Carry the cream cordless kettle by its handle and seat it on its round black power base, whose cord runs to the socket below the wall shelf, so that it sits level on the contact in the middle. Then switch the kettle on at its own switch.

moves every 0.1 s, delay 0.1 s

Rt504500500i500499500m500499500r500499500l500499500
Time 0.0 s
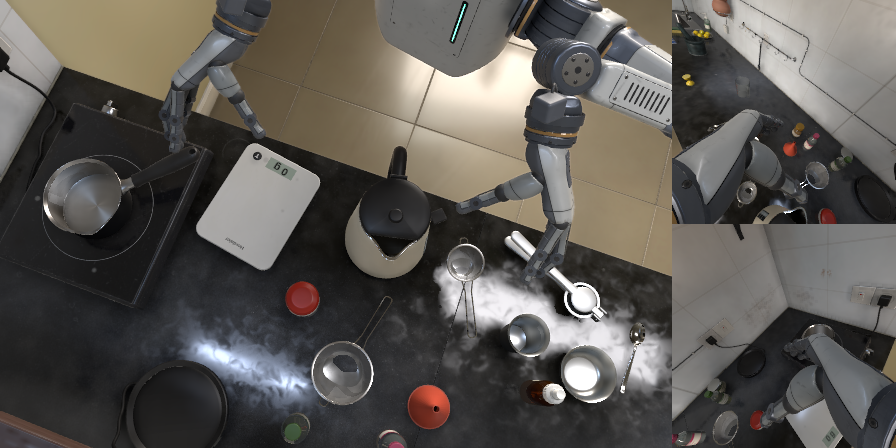C576 R464681325518563425402516490096t515488623i521606624m504606625r487607622l472604602e441672413 L554678288439566456433487573096t515512623i521394624m504394625r487393622l472396602e629666319

Rt522514500m500485500r500490501l500488506
Rt522523501i501485503m500481501r499481503l497485507
Rt517526500i502480504m499485502r497480502l496483506
Rt510521499i503480503m499481498r497480501l497482505
Rt507512498i502480501m500481497r499481499l498482503
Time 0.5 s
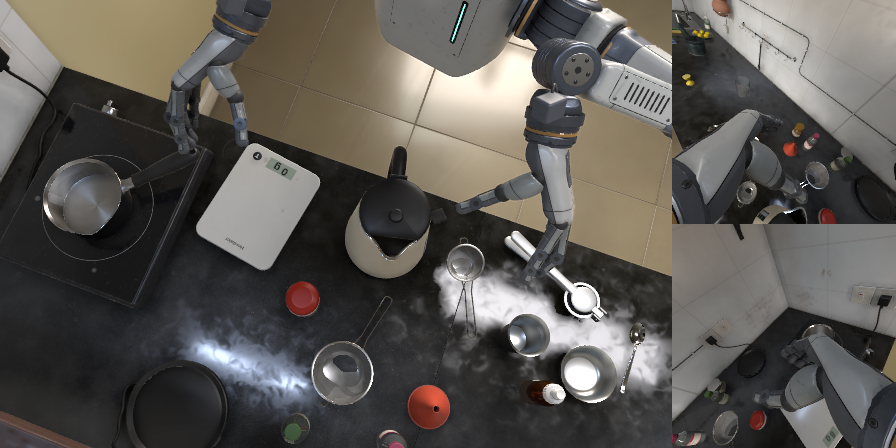C576 R464681325518563425402516490063t537511624i523589628m503588627r485587624l469587610e441672413 L554678288439566456433487573096t515512623i521394624m504394625r487393622l472396602e629666319

Rt506506498i500480499m501482496r501481497l501483501
Rt507502498i498481498m501483494r502482496l503483500
Rt509501497i498481496m501483493r502483494l505484498
Rt511501497i498482495m501484492r502483493l506485497
Rt512501496i498482493m501485491r502484492l506486496
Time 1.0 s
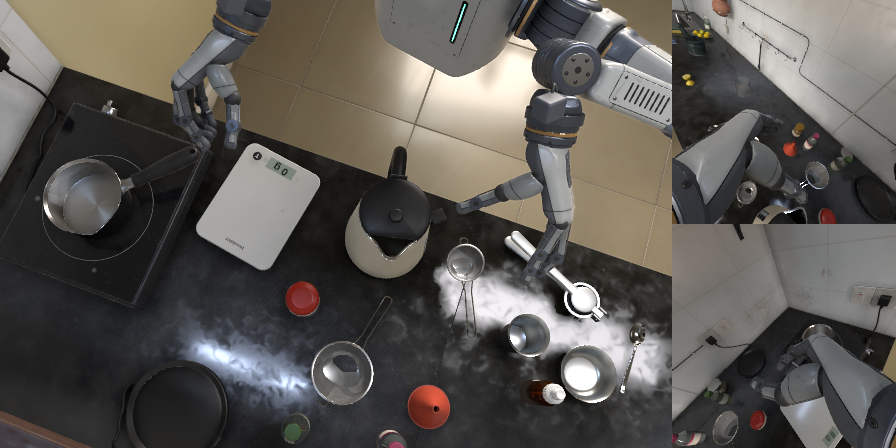C576 R464681325518563425402516490021t552521620i522556625m505556617r487555617l472557610e441672413 L554678288439566456433487573096t515512623i521394624m504394625r487393622l472396602e629666319

Rt512501496i498486493m500486490r503485491l505489496
Rt511501495i499490494m500487489r503486490l504492496
Rt511502494i500494495m500488488r502487489l502495497
R500497500t510502494i500495495m501491488r500491490l501497497 L500497500
R500491500t510502494i499496495m501495490r501495492l501497497e500491500 L500491500e500491500
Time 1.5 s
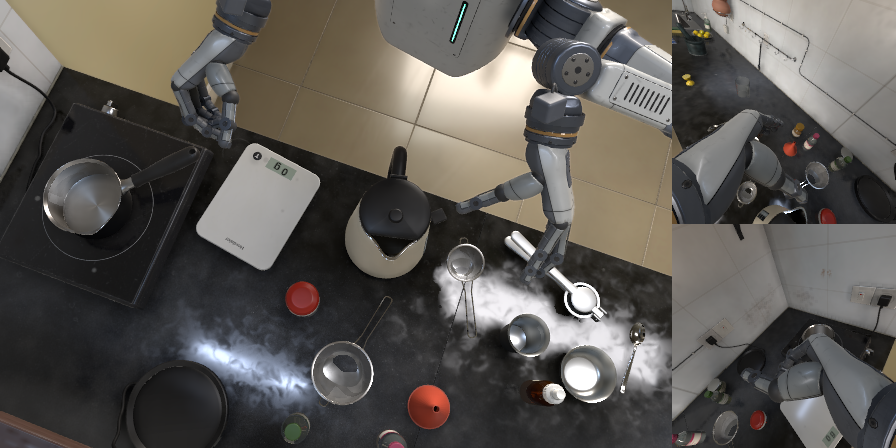C576 R464681325518563425402516490000t570523612i520540615m505536600r491534602l477544605e441672413 L554678288439566456433487573096t515512623i521394624m504394625r487393622l472396602e629666319

R500482500t509502494i500496495r500498494l502498497e500482500 L500482500e500482500
R500476500t509502494i500497495r501499494l502498496e500477500 L500476500e500477500
R500476500t508502494i500497495r500499494l502498496e500478499 L500475500e499478500
R500479500t507502495i500498495r500499494l502497496e500480499 L500478500e499480500
R500481500t506502495i500498495l502497495e500481500 L500482500e500482500
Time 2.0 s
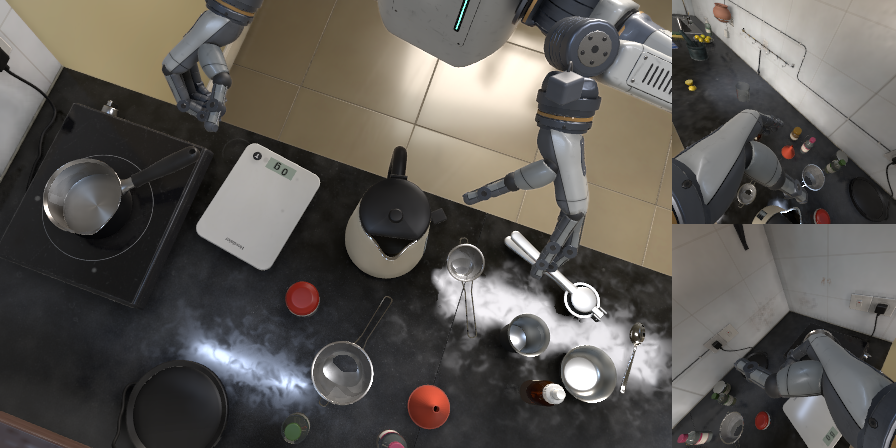C576 R464669325518563425402516490000t583526603i520534607m506534594r491531592l479541599e441661413 L554666288439566456433487573096t515512623i521394624m504394625r487393622l472396602e628655319

R500482500t506502495i500498495r500500498l502497495e500482500 L500483500e500482500
R500488500t506502495i500498495l502498495e499484501 L500488500e502484500
Rt506502495i500498495l502498495 Le502491500
Rt505503494i500499495l502498495
Rt505503494i500499495l502498495
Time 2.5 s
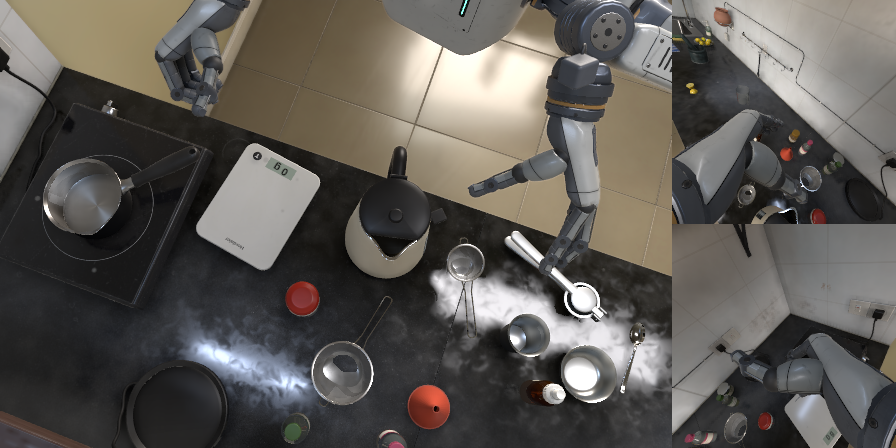C576 R464664325518563425402516490000t591528596i520532599m506534594r491531589l480537592e441654413 L554661288439566456433487573096t515512623i521394624m504394625r487393622l472396602e629649319

Rt505503494l502499496
Rt505503494
R500501500500499500500t507504490l503501499
R500505499499496498500t509506485
R500512499497492496500t509508483
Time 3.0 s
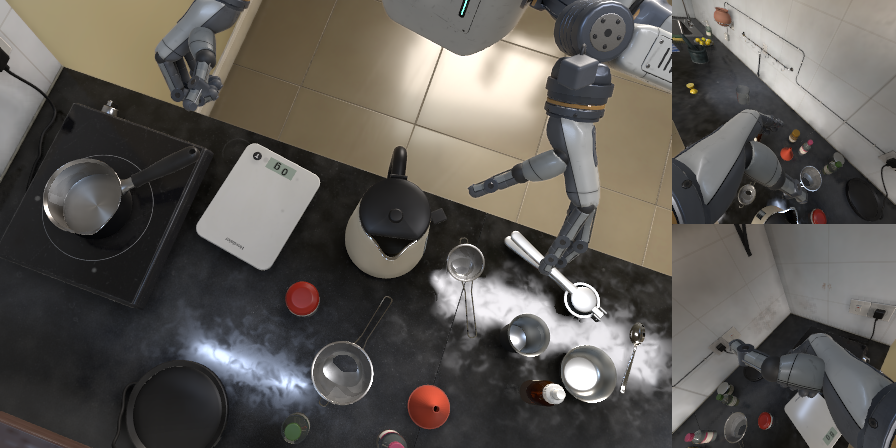C576 R464665324521563425402517487000t602535582i520531595m506534594r491531589l479533587e440655414 L554661288439566456433487573096t515512623i521394624m504394625r487393622l472396602e629649319

R500518500496489495500t508509482
R500522500495486494500t506509483
R501524500494485494500t504508484
R501525501494485494500
R502525502494485493500
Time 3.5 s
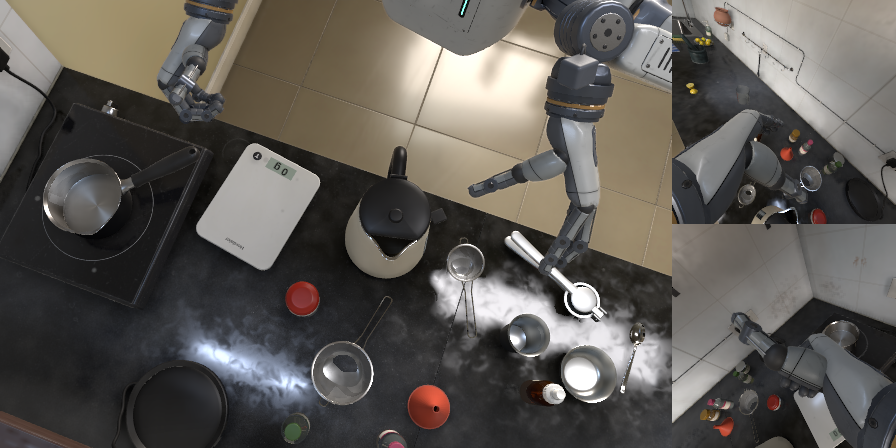C576 R466675324543553427410524464000t611547558i520531595m506534594r491531589l479533587e440663427 L554661288439566456433487573096t515512623i521394624m504394625r487393622l472396602e629649319

R503527503494485493500
R504528503493485494500
R506531503491485494500
R509533504489487494500
R511533504489489494500
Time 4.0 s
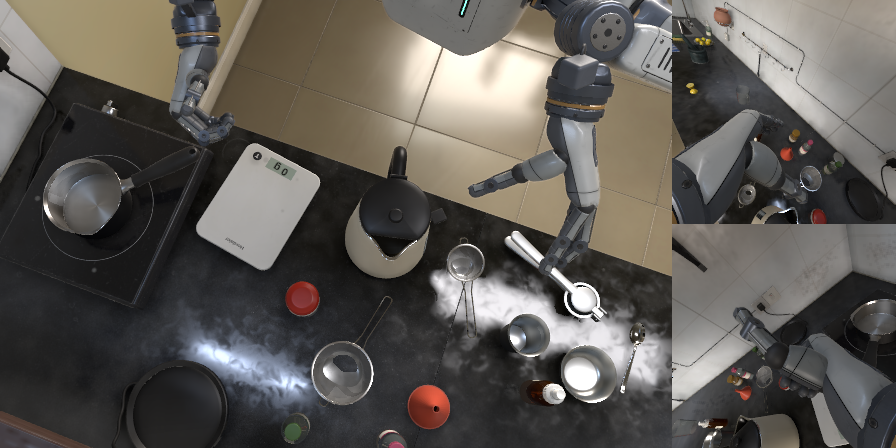C576 R469692326570534437429527435000t612549555i520531595m506534594r491531589l479533587e444668440 L554661288439566456433487573096t515512623i521394624m504394625r487393622l472396602e629649319

R511526503491493496500
R510519502493496498500
R511517502493497499500
R511517502493497499500
R512516501495498498500e503520499 Le500500499
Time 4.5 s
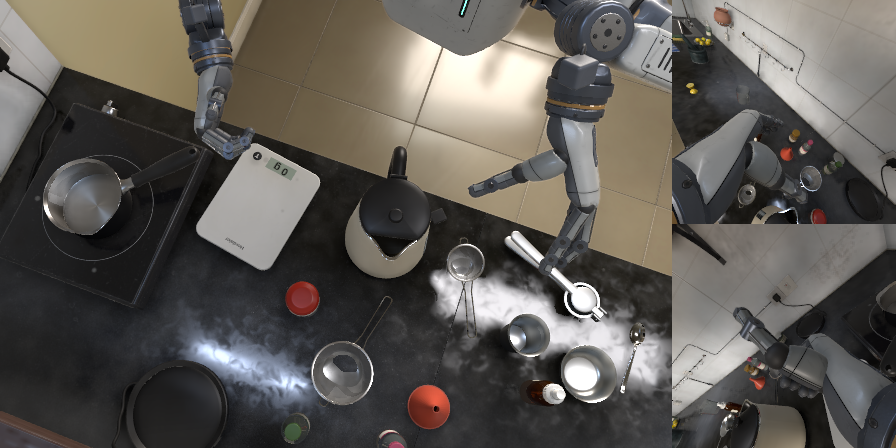C576 R475703327577522440436520426000t612549555i520531595m506534594r491531589l479533587e444672440 L554661288439566456433487573096t515512623i521394624m504394625r487393622l472396602e629649319

R511512501496499499500e506523502
R509511502497500500500e507524505
R508510501497501500500e507523505
R507510501497501499500e508522504
R508509501497501499500
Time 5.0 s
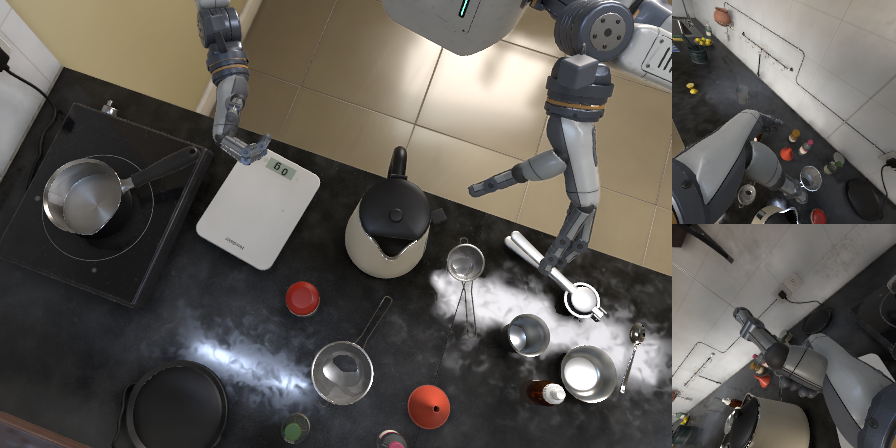C576 R480709328577516439437516424000t612549555i520531595m506534594r491531589l479533587e447683441 L554661288439566456433487573096t515512623i521394624m504394625r487393622l472396602e629649319

R508509501497500500500
R508510501497500500500
R508510501497501499500
R515515502495502499500
R525523503492504500500
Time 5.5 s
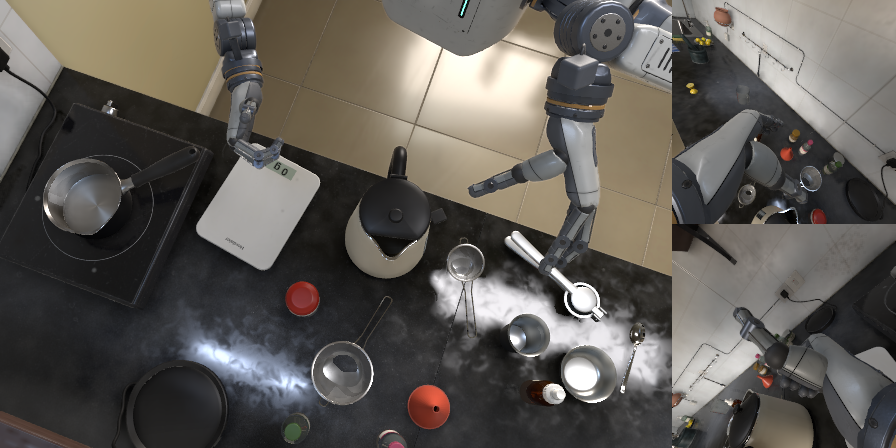C576 R485715329576510436435511425000t612549555i520531595m506534594r491531589l479533587e455698444 L554661288439566456433487573096t515512623i521394624m504394625r487393622l472396602e629649319

R531528503491506500500
R536530504491509500500
R541531505491511501500e570540510
R544532506491513501500e568528506
R545531505491515501500e561520500
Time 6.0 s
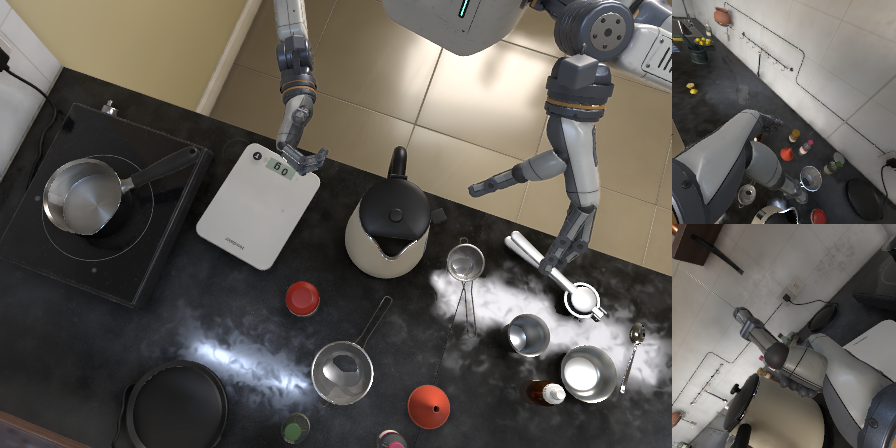C576 R504731330563499423423499437000t612549555i520531595m506534594r491531589l479533587e488722448 L554661288439566456433487573096t515512623i521394624m504394625r487393622l472396602e629649319

R541526505492513502500e547513496
R532519504494510502500e532508494
R523512503496507501500e519506493
R516508502497504500500e509504494
R507504501498502500500e503502496
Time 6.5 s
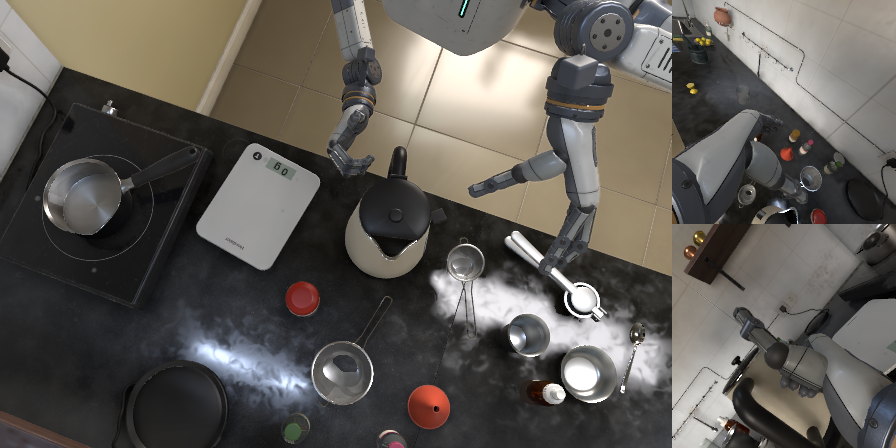C576 R519740332549492413413491452000t612549555i520531595m506534594r491531589l479533587e504726446 L554661288439566456433487573096t515512623i521394624m504394625r487393622l472396602e629649319

hold
hold
hold
hold
R504499497
R509498494
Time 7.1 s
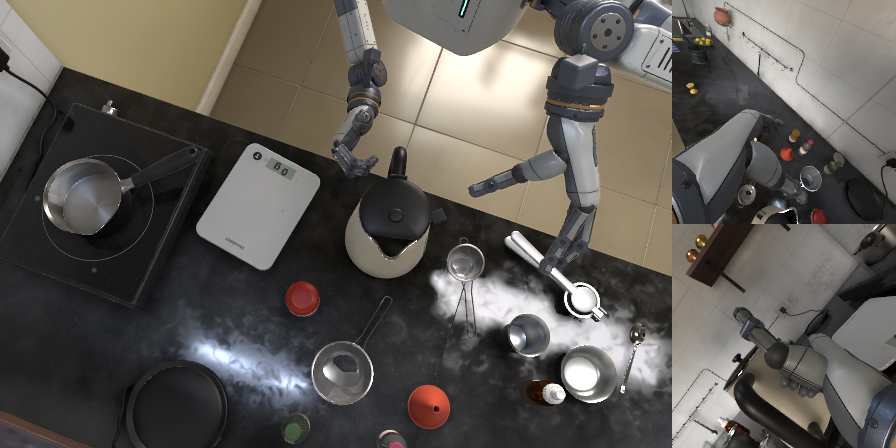C576 R521740331548491413412491453000t612549555i520531595m506534594r491531589l479533587e505727445 L554661288439566456433487573096t515512623i521394624m504394625r487393622l472396602e629649319

R515498492
R518498491e510503492
R519498493e507503491
R520499495e505503492
R521500498e505502494
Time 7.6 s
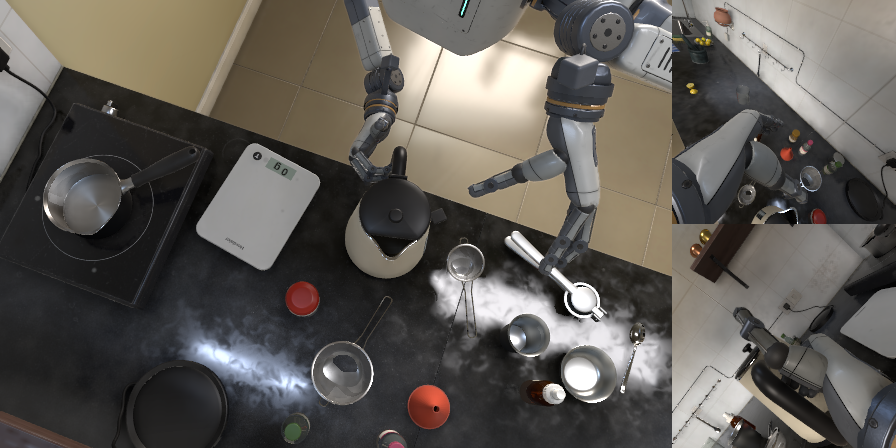C576 R530739327548491413412491453000t612549555i520531595m506534594r491531589l479533587e510728441 L554661288439566456433487573096t515512623i521394624m504394625r487393622l472396602e629649319

R521501500e508501496
R518501501e509500498
R514501502
R510501502
R507500502
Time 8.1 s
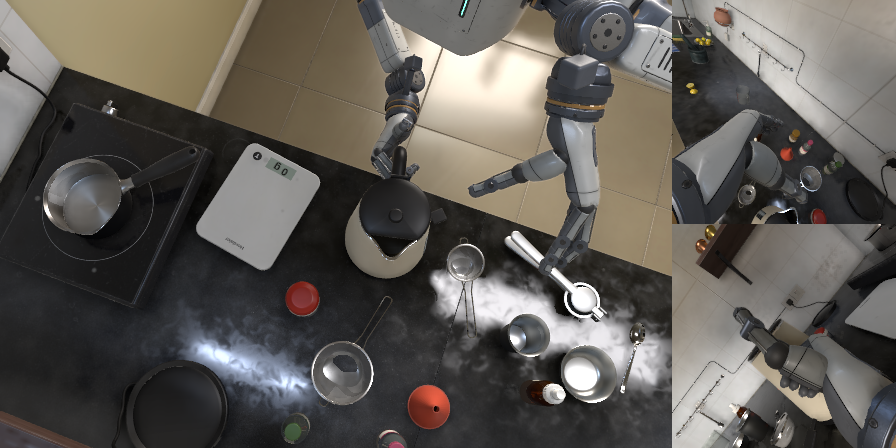C576 R539740328548491413412491453000t612549555i520531595m506534594r491531589l479533587e514728439 L554661288439566456433487573096t515512623i521394624m504394625r487393622l472396602e629649319

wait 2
Ri499500500
Ri499501500
Ri499500495m500498492r500498491l505500494
Ri499498493m500494487r501494487l508495489
Ri500498492m500495487r501495487l508496489
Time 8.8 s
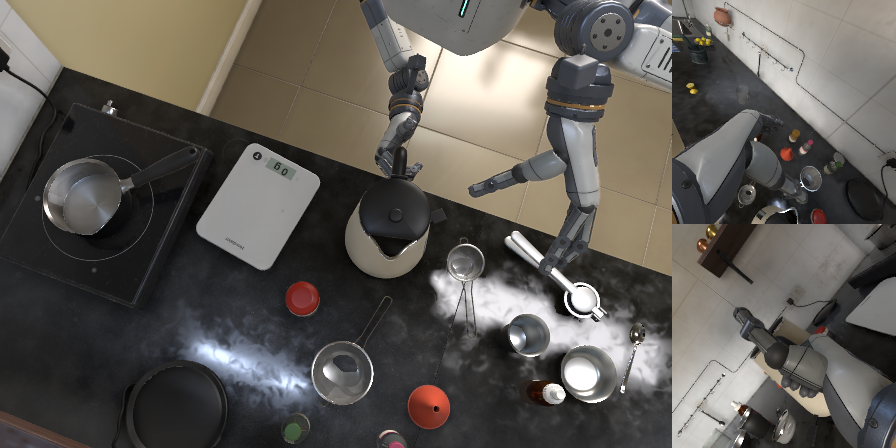C576 R540740328548491413412491453000t612549555i519531591m506532587r491529582l481532583e514728439 L554661288439566456433487573096t515512623i521394624m504394625r487393622l472396602e629649319

Ri500499493m500498490r500497489l507497490
Ri501499493m500501493r499500492l506497490
Ri500501494m500502494r499501493l505498490
R501500500i500501495m500503495r498502494l504498491
Ri500502496m500503496r498503495l503499493
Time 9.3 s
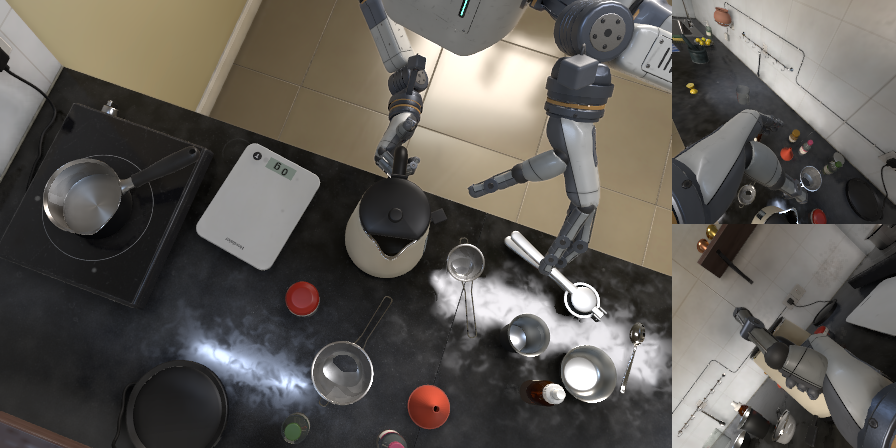C576 R540740328548491413412491453000t612549555i519530581m506531574r493528569l486528574e514728439 L554661288439566456433487573096t515512623i521394624m504394625r487393622l472396602e629649319

Ri500502496m500503496r498503496
Ri500502496m500503496r498503497
Ri500502496m500503496r498503497
Ri501502496m499503496r498504497
Ri501503496m499504496r498504497
Ri501503496m499504496r498504497
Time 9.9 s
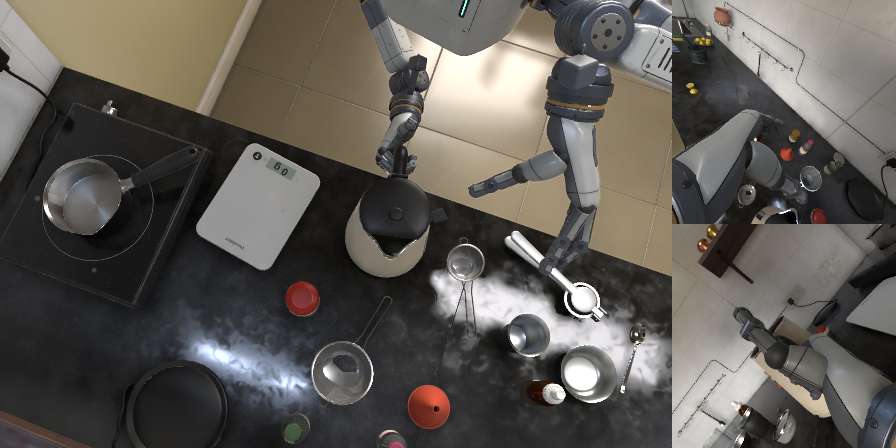C576 R540740328548491413412491453000t612549555i519533574m506536568r492533562l487527570e514728439 L554661288439566456433487573096t515512623i521394624m504394625r487393622l472396602e629649319

Ri500503496m500504497r498504497
R499501501i500503496m500504497r497504498
Ri500503496r497504498
Ri500503495m501504497
Ri500503496r498504498
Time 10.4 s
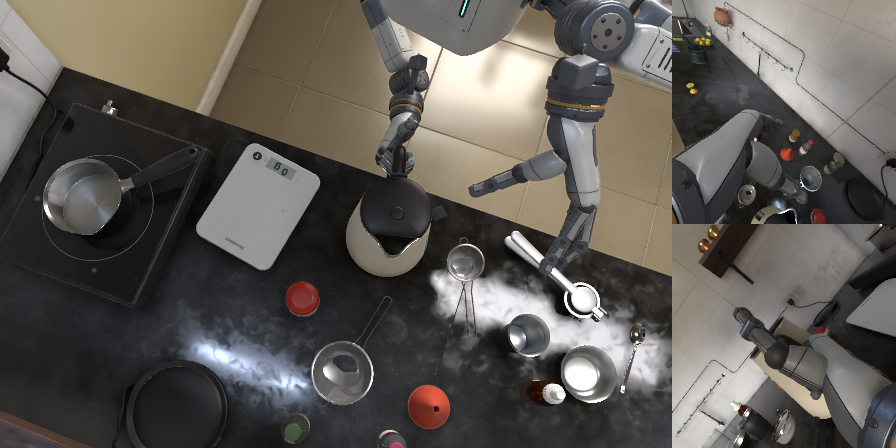C576 R540740328548491413412490453000t612549555i520539567m505538565r490535561l487527570e514728439 L554661288439566456433487573096t515512623i521394624m504394625r487393622l472396602e629649319

Ri500503496m501504498
Rm500505498r499504498
hold
R499500499
R499500498499500498500i501504498m499502499r501504497
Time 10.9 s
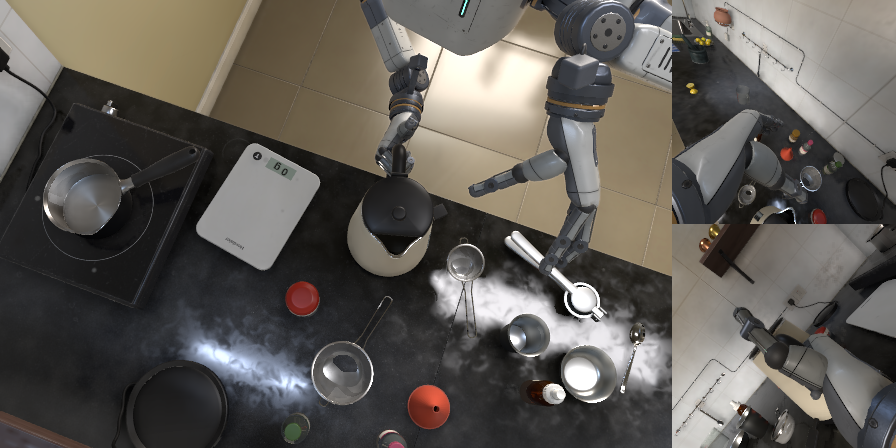C576 R540740328548492413412489453000t612549555i520540565m506539565r490535560l487527570e514728439 L554661288439566456433487573096t515512623i521394624m504394625r487393622l472396602e629649319

R499499497497501499500m499503498
R500498497495502499500i502504498m499504497r501504496
R500495498494504499500
R499492498494504499500i501503496m499505498r499504497
R498487499494504499500i499503495r498504498
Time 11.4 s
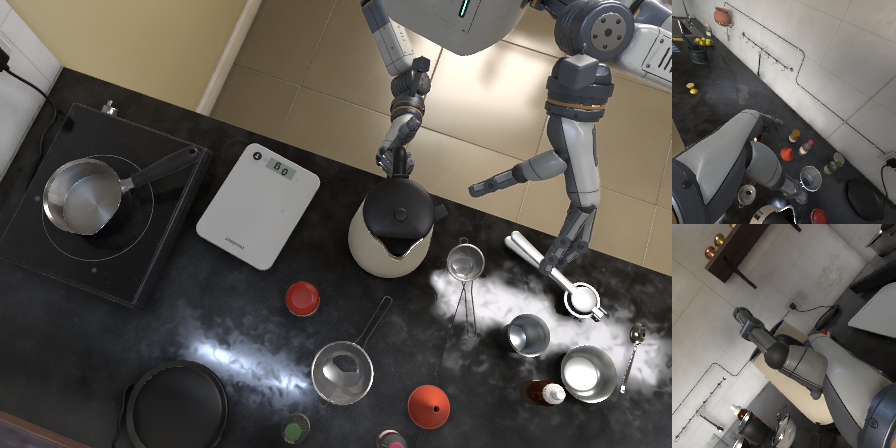C576 R540739327544488411411486458000t612549555i522542565m505539564r492535559l488527569e515729437 L554661288439566456433487573096t515512623i521394624m504394625r487393622l472396602e629649319

R496481499495503500500e496501497
R495474499495502501500i499500497m501501499r498503499e492501500
R489471499i499500495m502502499r498505499e492499504
R483471500i499500493m502502498e492498508
R480474500497501502500i499501492m501504497e490498507
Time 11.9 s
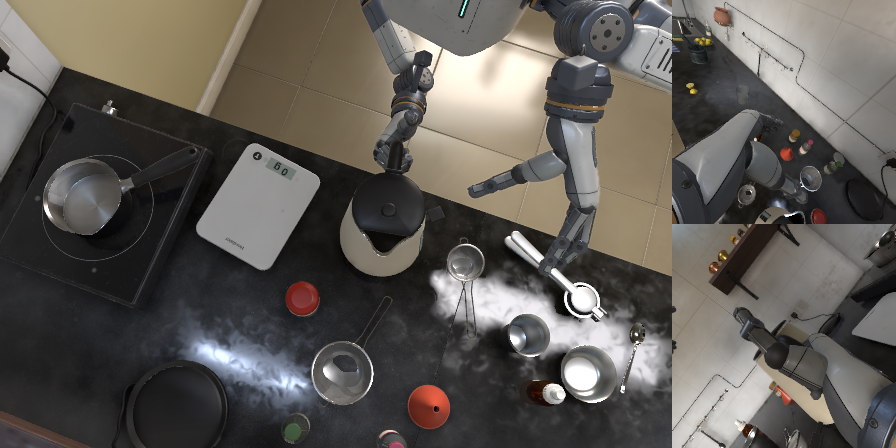C576 R537731327541484410409486461000t612549555i521542566m506539565r490536560l488527569e514729438 L554661288439567456433487573096t515512623i521394624m504394625r487393622l472396602e629649319

R482479500i500501492e490499504
R488487501i500501492m499504497e492500501
Re495501499
hold
hold
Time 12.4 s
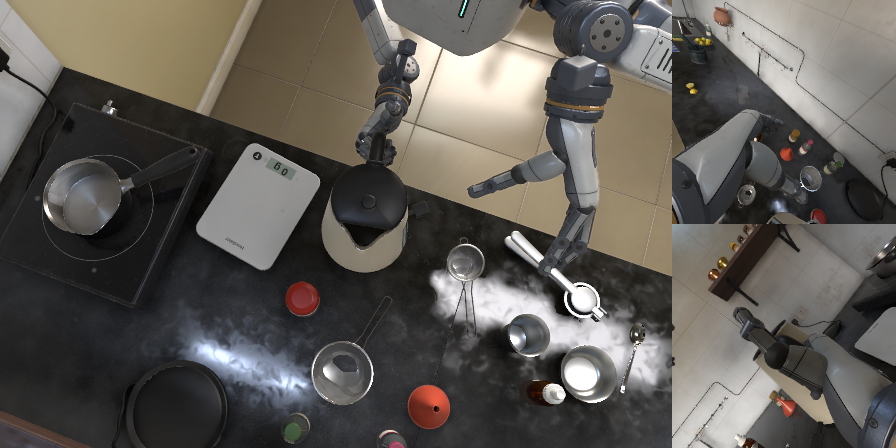C576 R529724327540484410409486461000t612549555i520541565m506539564r490536560l488527569e511728442 L554661288439567456433487573096t515512623i521394624m504394625r487393622l472396602e629649319

R499496499496500503500
hold
R500496500496500503500
hold
hold
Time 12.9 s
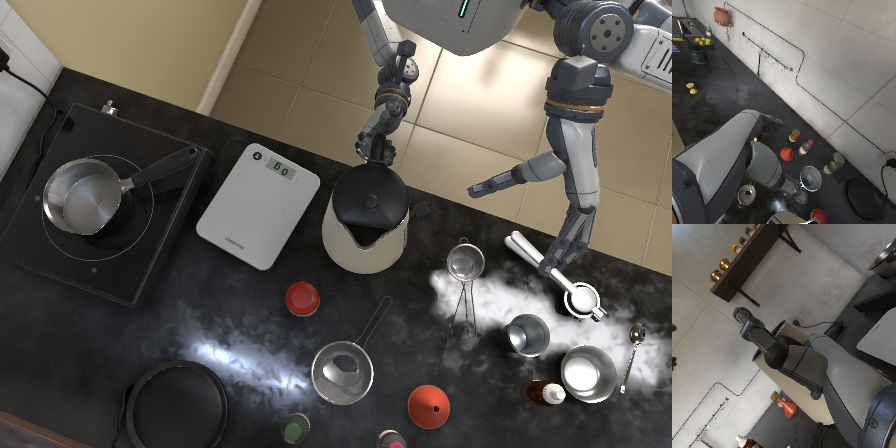C576 R529724327541483410409484462000t612549555i520541565m505539564r490536560l488527569e510728441 L554661288439567456433487573096t515512623i521394624m504394625r487393622l472396602e629649319

R495494498497501503500
R489490495
R481485492
R474482489497502502500
R465483484498504503500
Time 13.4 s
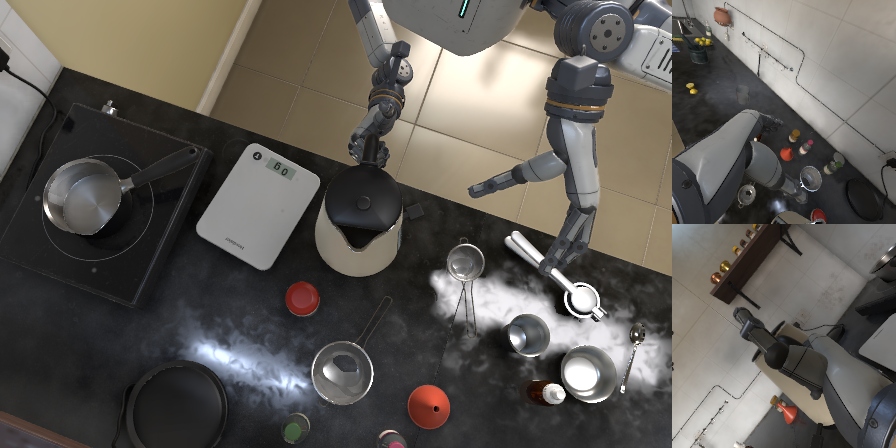C576 R523721325540483410409484462000t612549555i520541564m505539564r490536560l488527569e509728440 L554661288439567456433487573096t515512623i521394624m504394625r487393622l472396602e629649319

R459484479498504503500
R456487475498504502500
R456488473498504502500
R457490472499504502500
R458489471499504503500
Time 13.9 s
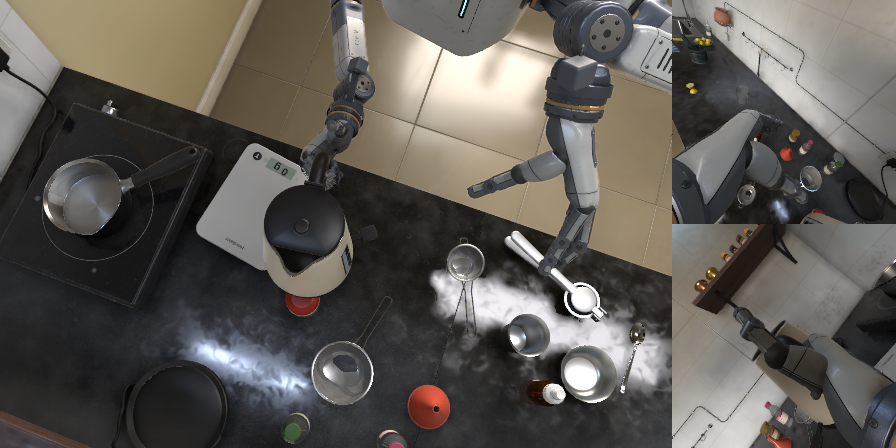C576 R503716314535484408407484468000t612549555i520541564m505539564r490536560l488527569e507731432 L554661288439567456433487573096t515512623i521394624m504394625r487393622l472396602e629649319

R459490469498505503500
R460490467498505502500
R462490466498504502500
R464490466498504502500
R464489463498505503500
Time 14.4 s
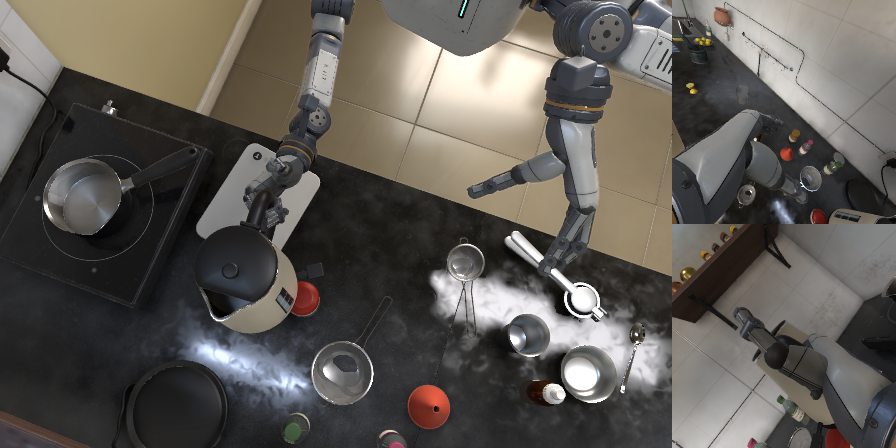C576 R479713294528485405405484474000t612549555i520541564m505539564r490536560l488527569e500731409 L554661288439567456433487573096t515512623i521394624m504394625r487393622l472396602e629649319

R466489462498505503500
R468490461497504503500
R470490460498504503500
R472490463498504503500
R476490467498504502500
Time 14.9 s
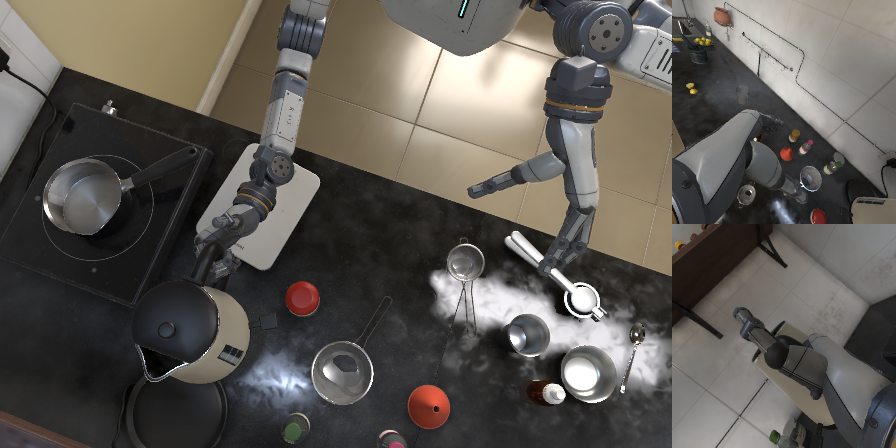C576 R461711273523485404403485480000t612549555i520541564m505539564r490536560l488527569e485720387 L554661288439567456433487573096t515512623i521394624m504394625r487393622l472396602e629649319

R480491472498504503500
R486491477
R490491484497502503500
R493491491497502503500
R496492497
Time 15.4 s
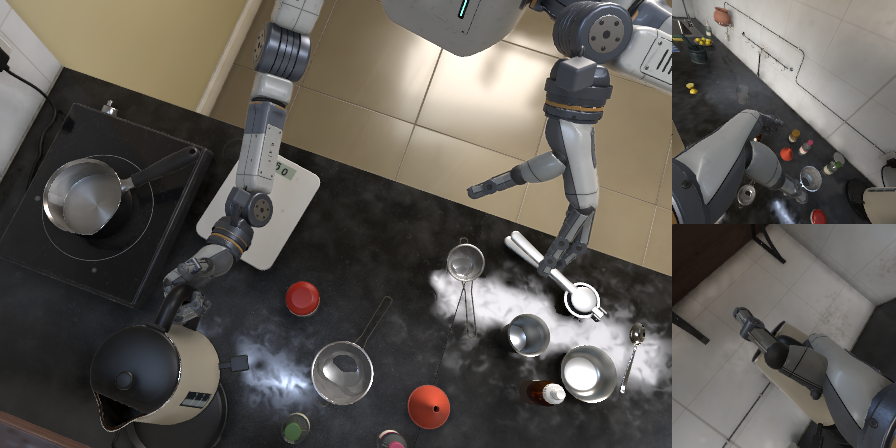C576 R453710259519484403403485483000t612549555i520541564m505539564r490536560l488527569e482707371 L554661288439567456433487573096t515512623i521394624m504394625r487393622l472396602e629649319

hold
hold
hold
hold
R501493502
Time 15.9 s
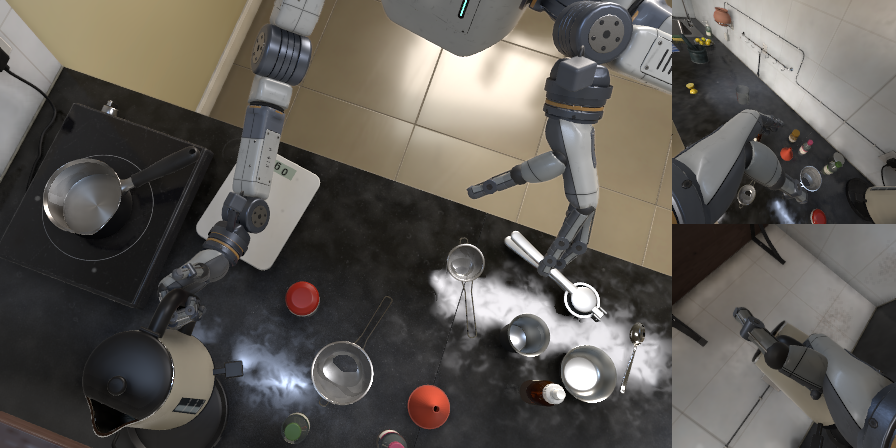C576 R452709258518485403402485484000t612549555i520541564m505539564r490536560l488527569e482706371 L554661288439567457433487573096t515512623i521394624m504394625r487393622l472396602e629649319

R501493502498500504500 L501501502
Re499512506 L501505502
Re500519507 L501509501e500510500
R502493502498501503500e500517507 L501511501e501510500
Re501529509 L501513501e500514502
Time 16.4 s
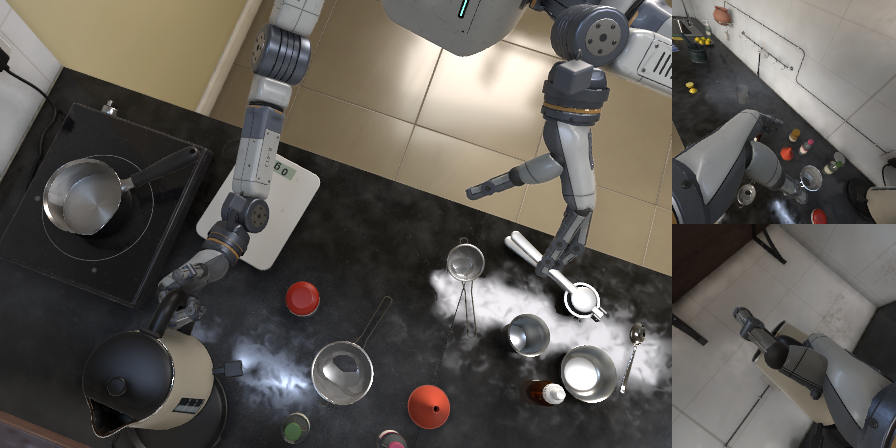C576 R452709258518485403403484484000t612549555i520541564m505539564r490536560l488527569e482708372 L554664288439567457433487573096t515512623i521394624m504394625r487393622l472396602e629652319

R501493502e502531507 L501515502e499519501
Re503527503 L501517502e499521500
Ri501503499m500502500r500504497e505526501 L501518501e499521500
R503493501i501504498m500503499e507523500 L501517501e500519500
Ri501504498m500505499r501504496e508519498 L501517502e500518500
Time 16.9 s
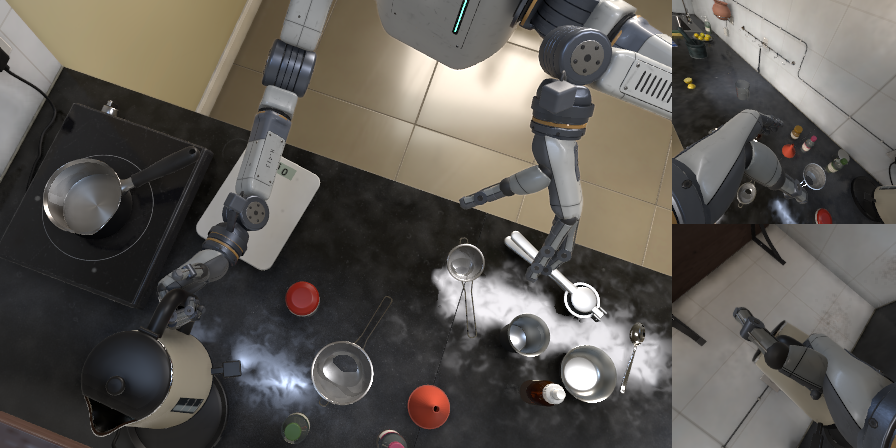C576 R452710258518486403402484484000t612549555i520541565m505539564r490536560l488527569e485721373 L554672288439567456433487573096t515512623i521394624m504394625r487393622l472396602e629660319

Ri500502495e508515498 L501515502e500516499
Ri500501493m500504498e509513497 L501513501e500514500
R502493502i499501492m500504497r499504497e503510500 L502510501e500510499
Re498505502 L502505501
Re495501503
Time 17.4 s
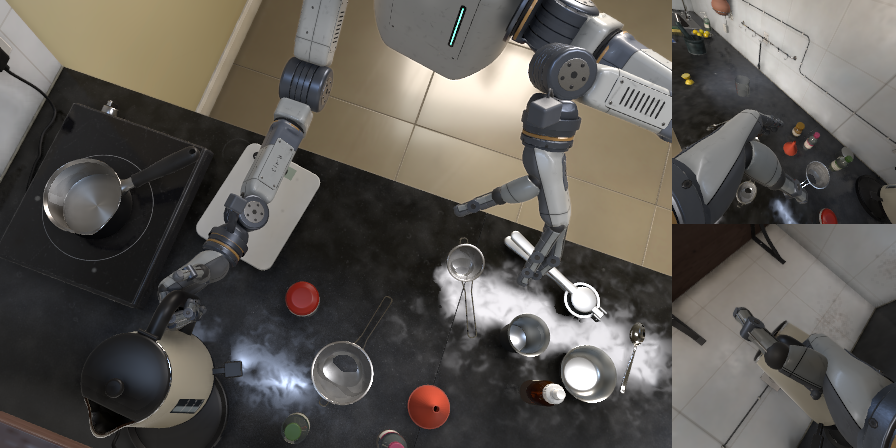C576 R452710258518486403402484484000t612549555i521542566m506540565r491536559l488527569e491730371 L554680288439567456433487573096t515512623i521394624m504394625r487393622l472396602e629669319

Re495500503
Re494499503
Re494500504
Re494500504
hold
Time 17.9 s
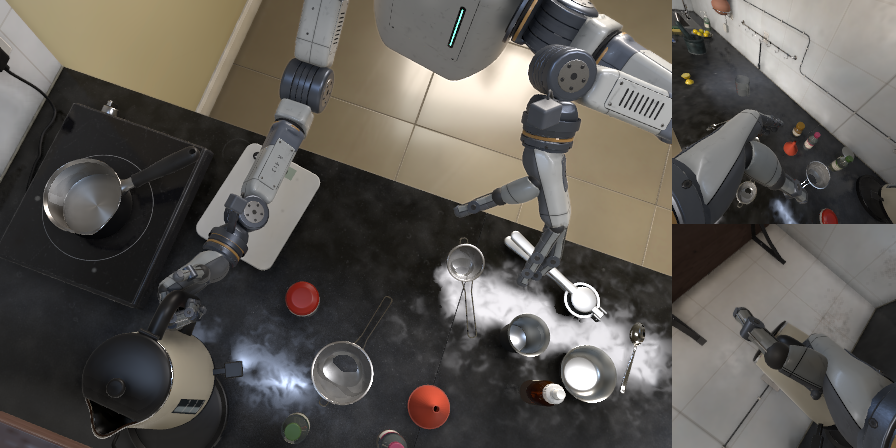C576 R452710258518485403402484484000t612549555i520542565m506540565r491536559l488527569e491730370 L554681288439567456433487573096t515512623i521394624m504394625r487393622l472396602e629669319

hold
R501486497498500503500
R500478491498499502500
R498467485
R497461483498499502500
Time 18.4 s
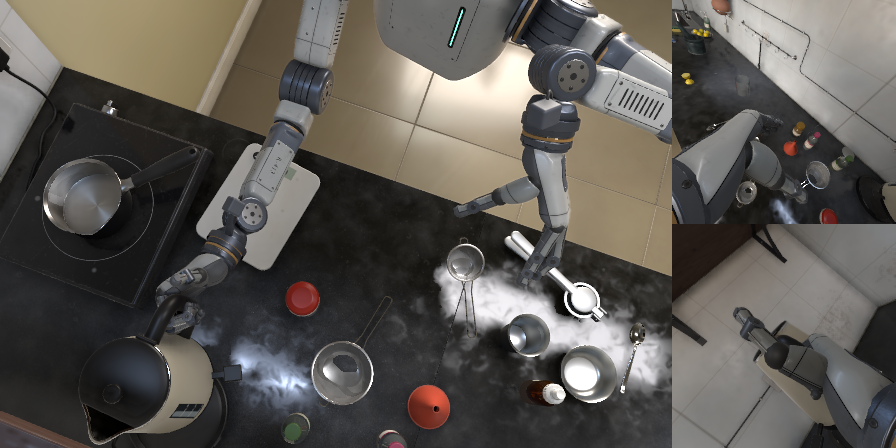C576 R452706255519485403403485483000t612549555i520542565m506540565r491536559l488527569e490725366 L554681288439567457433487573096t515512623i521394624m504394625r487393622l472396602e629669319

R497455485498498502500
R498453490498498503500
R500458495498499503500 L501500502
R501465498498499503500e514482489
R501473501e509488494
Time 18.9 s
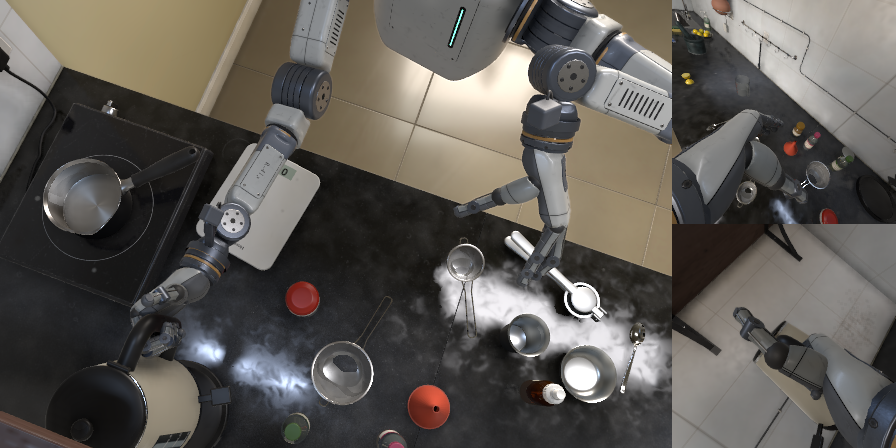C576 R450688247522485404403486480000t612549555i520542565m506540565r491536560l488527569e493711357 L554681288439567456433487573096t515512623i521394624m504394625r487393622l472396602e629669319

R502479502e502494499
R501484504e500499502
Re500503503
Re499504503
Re499505504
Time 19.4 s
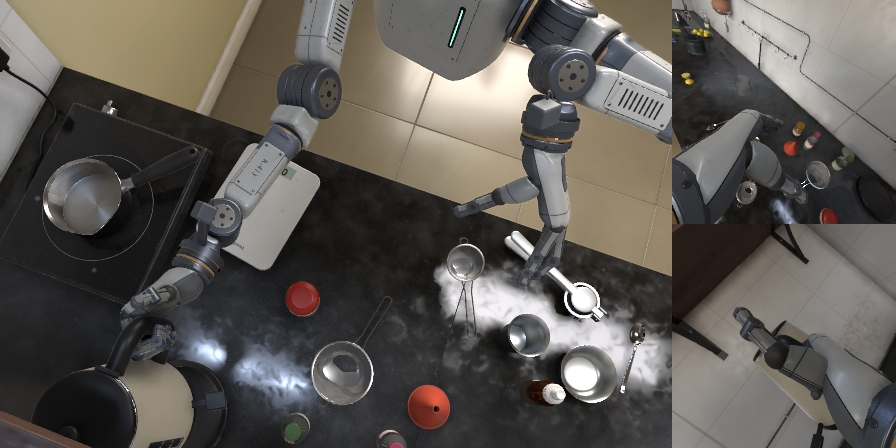C576 R450683247523486404403486479000t612549555i520542565m506540565r491536560l488527569e494708356 L554681288439567457433487573096t515512623i521394624m504394625r487393622l472396602e629669319

Re499505504
R502492505e499505504
Re499504503
Re499504503
Re498505503
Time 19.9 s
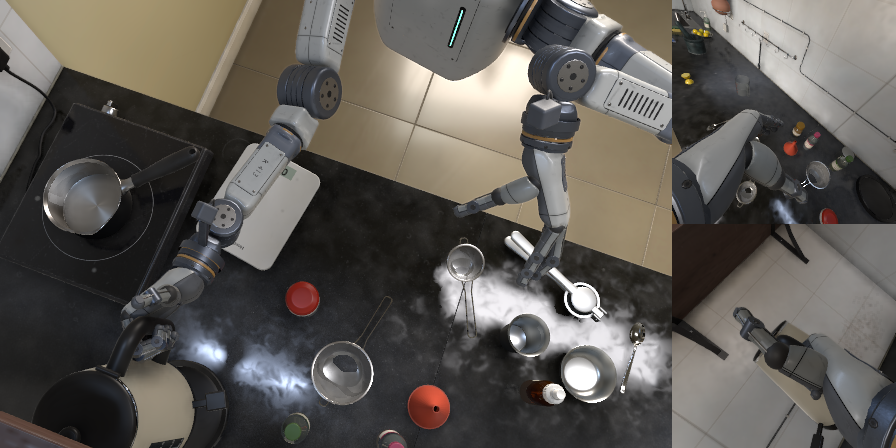C576 R450683247523485404403486479000t612549555i520542565m506540565r491536560l488527569e494708356 L554681288439567456433487573096t515512623i521394624m504394625r487393622l472396602e629669319

Re498505503
Re498504502
Re499504503
Re499504502
Re499505503
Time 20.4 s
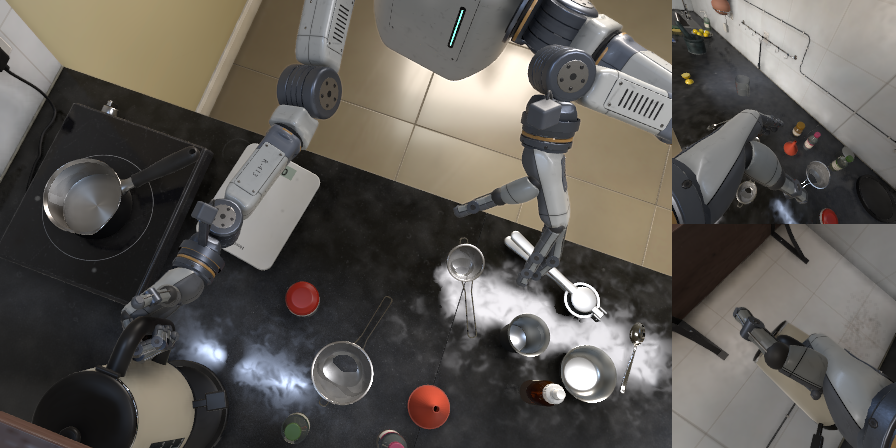C576 R450683246523486404403486479000t612549555i520542565m506540565r491536560l488527569e494708356 L554681288439567456433487573096t515512623i521394624m504394625r487393622l472396602e629669319

Re497505503
Re498505503
Re498504502
Re499504503
Re499504503
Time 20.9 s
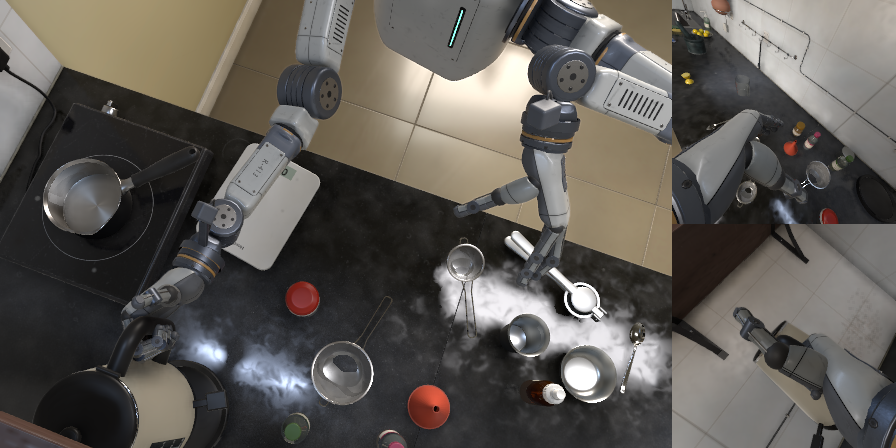C576 R450683246523486404403486479000t612549555i520542565m506540565r491536560l488527569e494708356 L554681288439567456433487573096t515512623i521394624m504394625r487393622l472396602e629669319

Re499505503
Re499505503
Re499504503
Re498504503
Re498505503
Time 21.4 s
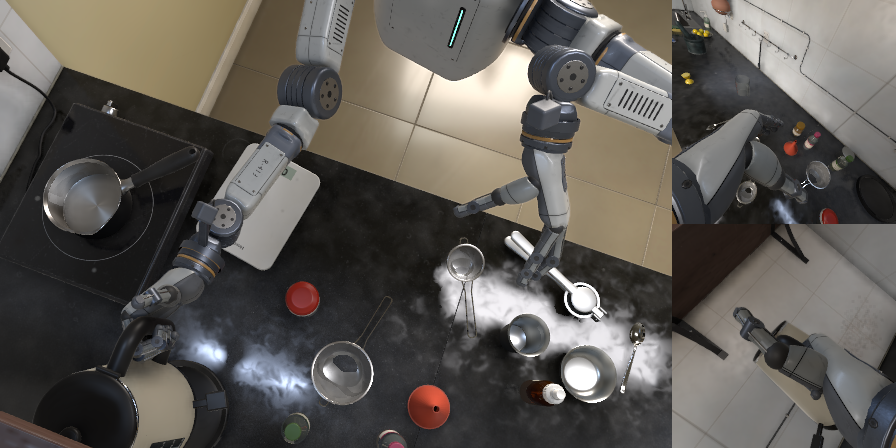C576 R450683246523485404403486479000t612549555i520542565m506540565r491536560l488527569e494708356 L554681288439567456433487573096t515512623i521394624m504394625r487393622l472396602e629669319

hold
hold
hold
R501494505 L501502501
R501500505e509507498 L501507501e500508500
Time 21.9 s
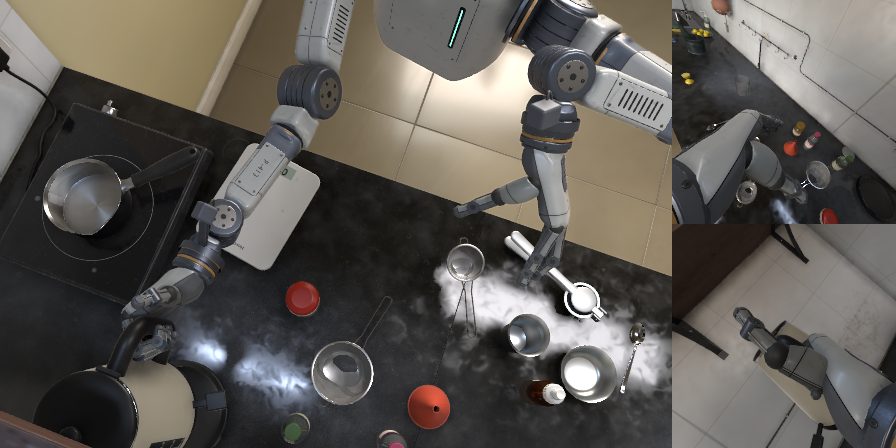C576 R450683246523486404403486479000t612549555i520542565m506540565r491536560l488527569e494708356 L554681288439567457433487573096t515512623i521394624m504394625r487393622l472396602e629669319

R501508505e510513498 L501514502e500515499
R502513504e505520499 L501519502e499521499
R501514503e500523501 L500522501e500523499
R501519504e498527502 L501527501e501525500
R501521504e497528503 L502527501e502525500
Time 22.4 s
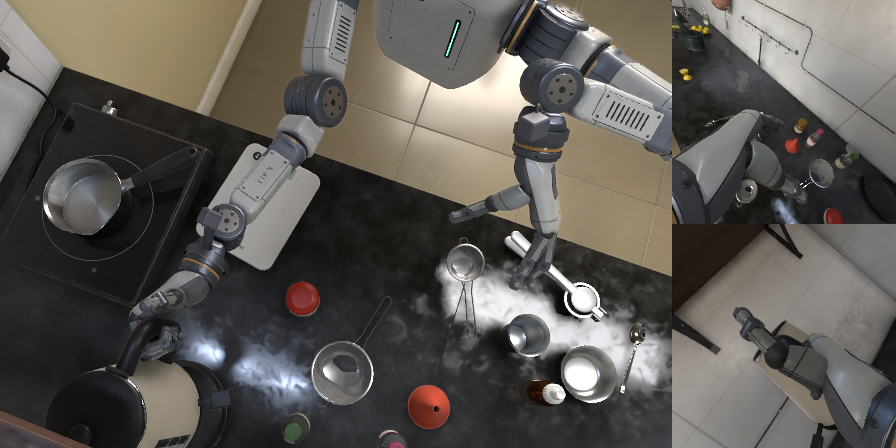C576 R450694247523486404403487479000t612549555i520542565m506540565r491536560l488527569e495719355 L554691288439567457433487573096t515512623i521394624m504394625r487393622l472396602e629681319

R501519504e499527502 L501525501e501524500
R501515504e501524501 L501522502e500522500
R501515505e501524501 L501522502e500522500
R501514504e501524501 L501521501e500522500
R501514504e502523500 L501520501e500522500
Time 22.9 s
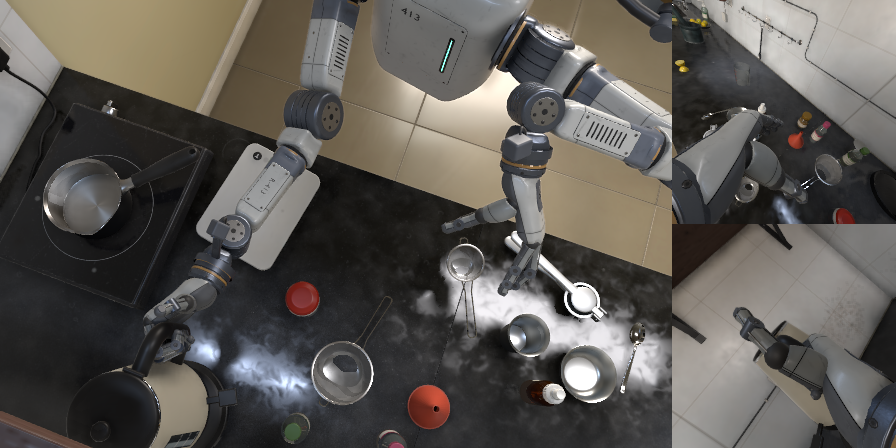C576 R450706247523486404403487479000t612549555i520542565m506540565r491536560l488527569e495730356 L554704288439567456433487573096t515512623i521394624m504394625r487393622l472396602e629691319

R501514504e502523500 L501520501e500522500
R502514504e501524501 L501521502e500522499
R501516504e500525501 L500523502e500523499
R501515504e501524501 L500522501e500522500
R501515505e501524501 L501522501e500522500
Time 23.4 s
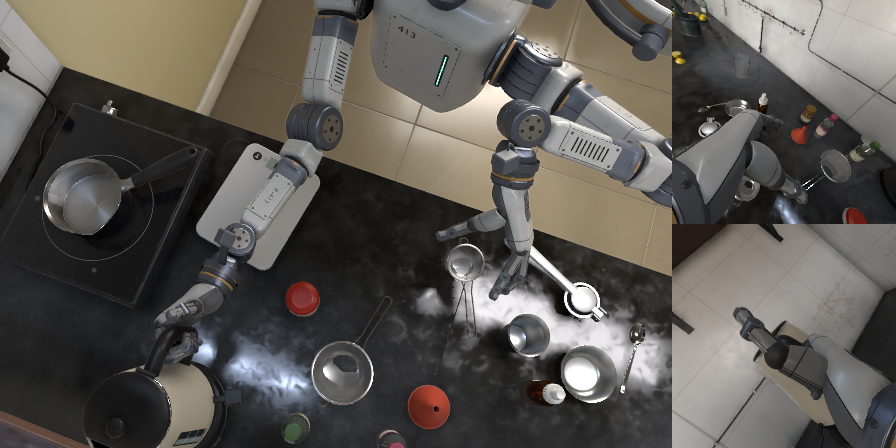C576 R450719247523486404403487479000t612549555i520542565m506540565r491536560l488527569e495742356 L554716288439567456433487573096t515512623i521394624m504394625r487393622l472396602e629704319

R501512504e503522500 L501519501e500522500
R501508504e504518498 L501514501e499519499
R501501504e503513500 L501509502e499511498
Re500506501 Le500504499
hold
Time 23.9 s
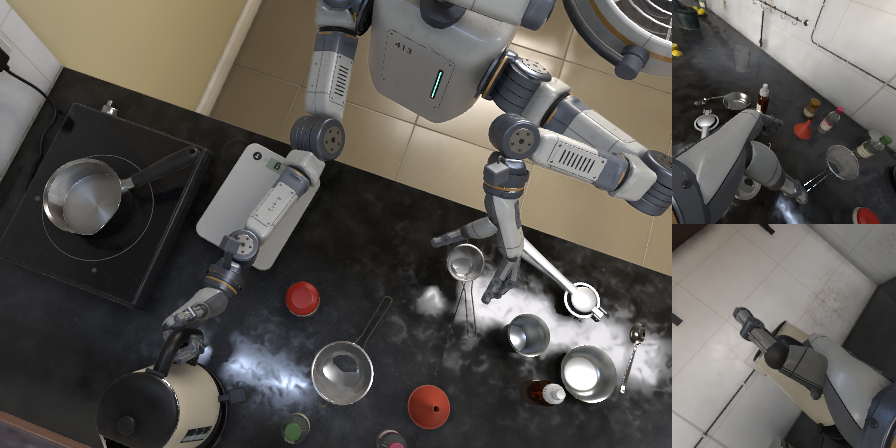C576 R450729246523486404403487479000t612549555i520542565m506540565r491536560l488527569e495752355 L554726288439567456433487573096t515512623i521394624m504394625r487393622l472396602e629714319

hold
hold
hold
R502493503497500503500
R502495500e492501504
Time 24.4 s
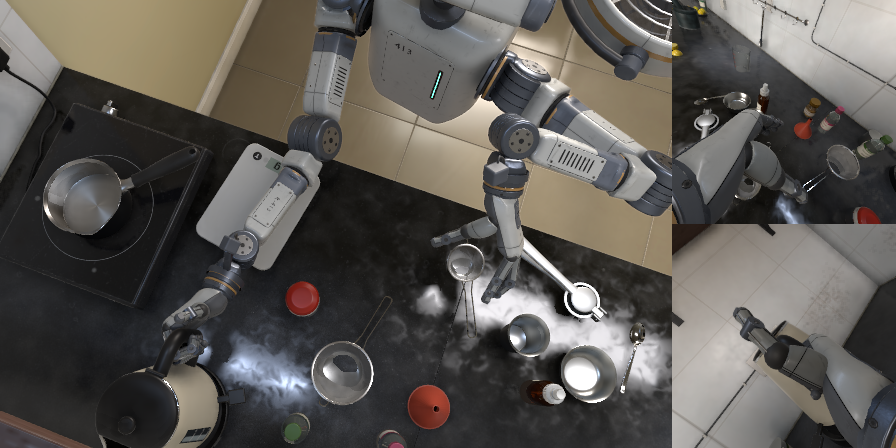C576 R450728246523485404403486479000t612549555i520542565m506540565r491536560l488527569e493753356 L554726288439567457433487573096t515512623i521394624m504394625r487393622l472396602e629714319

R502497499497499503500e487500506
R501500500e480500508
R500503502497500504500e481500510
R501507503e482504510 L501500501
R500507504497500503500e486505509
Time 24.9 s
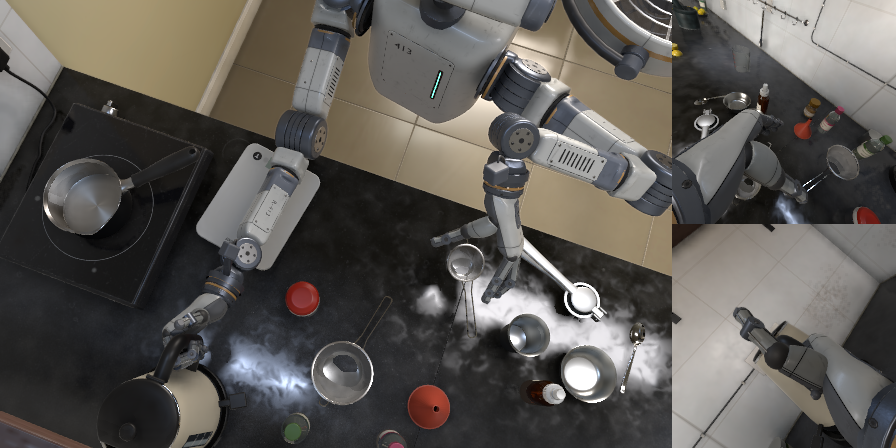C576 R450730244523486404403486479000t612549555i520542565m506540565r491536560l488527569e487752357 L554726288439567456433487573096t515512623i521394624m504394625r487393622l472396602e629714319

R501501503e493503506
R502497504e496502504
R502497503499500502500e499503503
R501497502500500501500e503503502
R501498502501500500500e508504501
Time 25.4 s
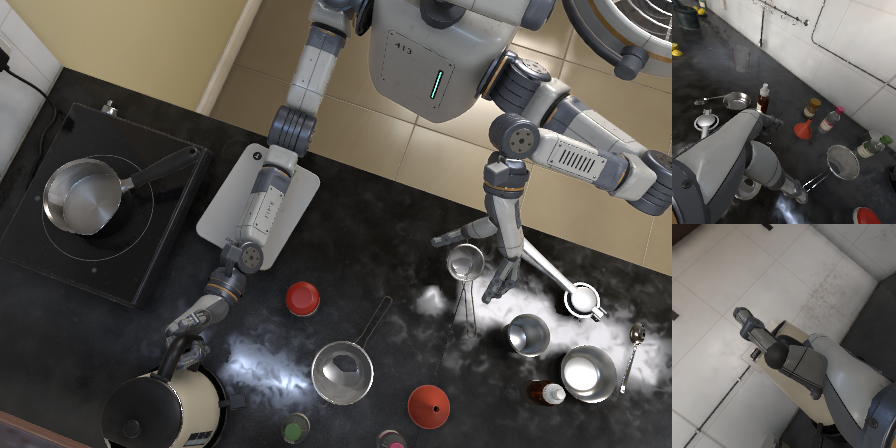C576 R450734245523486404403485479000t612549555i520541565m506540565r491536560l488527569e484752359 L554726288439567456433487573096t515512623i521394624m504394625r487393622l472396602e629714319

Re507504501
Re502503502
Ri501501498m500501498r498504498e500502502
Ri501502497e500501502
Ri501503496m499502497r498505499e500501502
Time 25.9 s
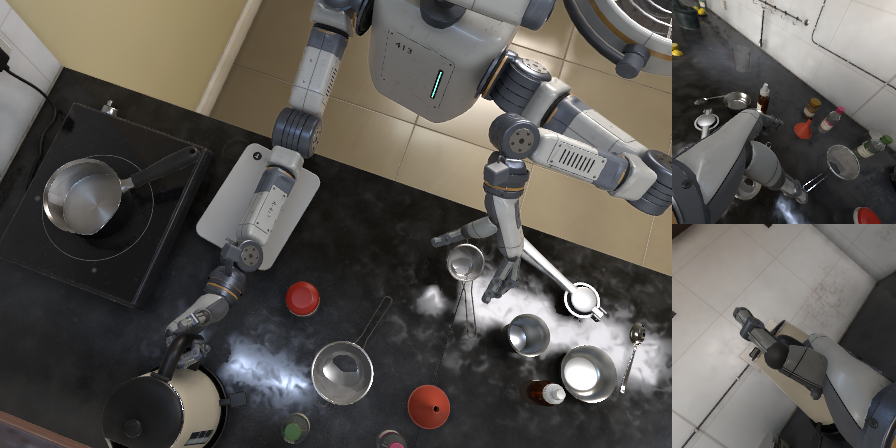C576 R450735245523487404403486478000t612549555i521541565m506539565r490536560l488527569e486753358 L554726288439567456433487573096t515512623i521394624m504394625r487393622l472396602e629714319

Rm499504496e500501502
Ri500502495m499504497e500501502
Ri500502494e500500502
Re500500502
Re501500502
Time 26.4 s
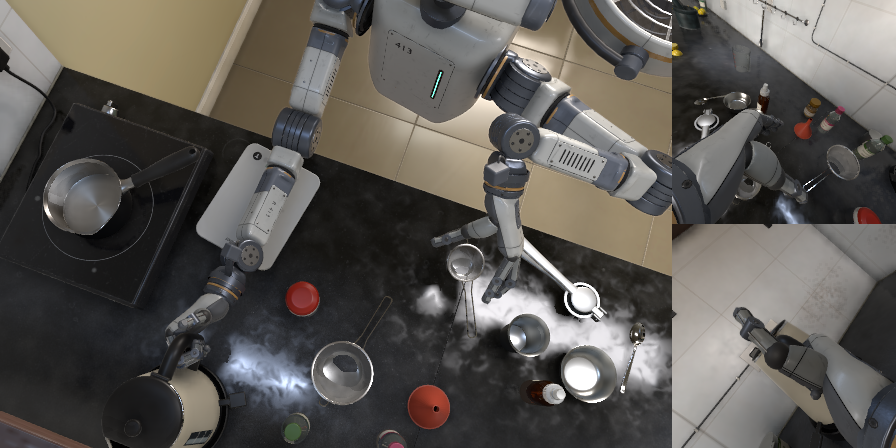C576 R450735245524487404403486478000t612549555i521541565m505539564r490536560l488527569e486753358 L554726288439567456433487573096t515512623i521394624m504394625r487393622l472396602e629714319

Re501501502
Re500501502
Re500501502
Re500500502
Re500500502
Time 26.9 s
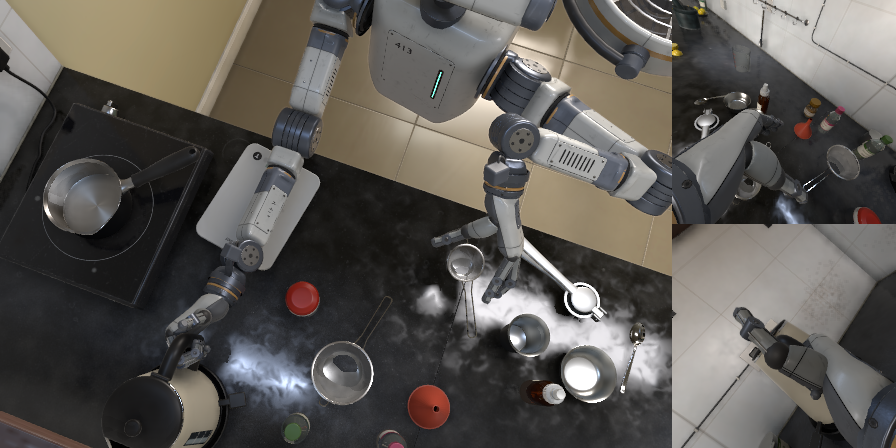C576 R450735245523487404403486478000t612549555i521541565m505539564r490536560l488527569e486753358 L554726288439567456433487573096t515512623i521394624m504394625r487393622l472396602e629714319

Re500501502
Re500501502
hold
hold
Ri500497504m500498506r500498507l498501508
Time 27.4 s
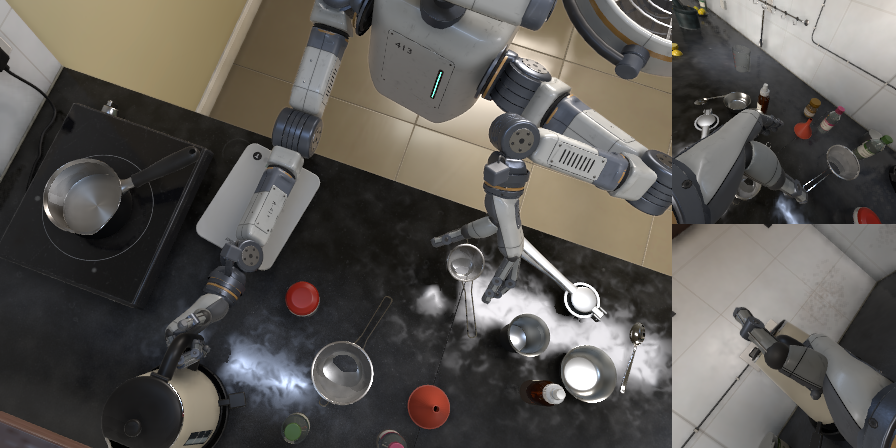C576 R450735245523487404403486478000t612549555i521541565m505539564r490536560l488527569e486753358 L554726288439567456433487573096t515512623i521394624m504394625r487393622l472396602e629714319

Ri500498505m501501510r500501511l495503511
Ri501499506m501501510r500501511l494503511
R501500500500500501500i501499507m501503511r500502511l493504511
Ri501499506m500500507r500499506l498501506
Ri500498505m500498505r500498504l500500504
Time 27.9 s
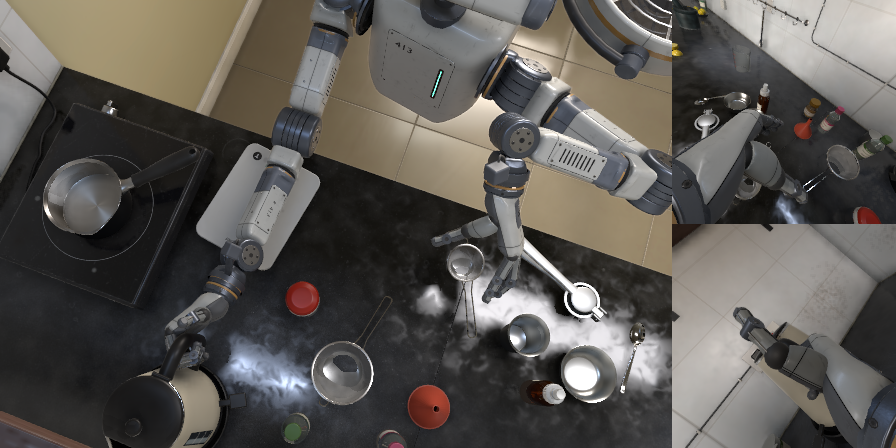C576 R450733245523486404403485479000t612549555i522538573m506540578r490536574l480531585e485753358 L554726288439566456433487573096t515512623i521394624m504394625r487393622l472396602e629714319

Ri499497503m500496503r500497503l501499503
R500504500502500497500i498496503m500496503r500497504
Ri499497503m500497504r501498504l497501501
R501503500501500499500i499497504m500498505r501499505l496503500
R500501500i500498504m500499505r501499505
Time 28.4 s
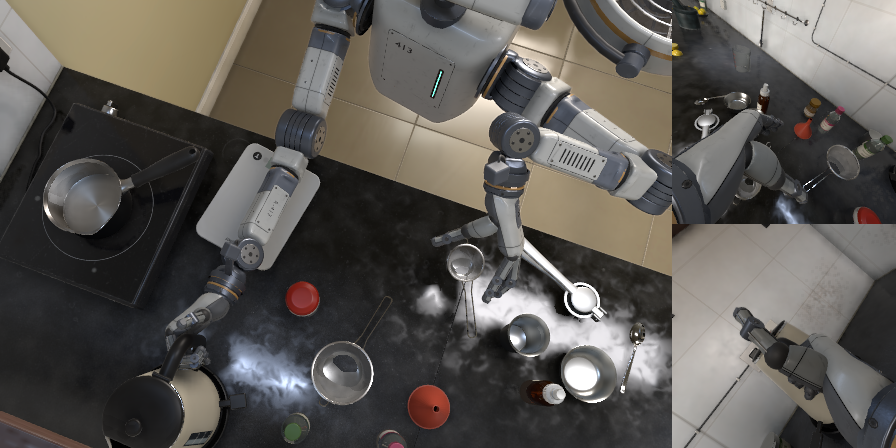C576 R450734245523487404403488478000t612549555i520534579m506535583r490533580l480530589e488754358 L554726288439566456433487573096t515512623i521394624m504394625r487393622l472396602e629714319

Ri500498505m500499506r500499505l498502500
Ri500499505m500499506r500499505
Ri499499505r500500504 Lt517491502i501493497m500497500
Ri499500505r500500503 Lt548461497i502480490m500484497r499493498l499498499
Ri500500505m500500501 Lt560431479i504471482m500471491r498479491l496494496
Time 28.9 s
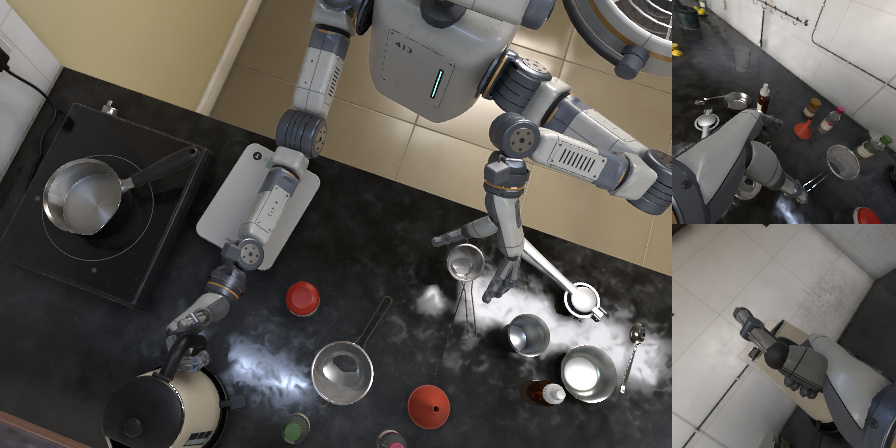C576 R450734245523487404403488478000t612549555i520531586m506533592r491531588l477533588e488754358 L554726288439566456433487573096t518511624i521393624m504393625r487393622l472396602e629714319

Ri500500505 Lt539411459i505469476m500462481r496474486l492488490
Ri500500505 Lt500419455m500470481r496472481l491486487
Lt481449470m500484488l492487486
Ri500500502 Lt482479489i500497496r499494495l495493493
Lt490496500i497507507m500507506r500503502
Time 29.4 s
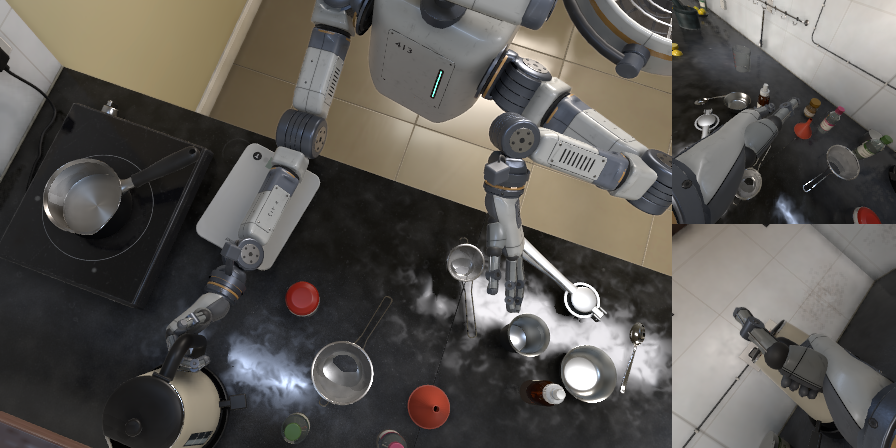C576 R450734245523487404403488479000t612549555i519531595m506533593r491531589l477533588e488754358 L554726288439566456433487573032t565402577i526360602m504349605r483358601l462382591e629714319

Lt494511508i491536523m500541520r501528517l499503502
Lt489526512i492569525m500589506r504571513l505540516
Lt479539508i495579514m502595468r506593478l514574499
Rl499501499 Lt467545496i498553502m503563451r506571452l516573469
Lt474533493m502521462r503530452l506542457
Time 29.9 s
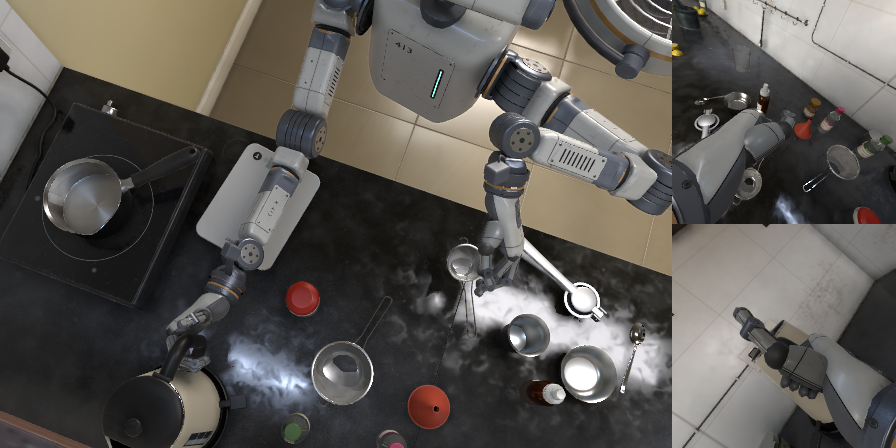C576 R450734245523487404403488479000t612549555i519531595m506533593r491531589l477533588e488754358 L554726288439566456433487573000t543429588i517435628m505448600r488446604l473437600e629714319

Lt484519494i500506499r501505476
Lt495504497i500504499m500501496r500500492l504500492
L498499500t498502498i501505499r500500497l501500496
R496499500500502500500 L490496500501501499500i501504499
R492499501500503500500 L479492499501501497500
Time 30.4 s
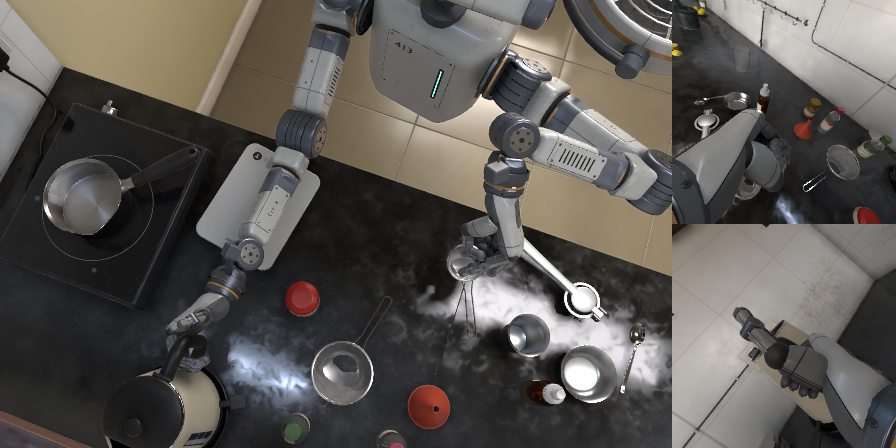C576 R450734245523487403403488479000t612549555i519531595m506533593r491531589l476534587e488753357 L553725288439567457433487573000t522454580i517451625m506456575r490460567l478462561e627713318

R487499502500503500500 L466489496501503495500
R481499504500504500500 L455488493501504494500e458471487
R477498507500504500500 L450490488501505494500e458471491
R474497511499504500500 L451494484500506495500e459479493
R473491517495505501500e481506509 L453500479498507495500
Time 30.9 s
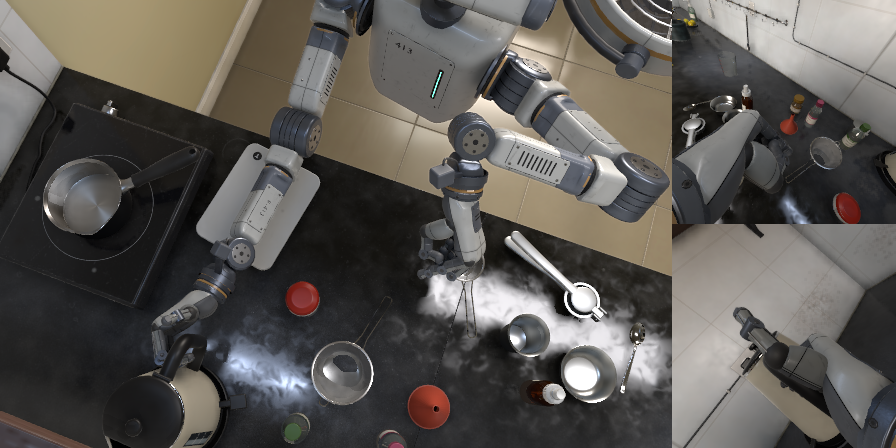C576 R440734248516487402402488486000t612549555i519531595m506533593r491531589l476534587e483752358 L532720285443573462438492578000t521455580i518452625m506457575r490460566l478462559e606699312

R475485520490504501500 L455505477497508495500
R482479517488502497500 L457509475497508496500
R490472512486499492500 L458513473497508496500
R496467509486498490500 L460516472496508496500
R496467509486497490500 L460518472495508496500
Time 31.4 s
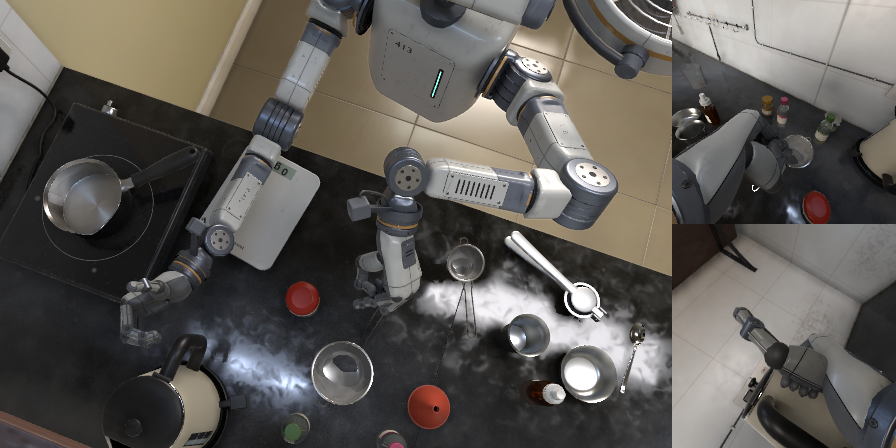C576 R430722256511467406401492492000t612549555i519531595m506533593r491531589l476534587e476752362 L507725272445577467449500586000t521455580i518452625m506457575r490460566l478462559e587700309

R498467509486496491500 L462520471494508496500
R498468510486496491500 L465522471494508496500
R499467511486496491500 L466524471494509497500
R500468512486496492500 L467527471493510497500
R501473510488496493500 L468528471492510497500
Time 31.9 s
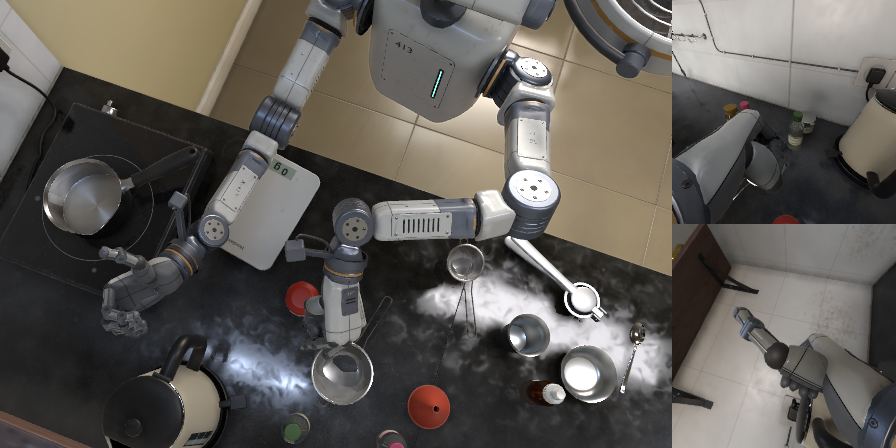C576 R429703262509442419401507484000t612549555i519531595m506533593r491531589l476534587e476750362 L487737257446578468464512592000t521455580i518452625m506457575r490460566l478462559e570708307

R500477508490496494500 L469529471491510497500
R500483506493497496500 L470530472490510496500
R500489505496499498500 L471531473489510495500
R501495502498499499500 L476527477489509496500
L483521483490507497500
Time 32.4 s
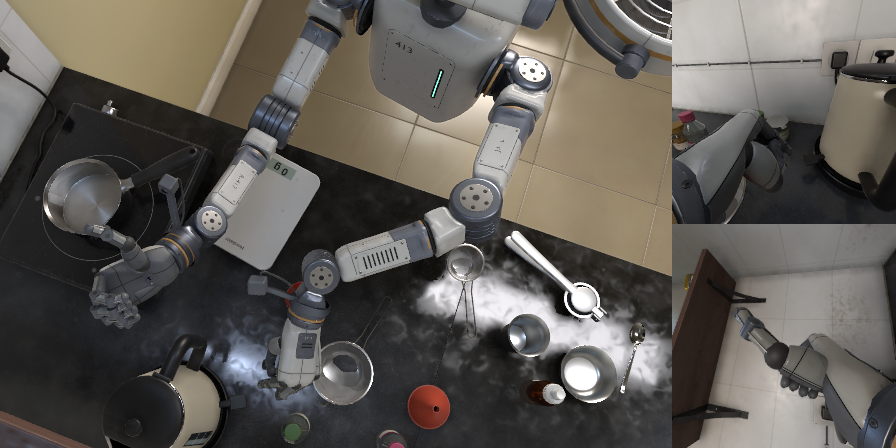C576 R429693266508431428403512478000t612549555i519531595m506533593r491531589l476534587e475748361 L470753243445576465482530594000t521455580i518452625m506457575r490460566l478462559e554722310

L488515487492505497500
L492510491495504498500
L497505495
L500502498499500500500
hold
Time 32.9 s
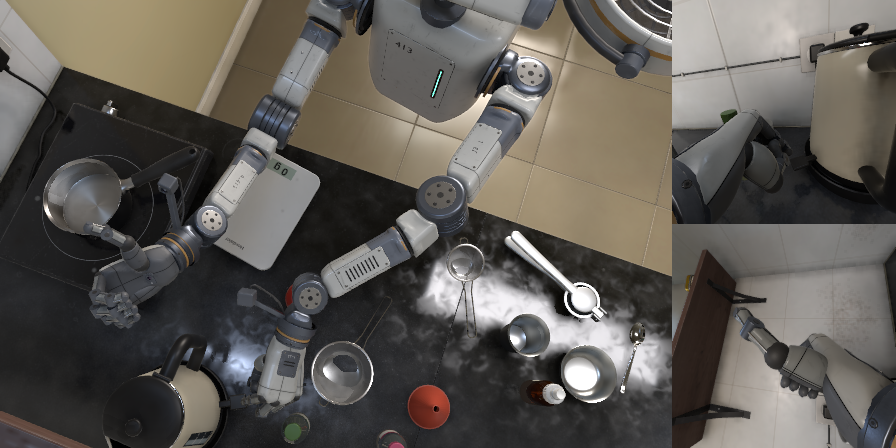C576 R429692266508430429403512478000t612549555i519531595m506533593r491531589l476534587e475748361 L465759238445574462490539591000t521455580i518452625m506457575r490460566l478462559e548728314

hold
L497503500498501501500
L494506501496503501500
L493509502496503501500
L494511501496503502500
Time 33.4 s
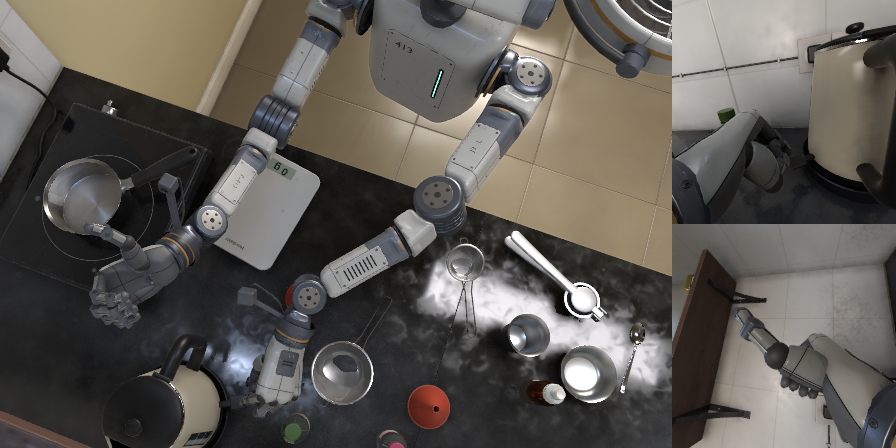C576 R429693266508430429403512478000t612549555i519531595m506533593r491531589l476534587e475748361 L463760238443572460492543590000t521455580i518452625m506457575r490460566l478462559e547730314

L496513501
L498513500
L500510500
R499500500 L500511500
R499501499
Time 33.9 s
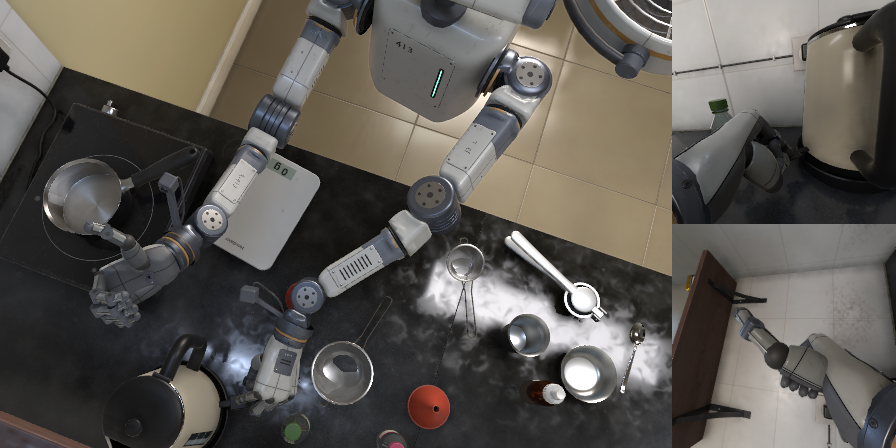C576 R430692267508430429403512478000t612549555i519531595m506533593r491531589l476534587e475748361 L462764238441569459493546588000t521455580i518451625m506457575r490460566l478462559e545733315

L500509500i499501500
L500498500
L500487500
L500479500
L500478500501499499500
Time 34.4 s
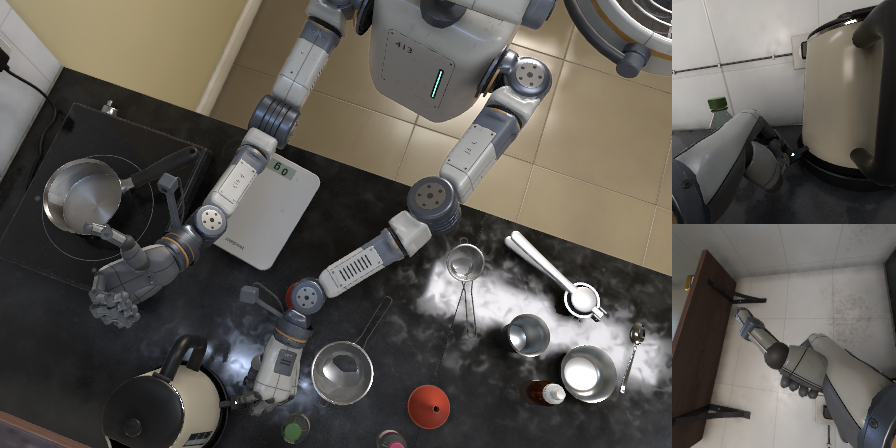C576 R429692266508430429403512478000t612549555i519531595m506533593r491531589l476534587e475748361 L461763238441570460493545589000t521455580i517452624m506457575r490460566l478462559e546731315

L501485500
hold
hold
hold
Rt498492513i501517519m499514517r498513517l498513514 L503491504
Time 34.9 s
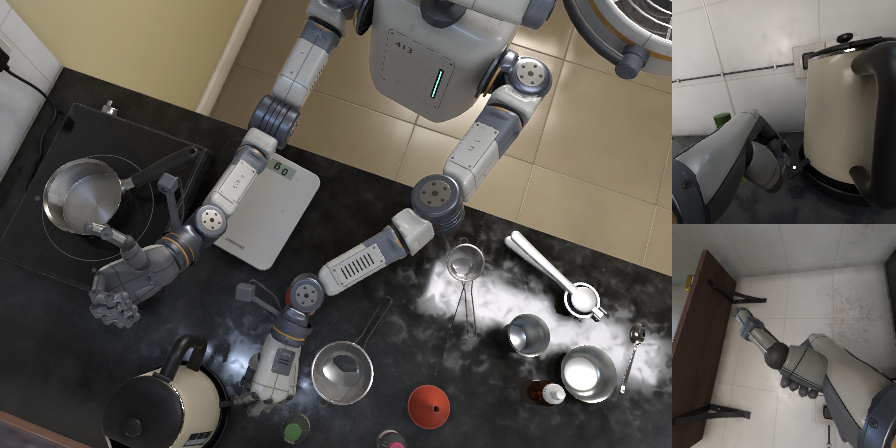C576 R429692266508430429403512478000t612549555i519531595m506533593r491531589l476534587e475748361 L462758238442571460493545589000t521455580i517452624m506457575r490460566l478462559e546729315

Rt485476536i502562531m498556532r496559533l496546524 L508479509501500500500
Rt464461554i501564527m498565529r497565530l497564515 L514466515501499501500
Rt436455553i500554508r498557513l500551501 L519461520503498501500
Rt417462534i500524497m501527500r501525500 L525461523505495502500
Rm500512499r500512498l501509496 L531463525508493503500
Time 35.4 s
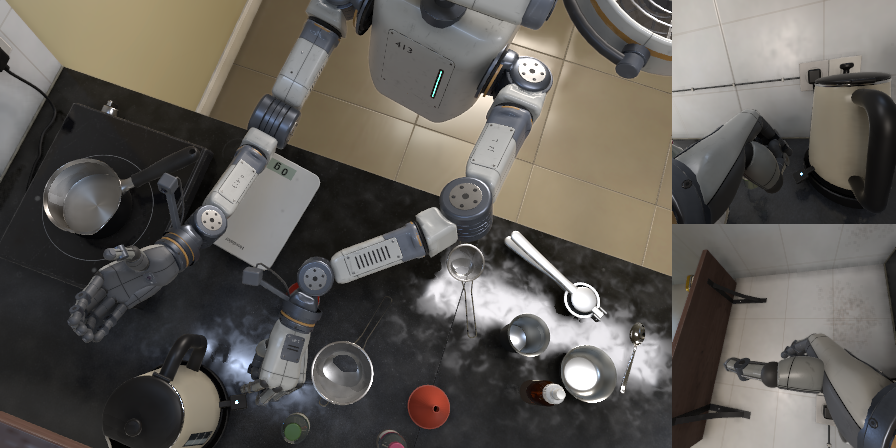C576 R429692266508430429403512478071t579510609i521596627m504595626r487595624l472593607e475748361 L467745244442571460491543590000t521455580i517452624m506457575r490460566l478462559e557718309

Rt467490502i500504499m500506499l500508496 L534465525510491504500
Rt492497499 L536467525512490504500
Rt496499500 L536470525513489504500
Rt497500500 L537471525513489504500
L532475522511490503500
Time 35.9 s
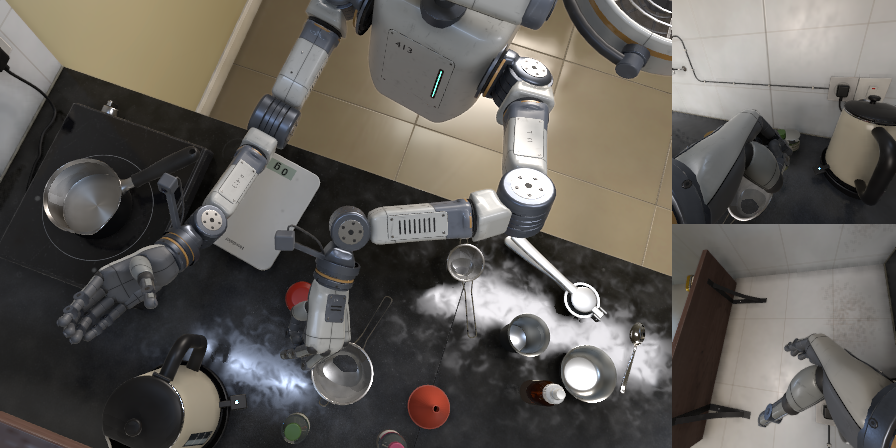C576 R429692266508430429403512478096t517487623i521606624m504606625r487606622l472602604e475748361 L488725259444575464471523593000t521455580i517452624m506457575r490460566l478462559e577701309

L526480518509492502500
L518486512507494502500
L512490508505496501500
L506495504503498500500
hold
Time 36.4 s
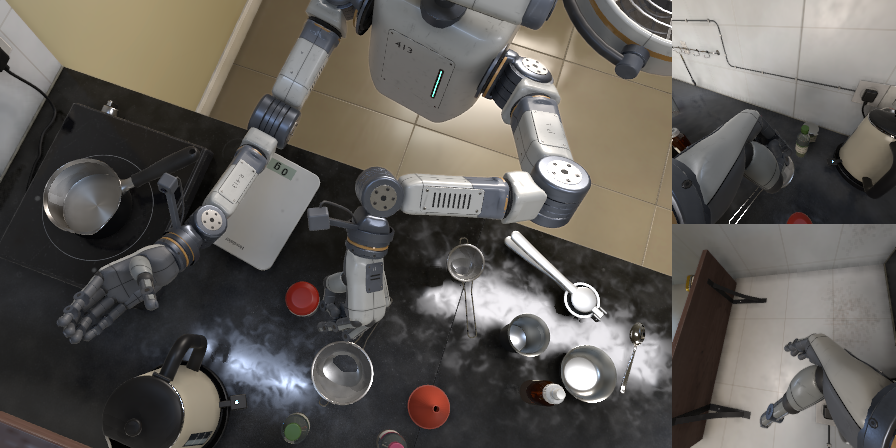C576 R429692266508430429403512478096t515488623i521606624m504606625r487606622l472602604e475748361 L499717266445577467460511591000t521455580i517452624m506457575r490460566l478462559e582697310

hold
hold
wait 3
R501499500
hold
L501500500
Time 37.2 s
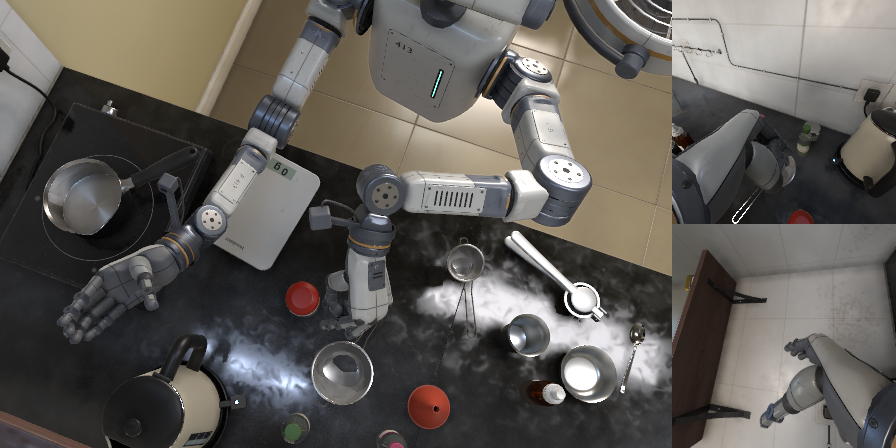C576 R430692266508430429403512478096t515488623i521606624m504606625r487606622l472602604e476748361 L499716267446578468460510591000t521455580i517452624m506457575r490460566l478462559e582697310

hold
hold
Lt500500502i500497501
Lt499501515i499483504m500499511r500501505l500500501
Lt497517537i500463504m499489532r500500523l501503514
Lt495545542i502454501m498461547r498475549l499490539
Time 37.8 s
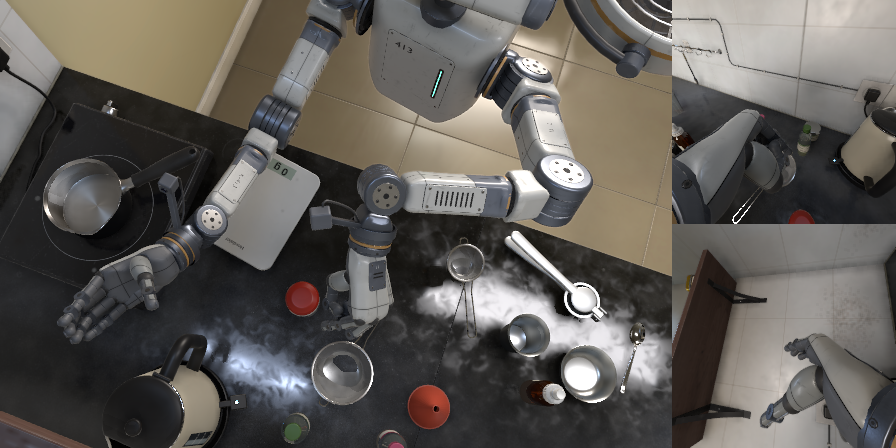C576 R430692266508430429403512478096t515488623i521606624m504606625r487606622l472602604e476748361 L499716267446578468460510591000t521455589i516442627m506457581r490461569l478462560e582697310

Lt495552528i504459496m498441538r497439549l495457547
Li504474495m499448518r497440531l493434528
Lt499520498r500458507l496448507
Lt500508498r501483498l499475495
Lm500497500r501492499l500490495
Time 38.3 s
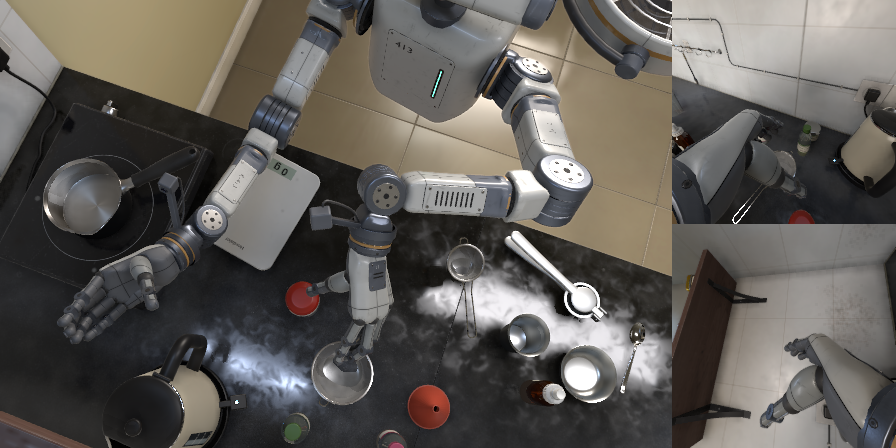C576 R430692266508430429403512478096t515488623i521606624m504606625r487606622l472602604e476748361 L499716267446578468460510591096t515510624i521397625m504395625r487399623l472402606e582697310

hold
hold
hold
hold
hold
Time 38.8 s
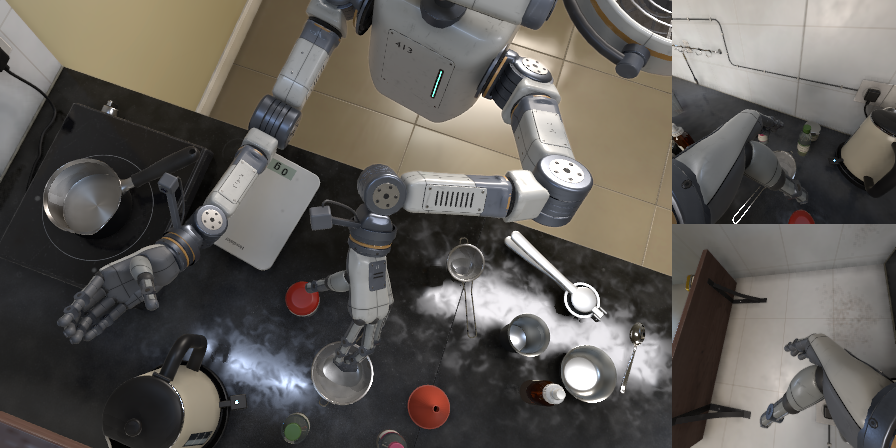C576 R430692266508430429403512478096t515488623i521606624m504606625r487606622l472602604e476748361 L499716267446578468460510591096t515512623i521397625m504394625r488393622l472397603e582697310

hold
hold
hold
hold
hold
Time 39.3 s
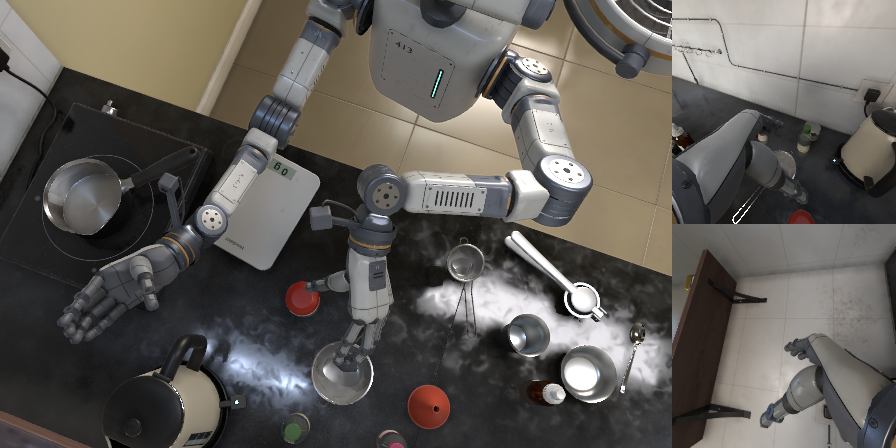C576 R430692266508430429403512478096t515488623i521606624m504606625r487606622l472602604e476748361 L499716267446578468460510591096t515512623i521397625m504394625r488393622l472397603e582697310

done
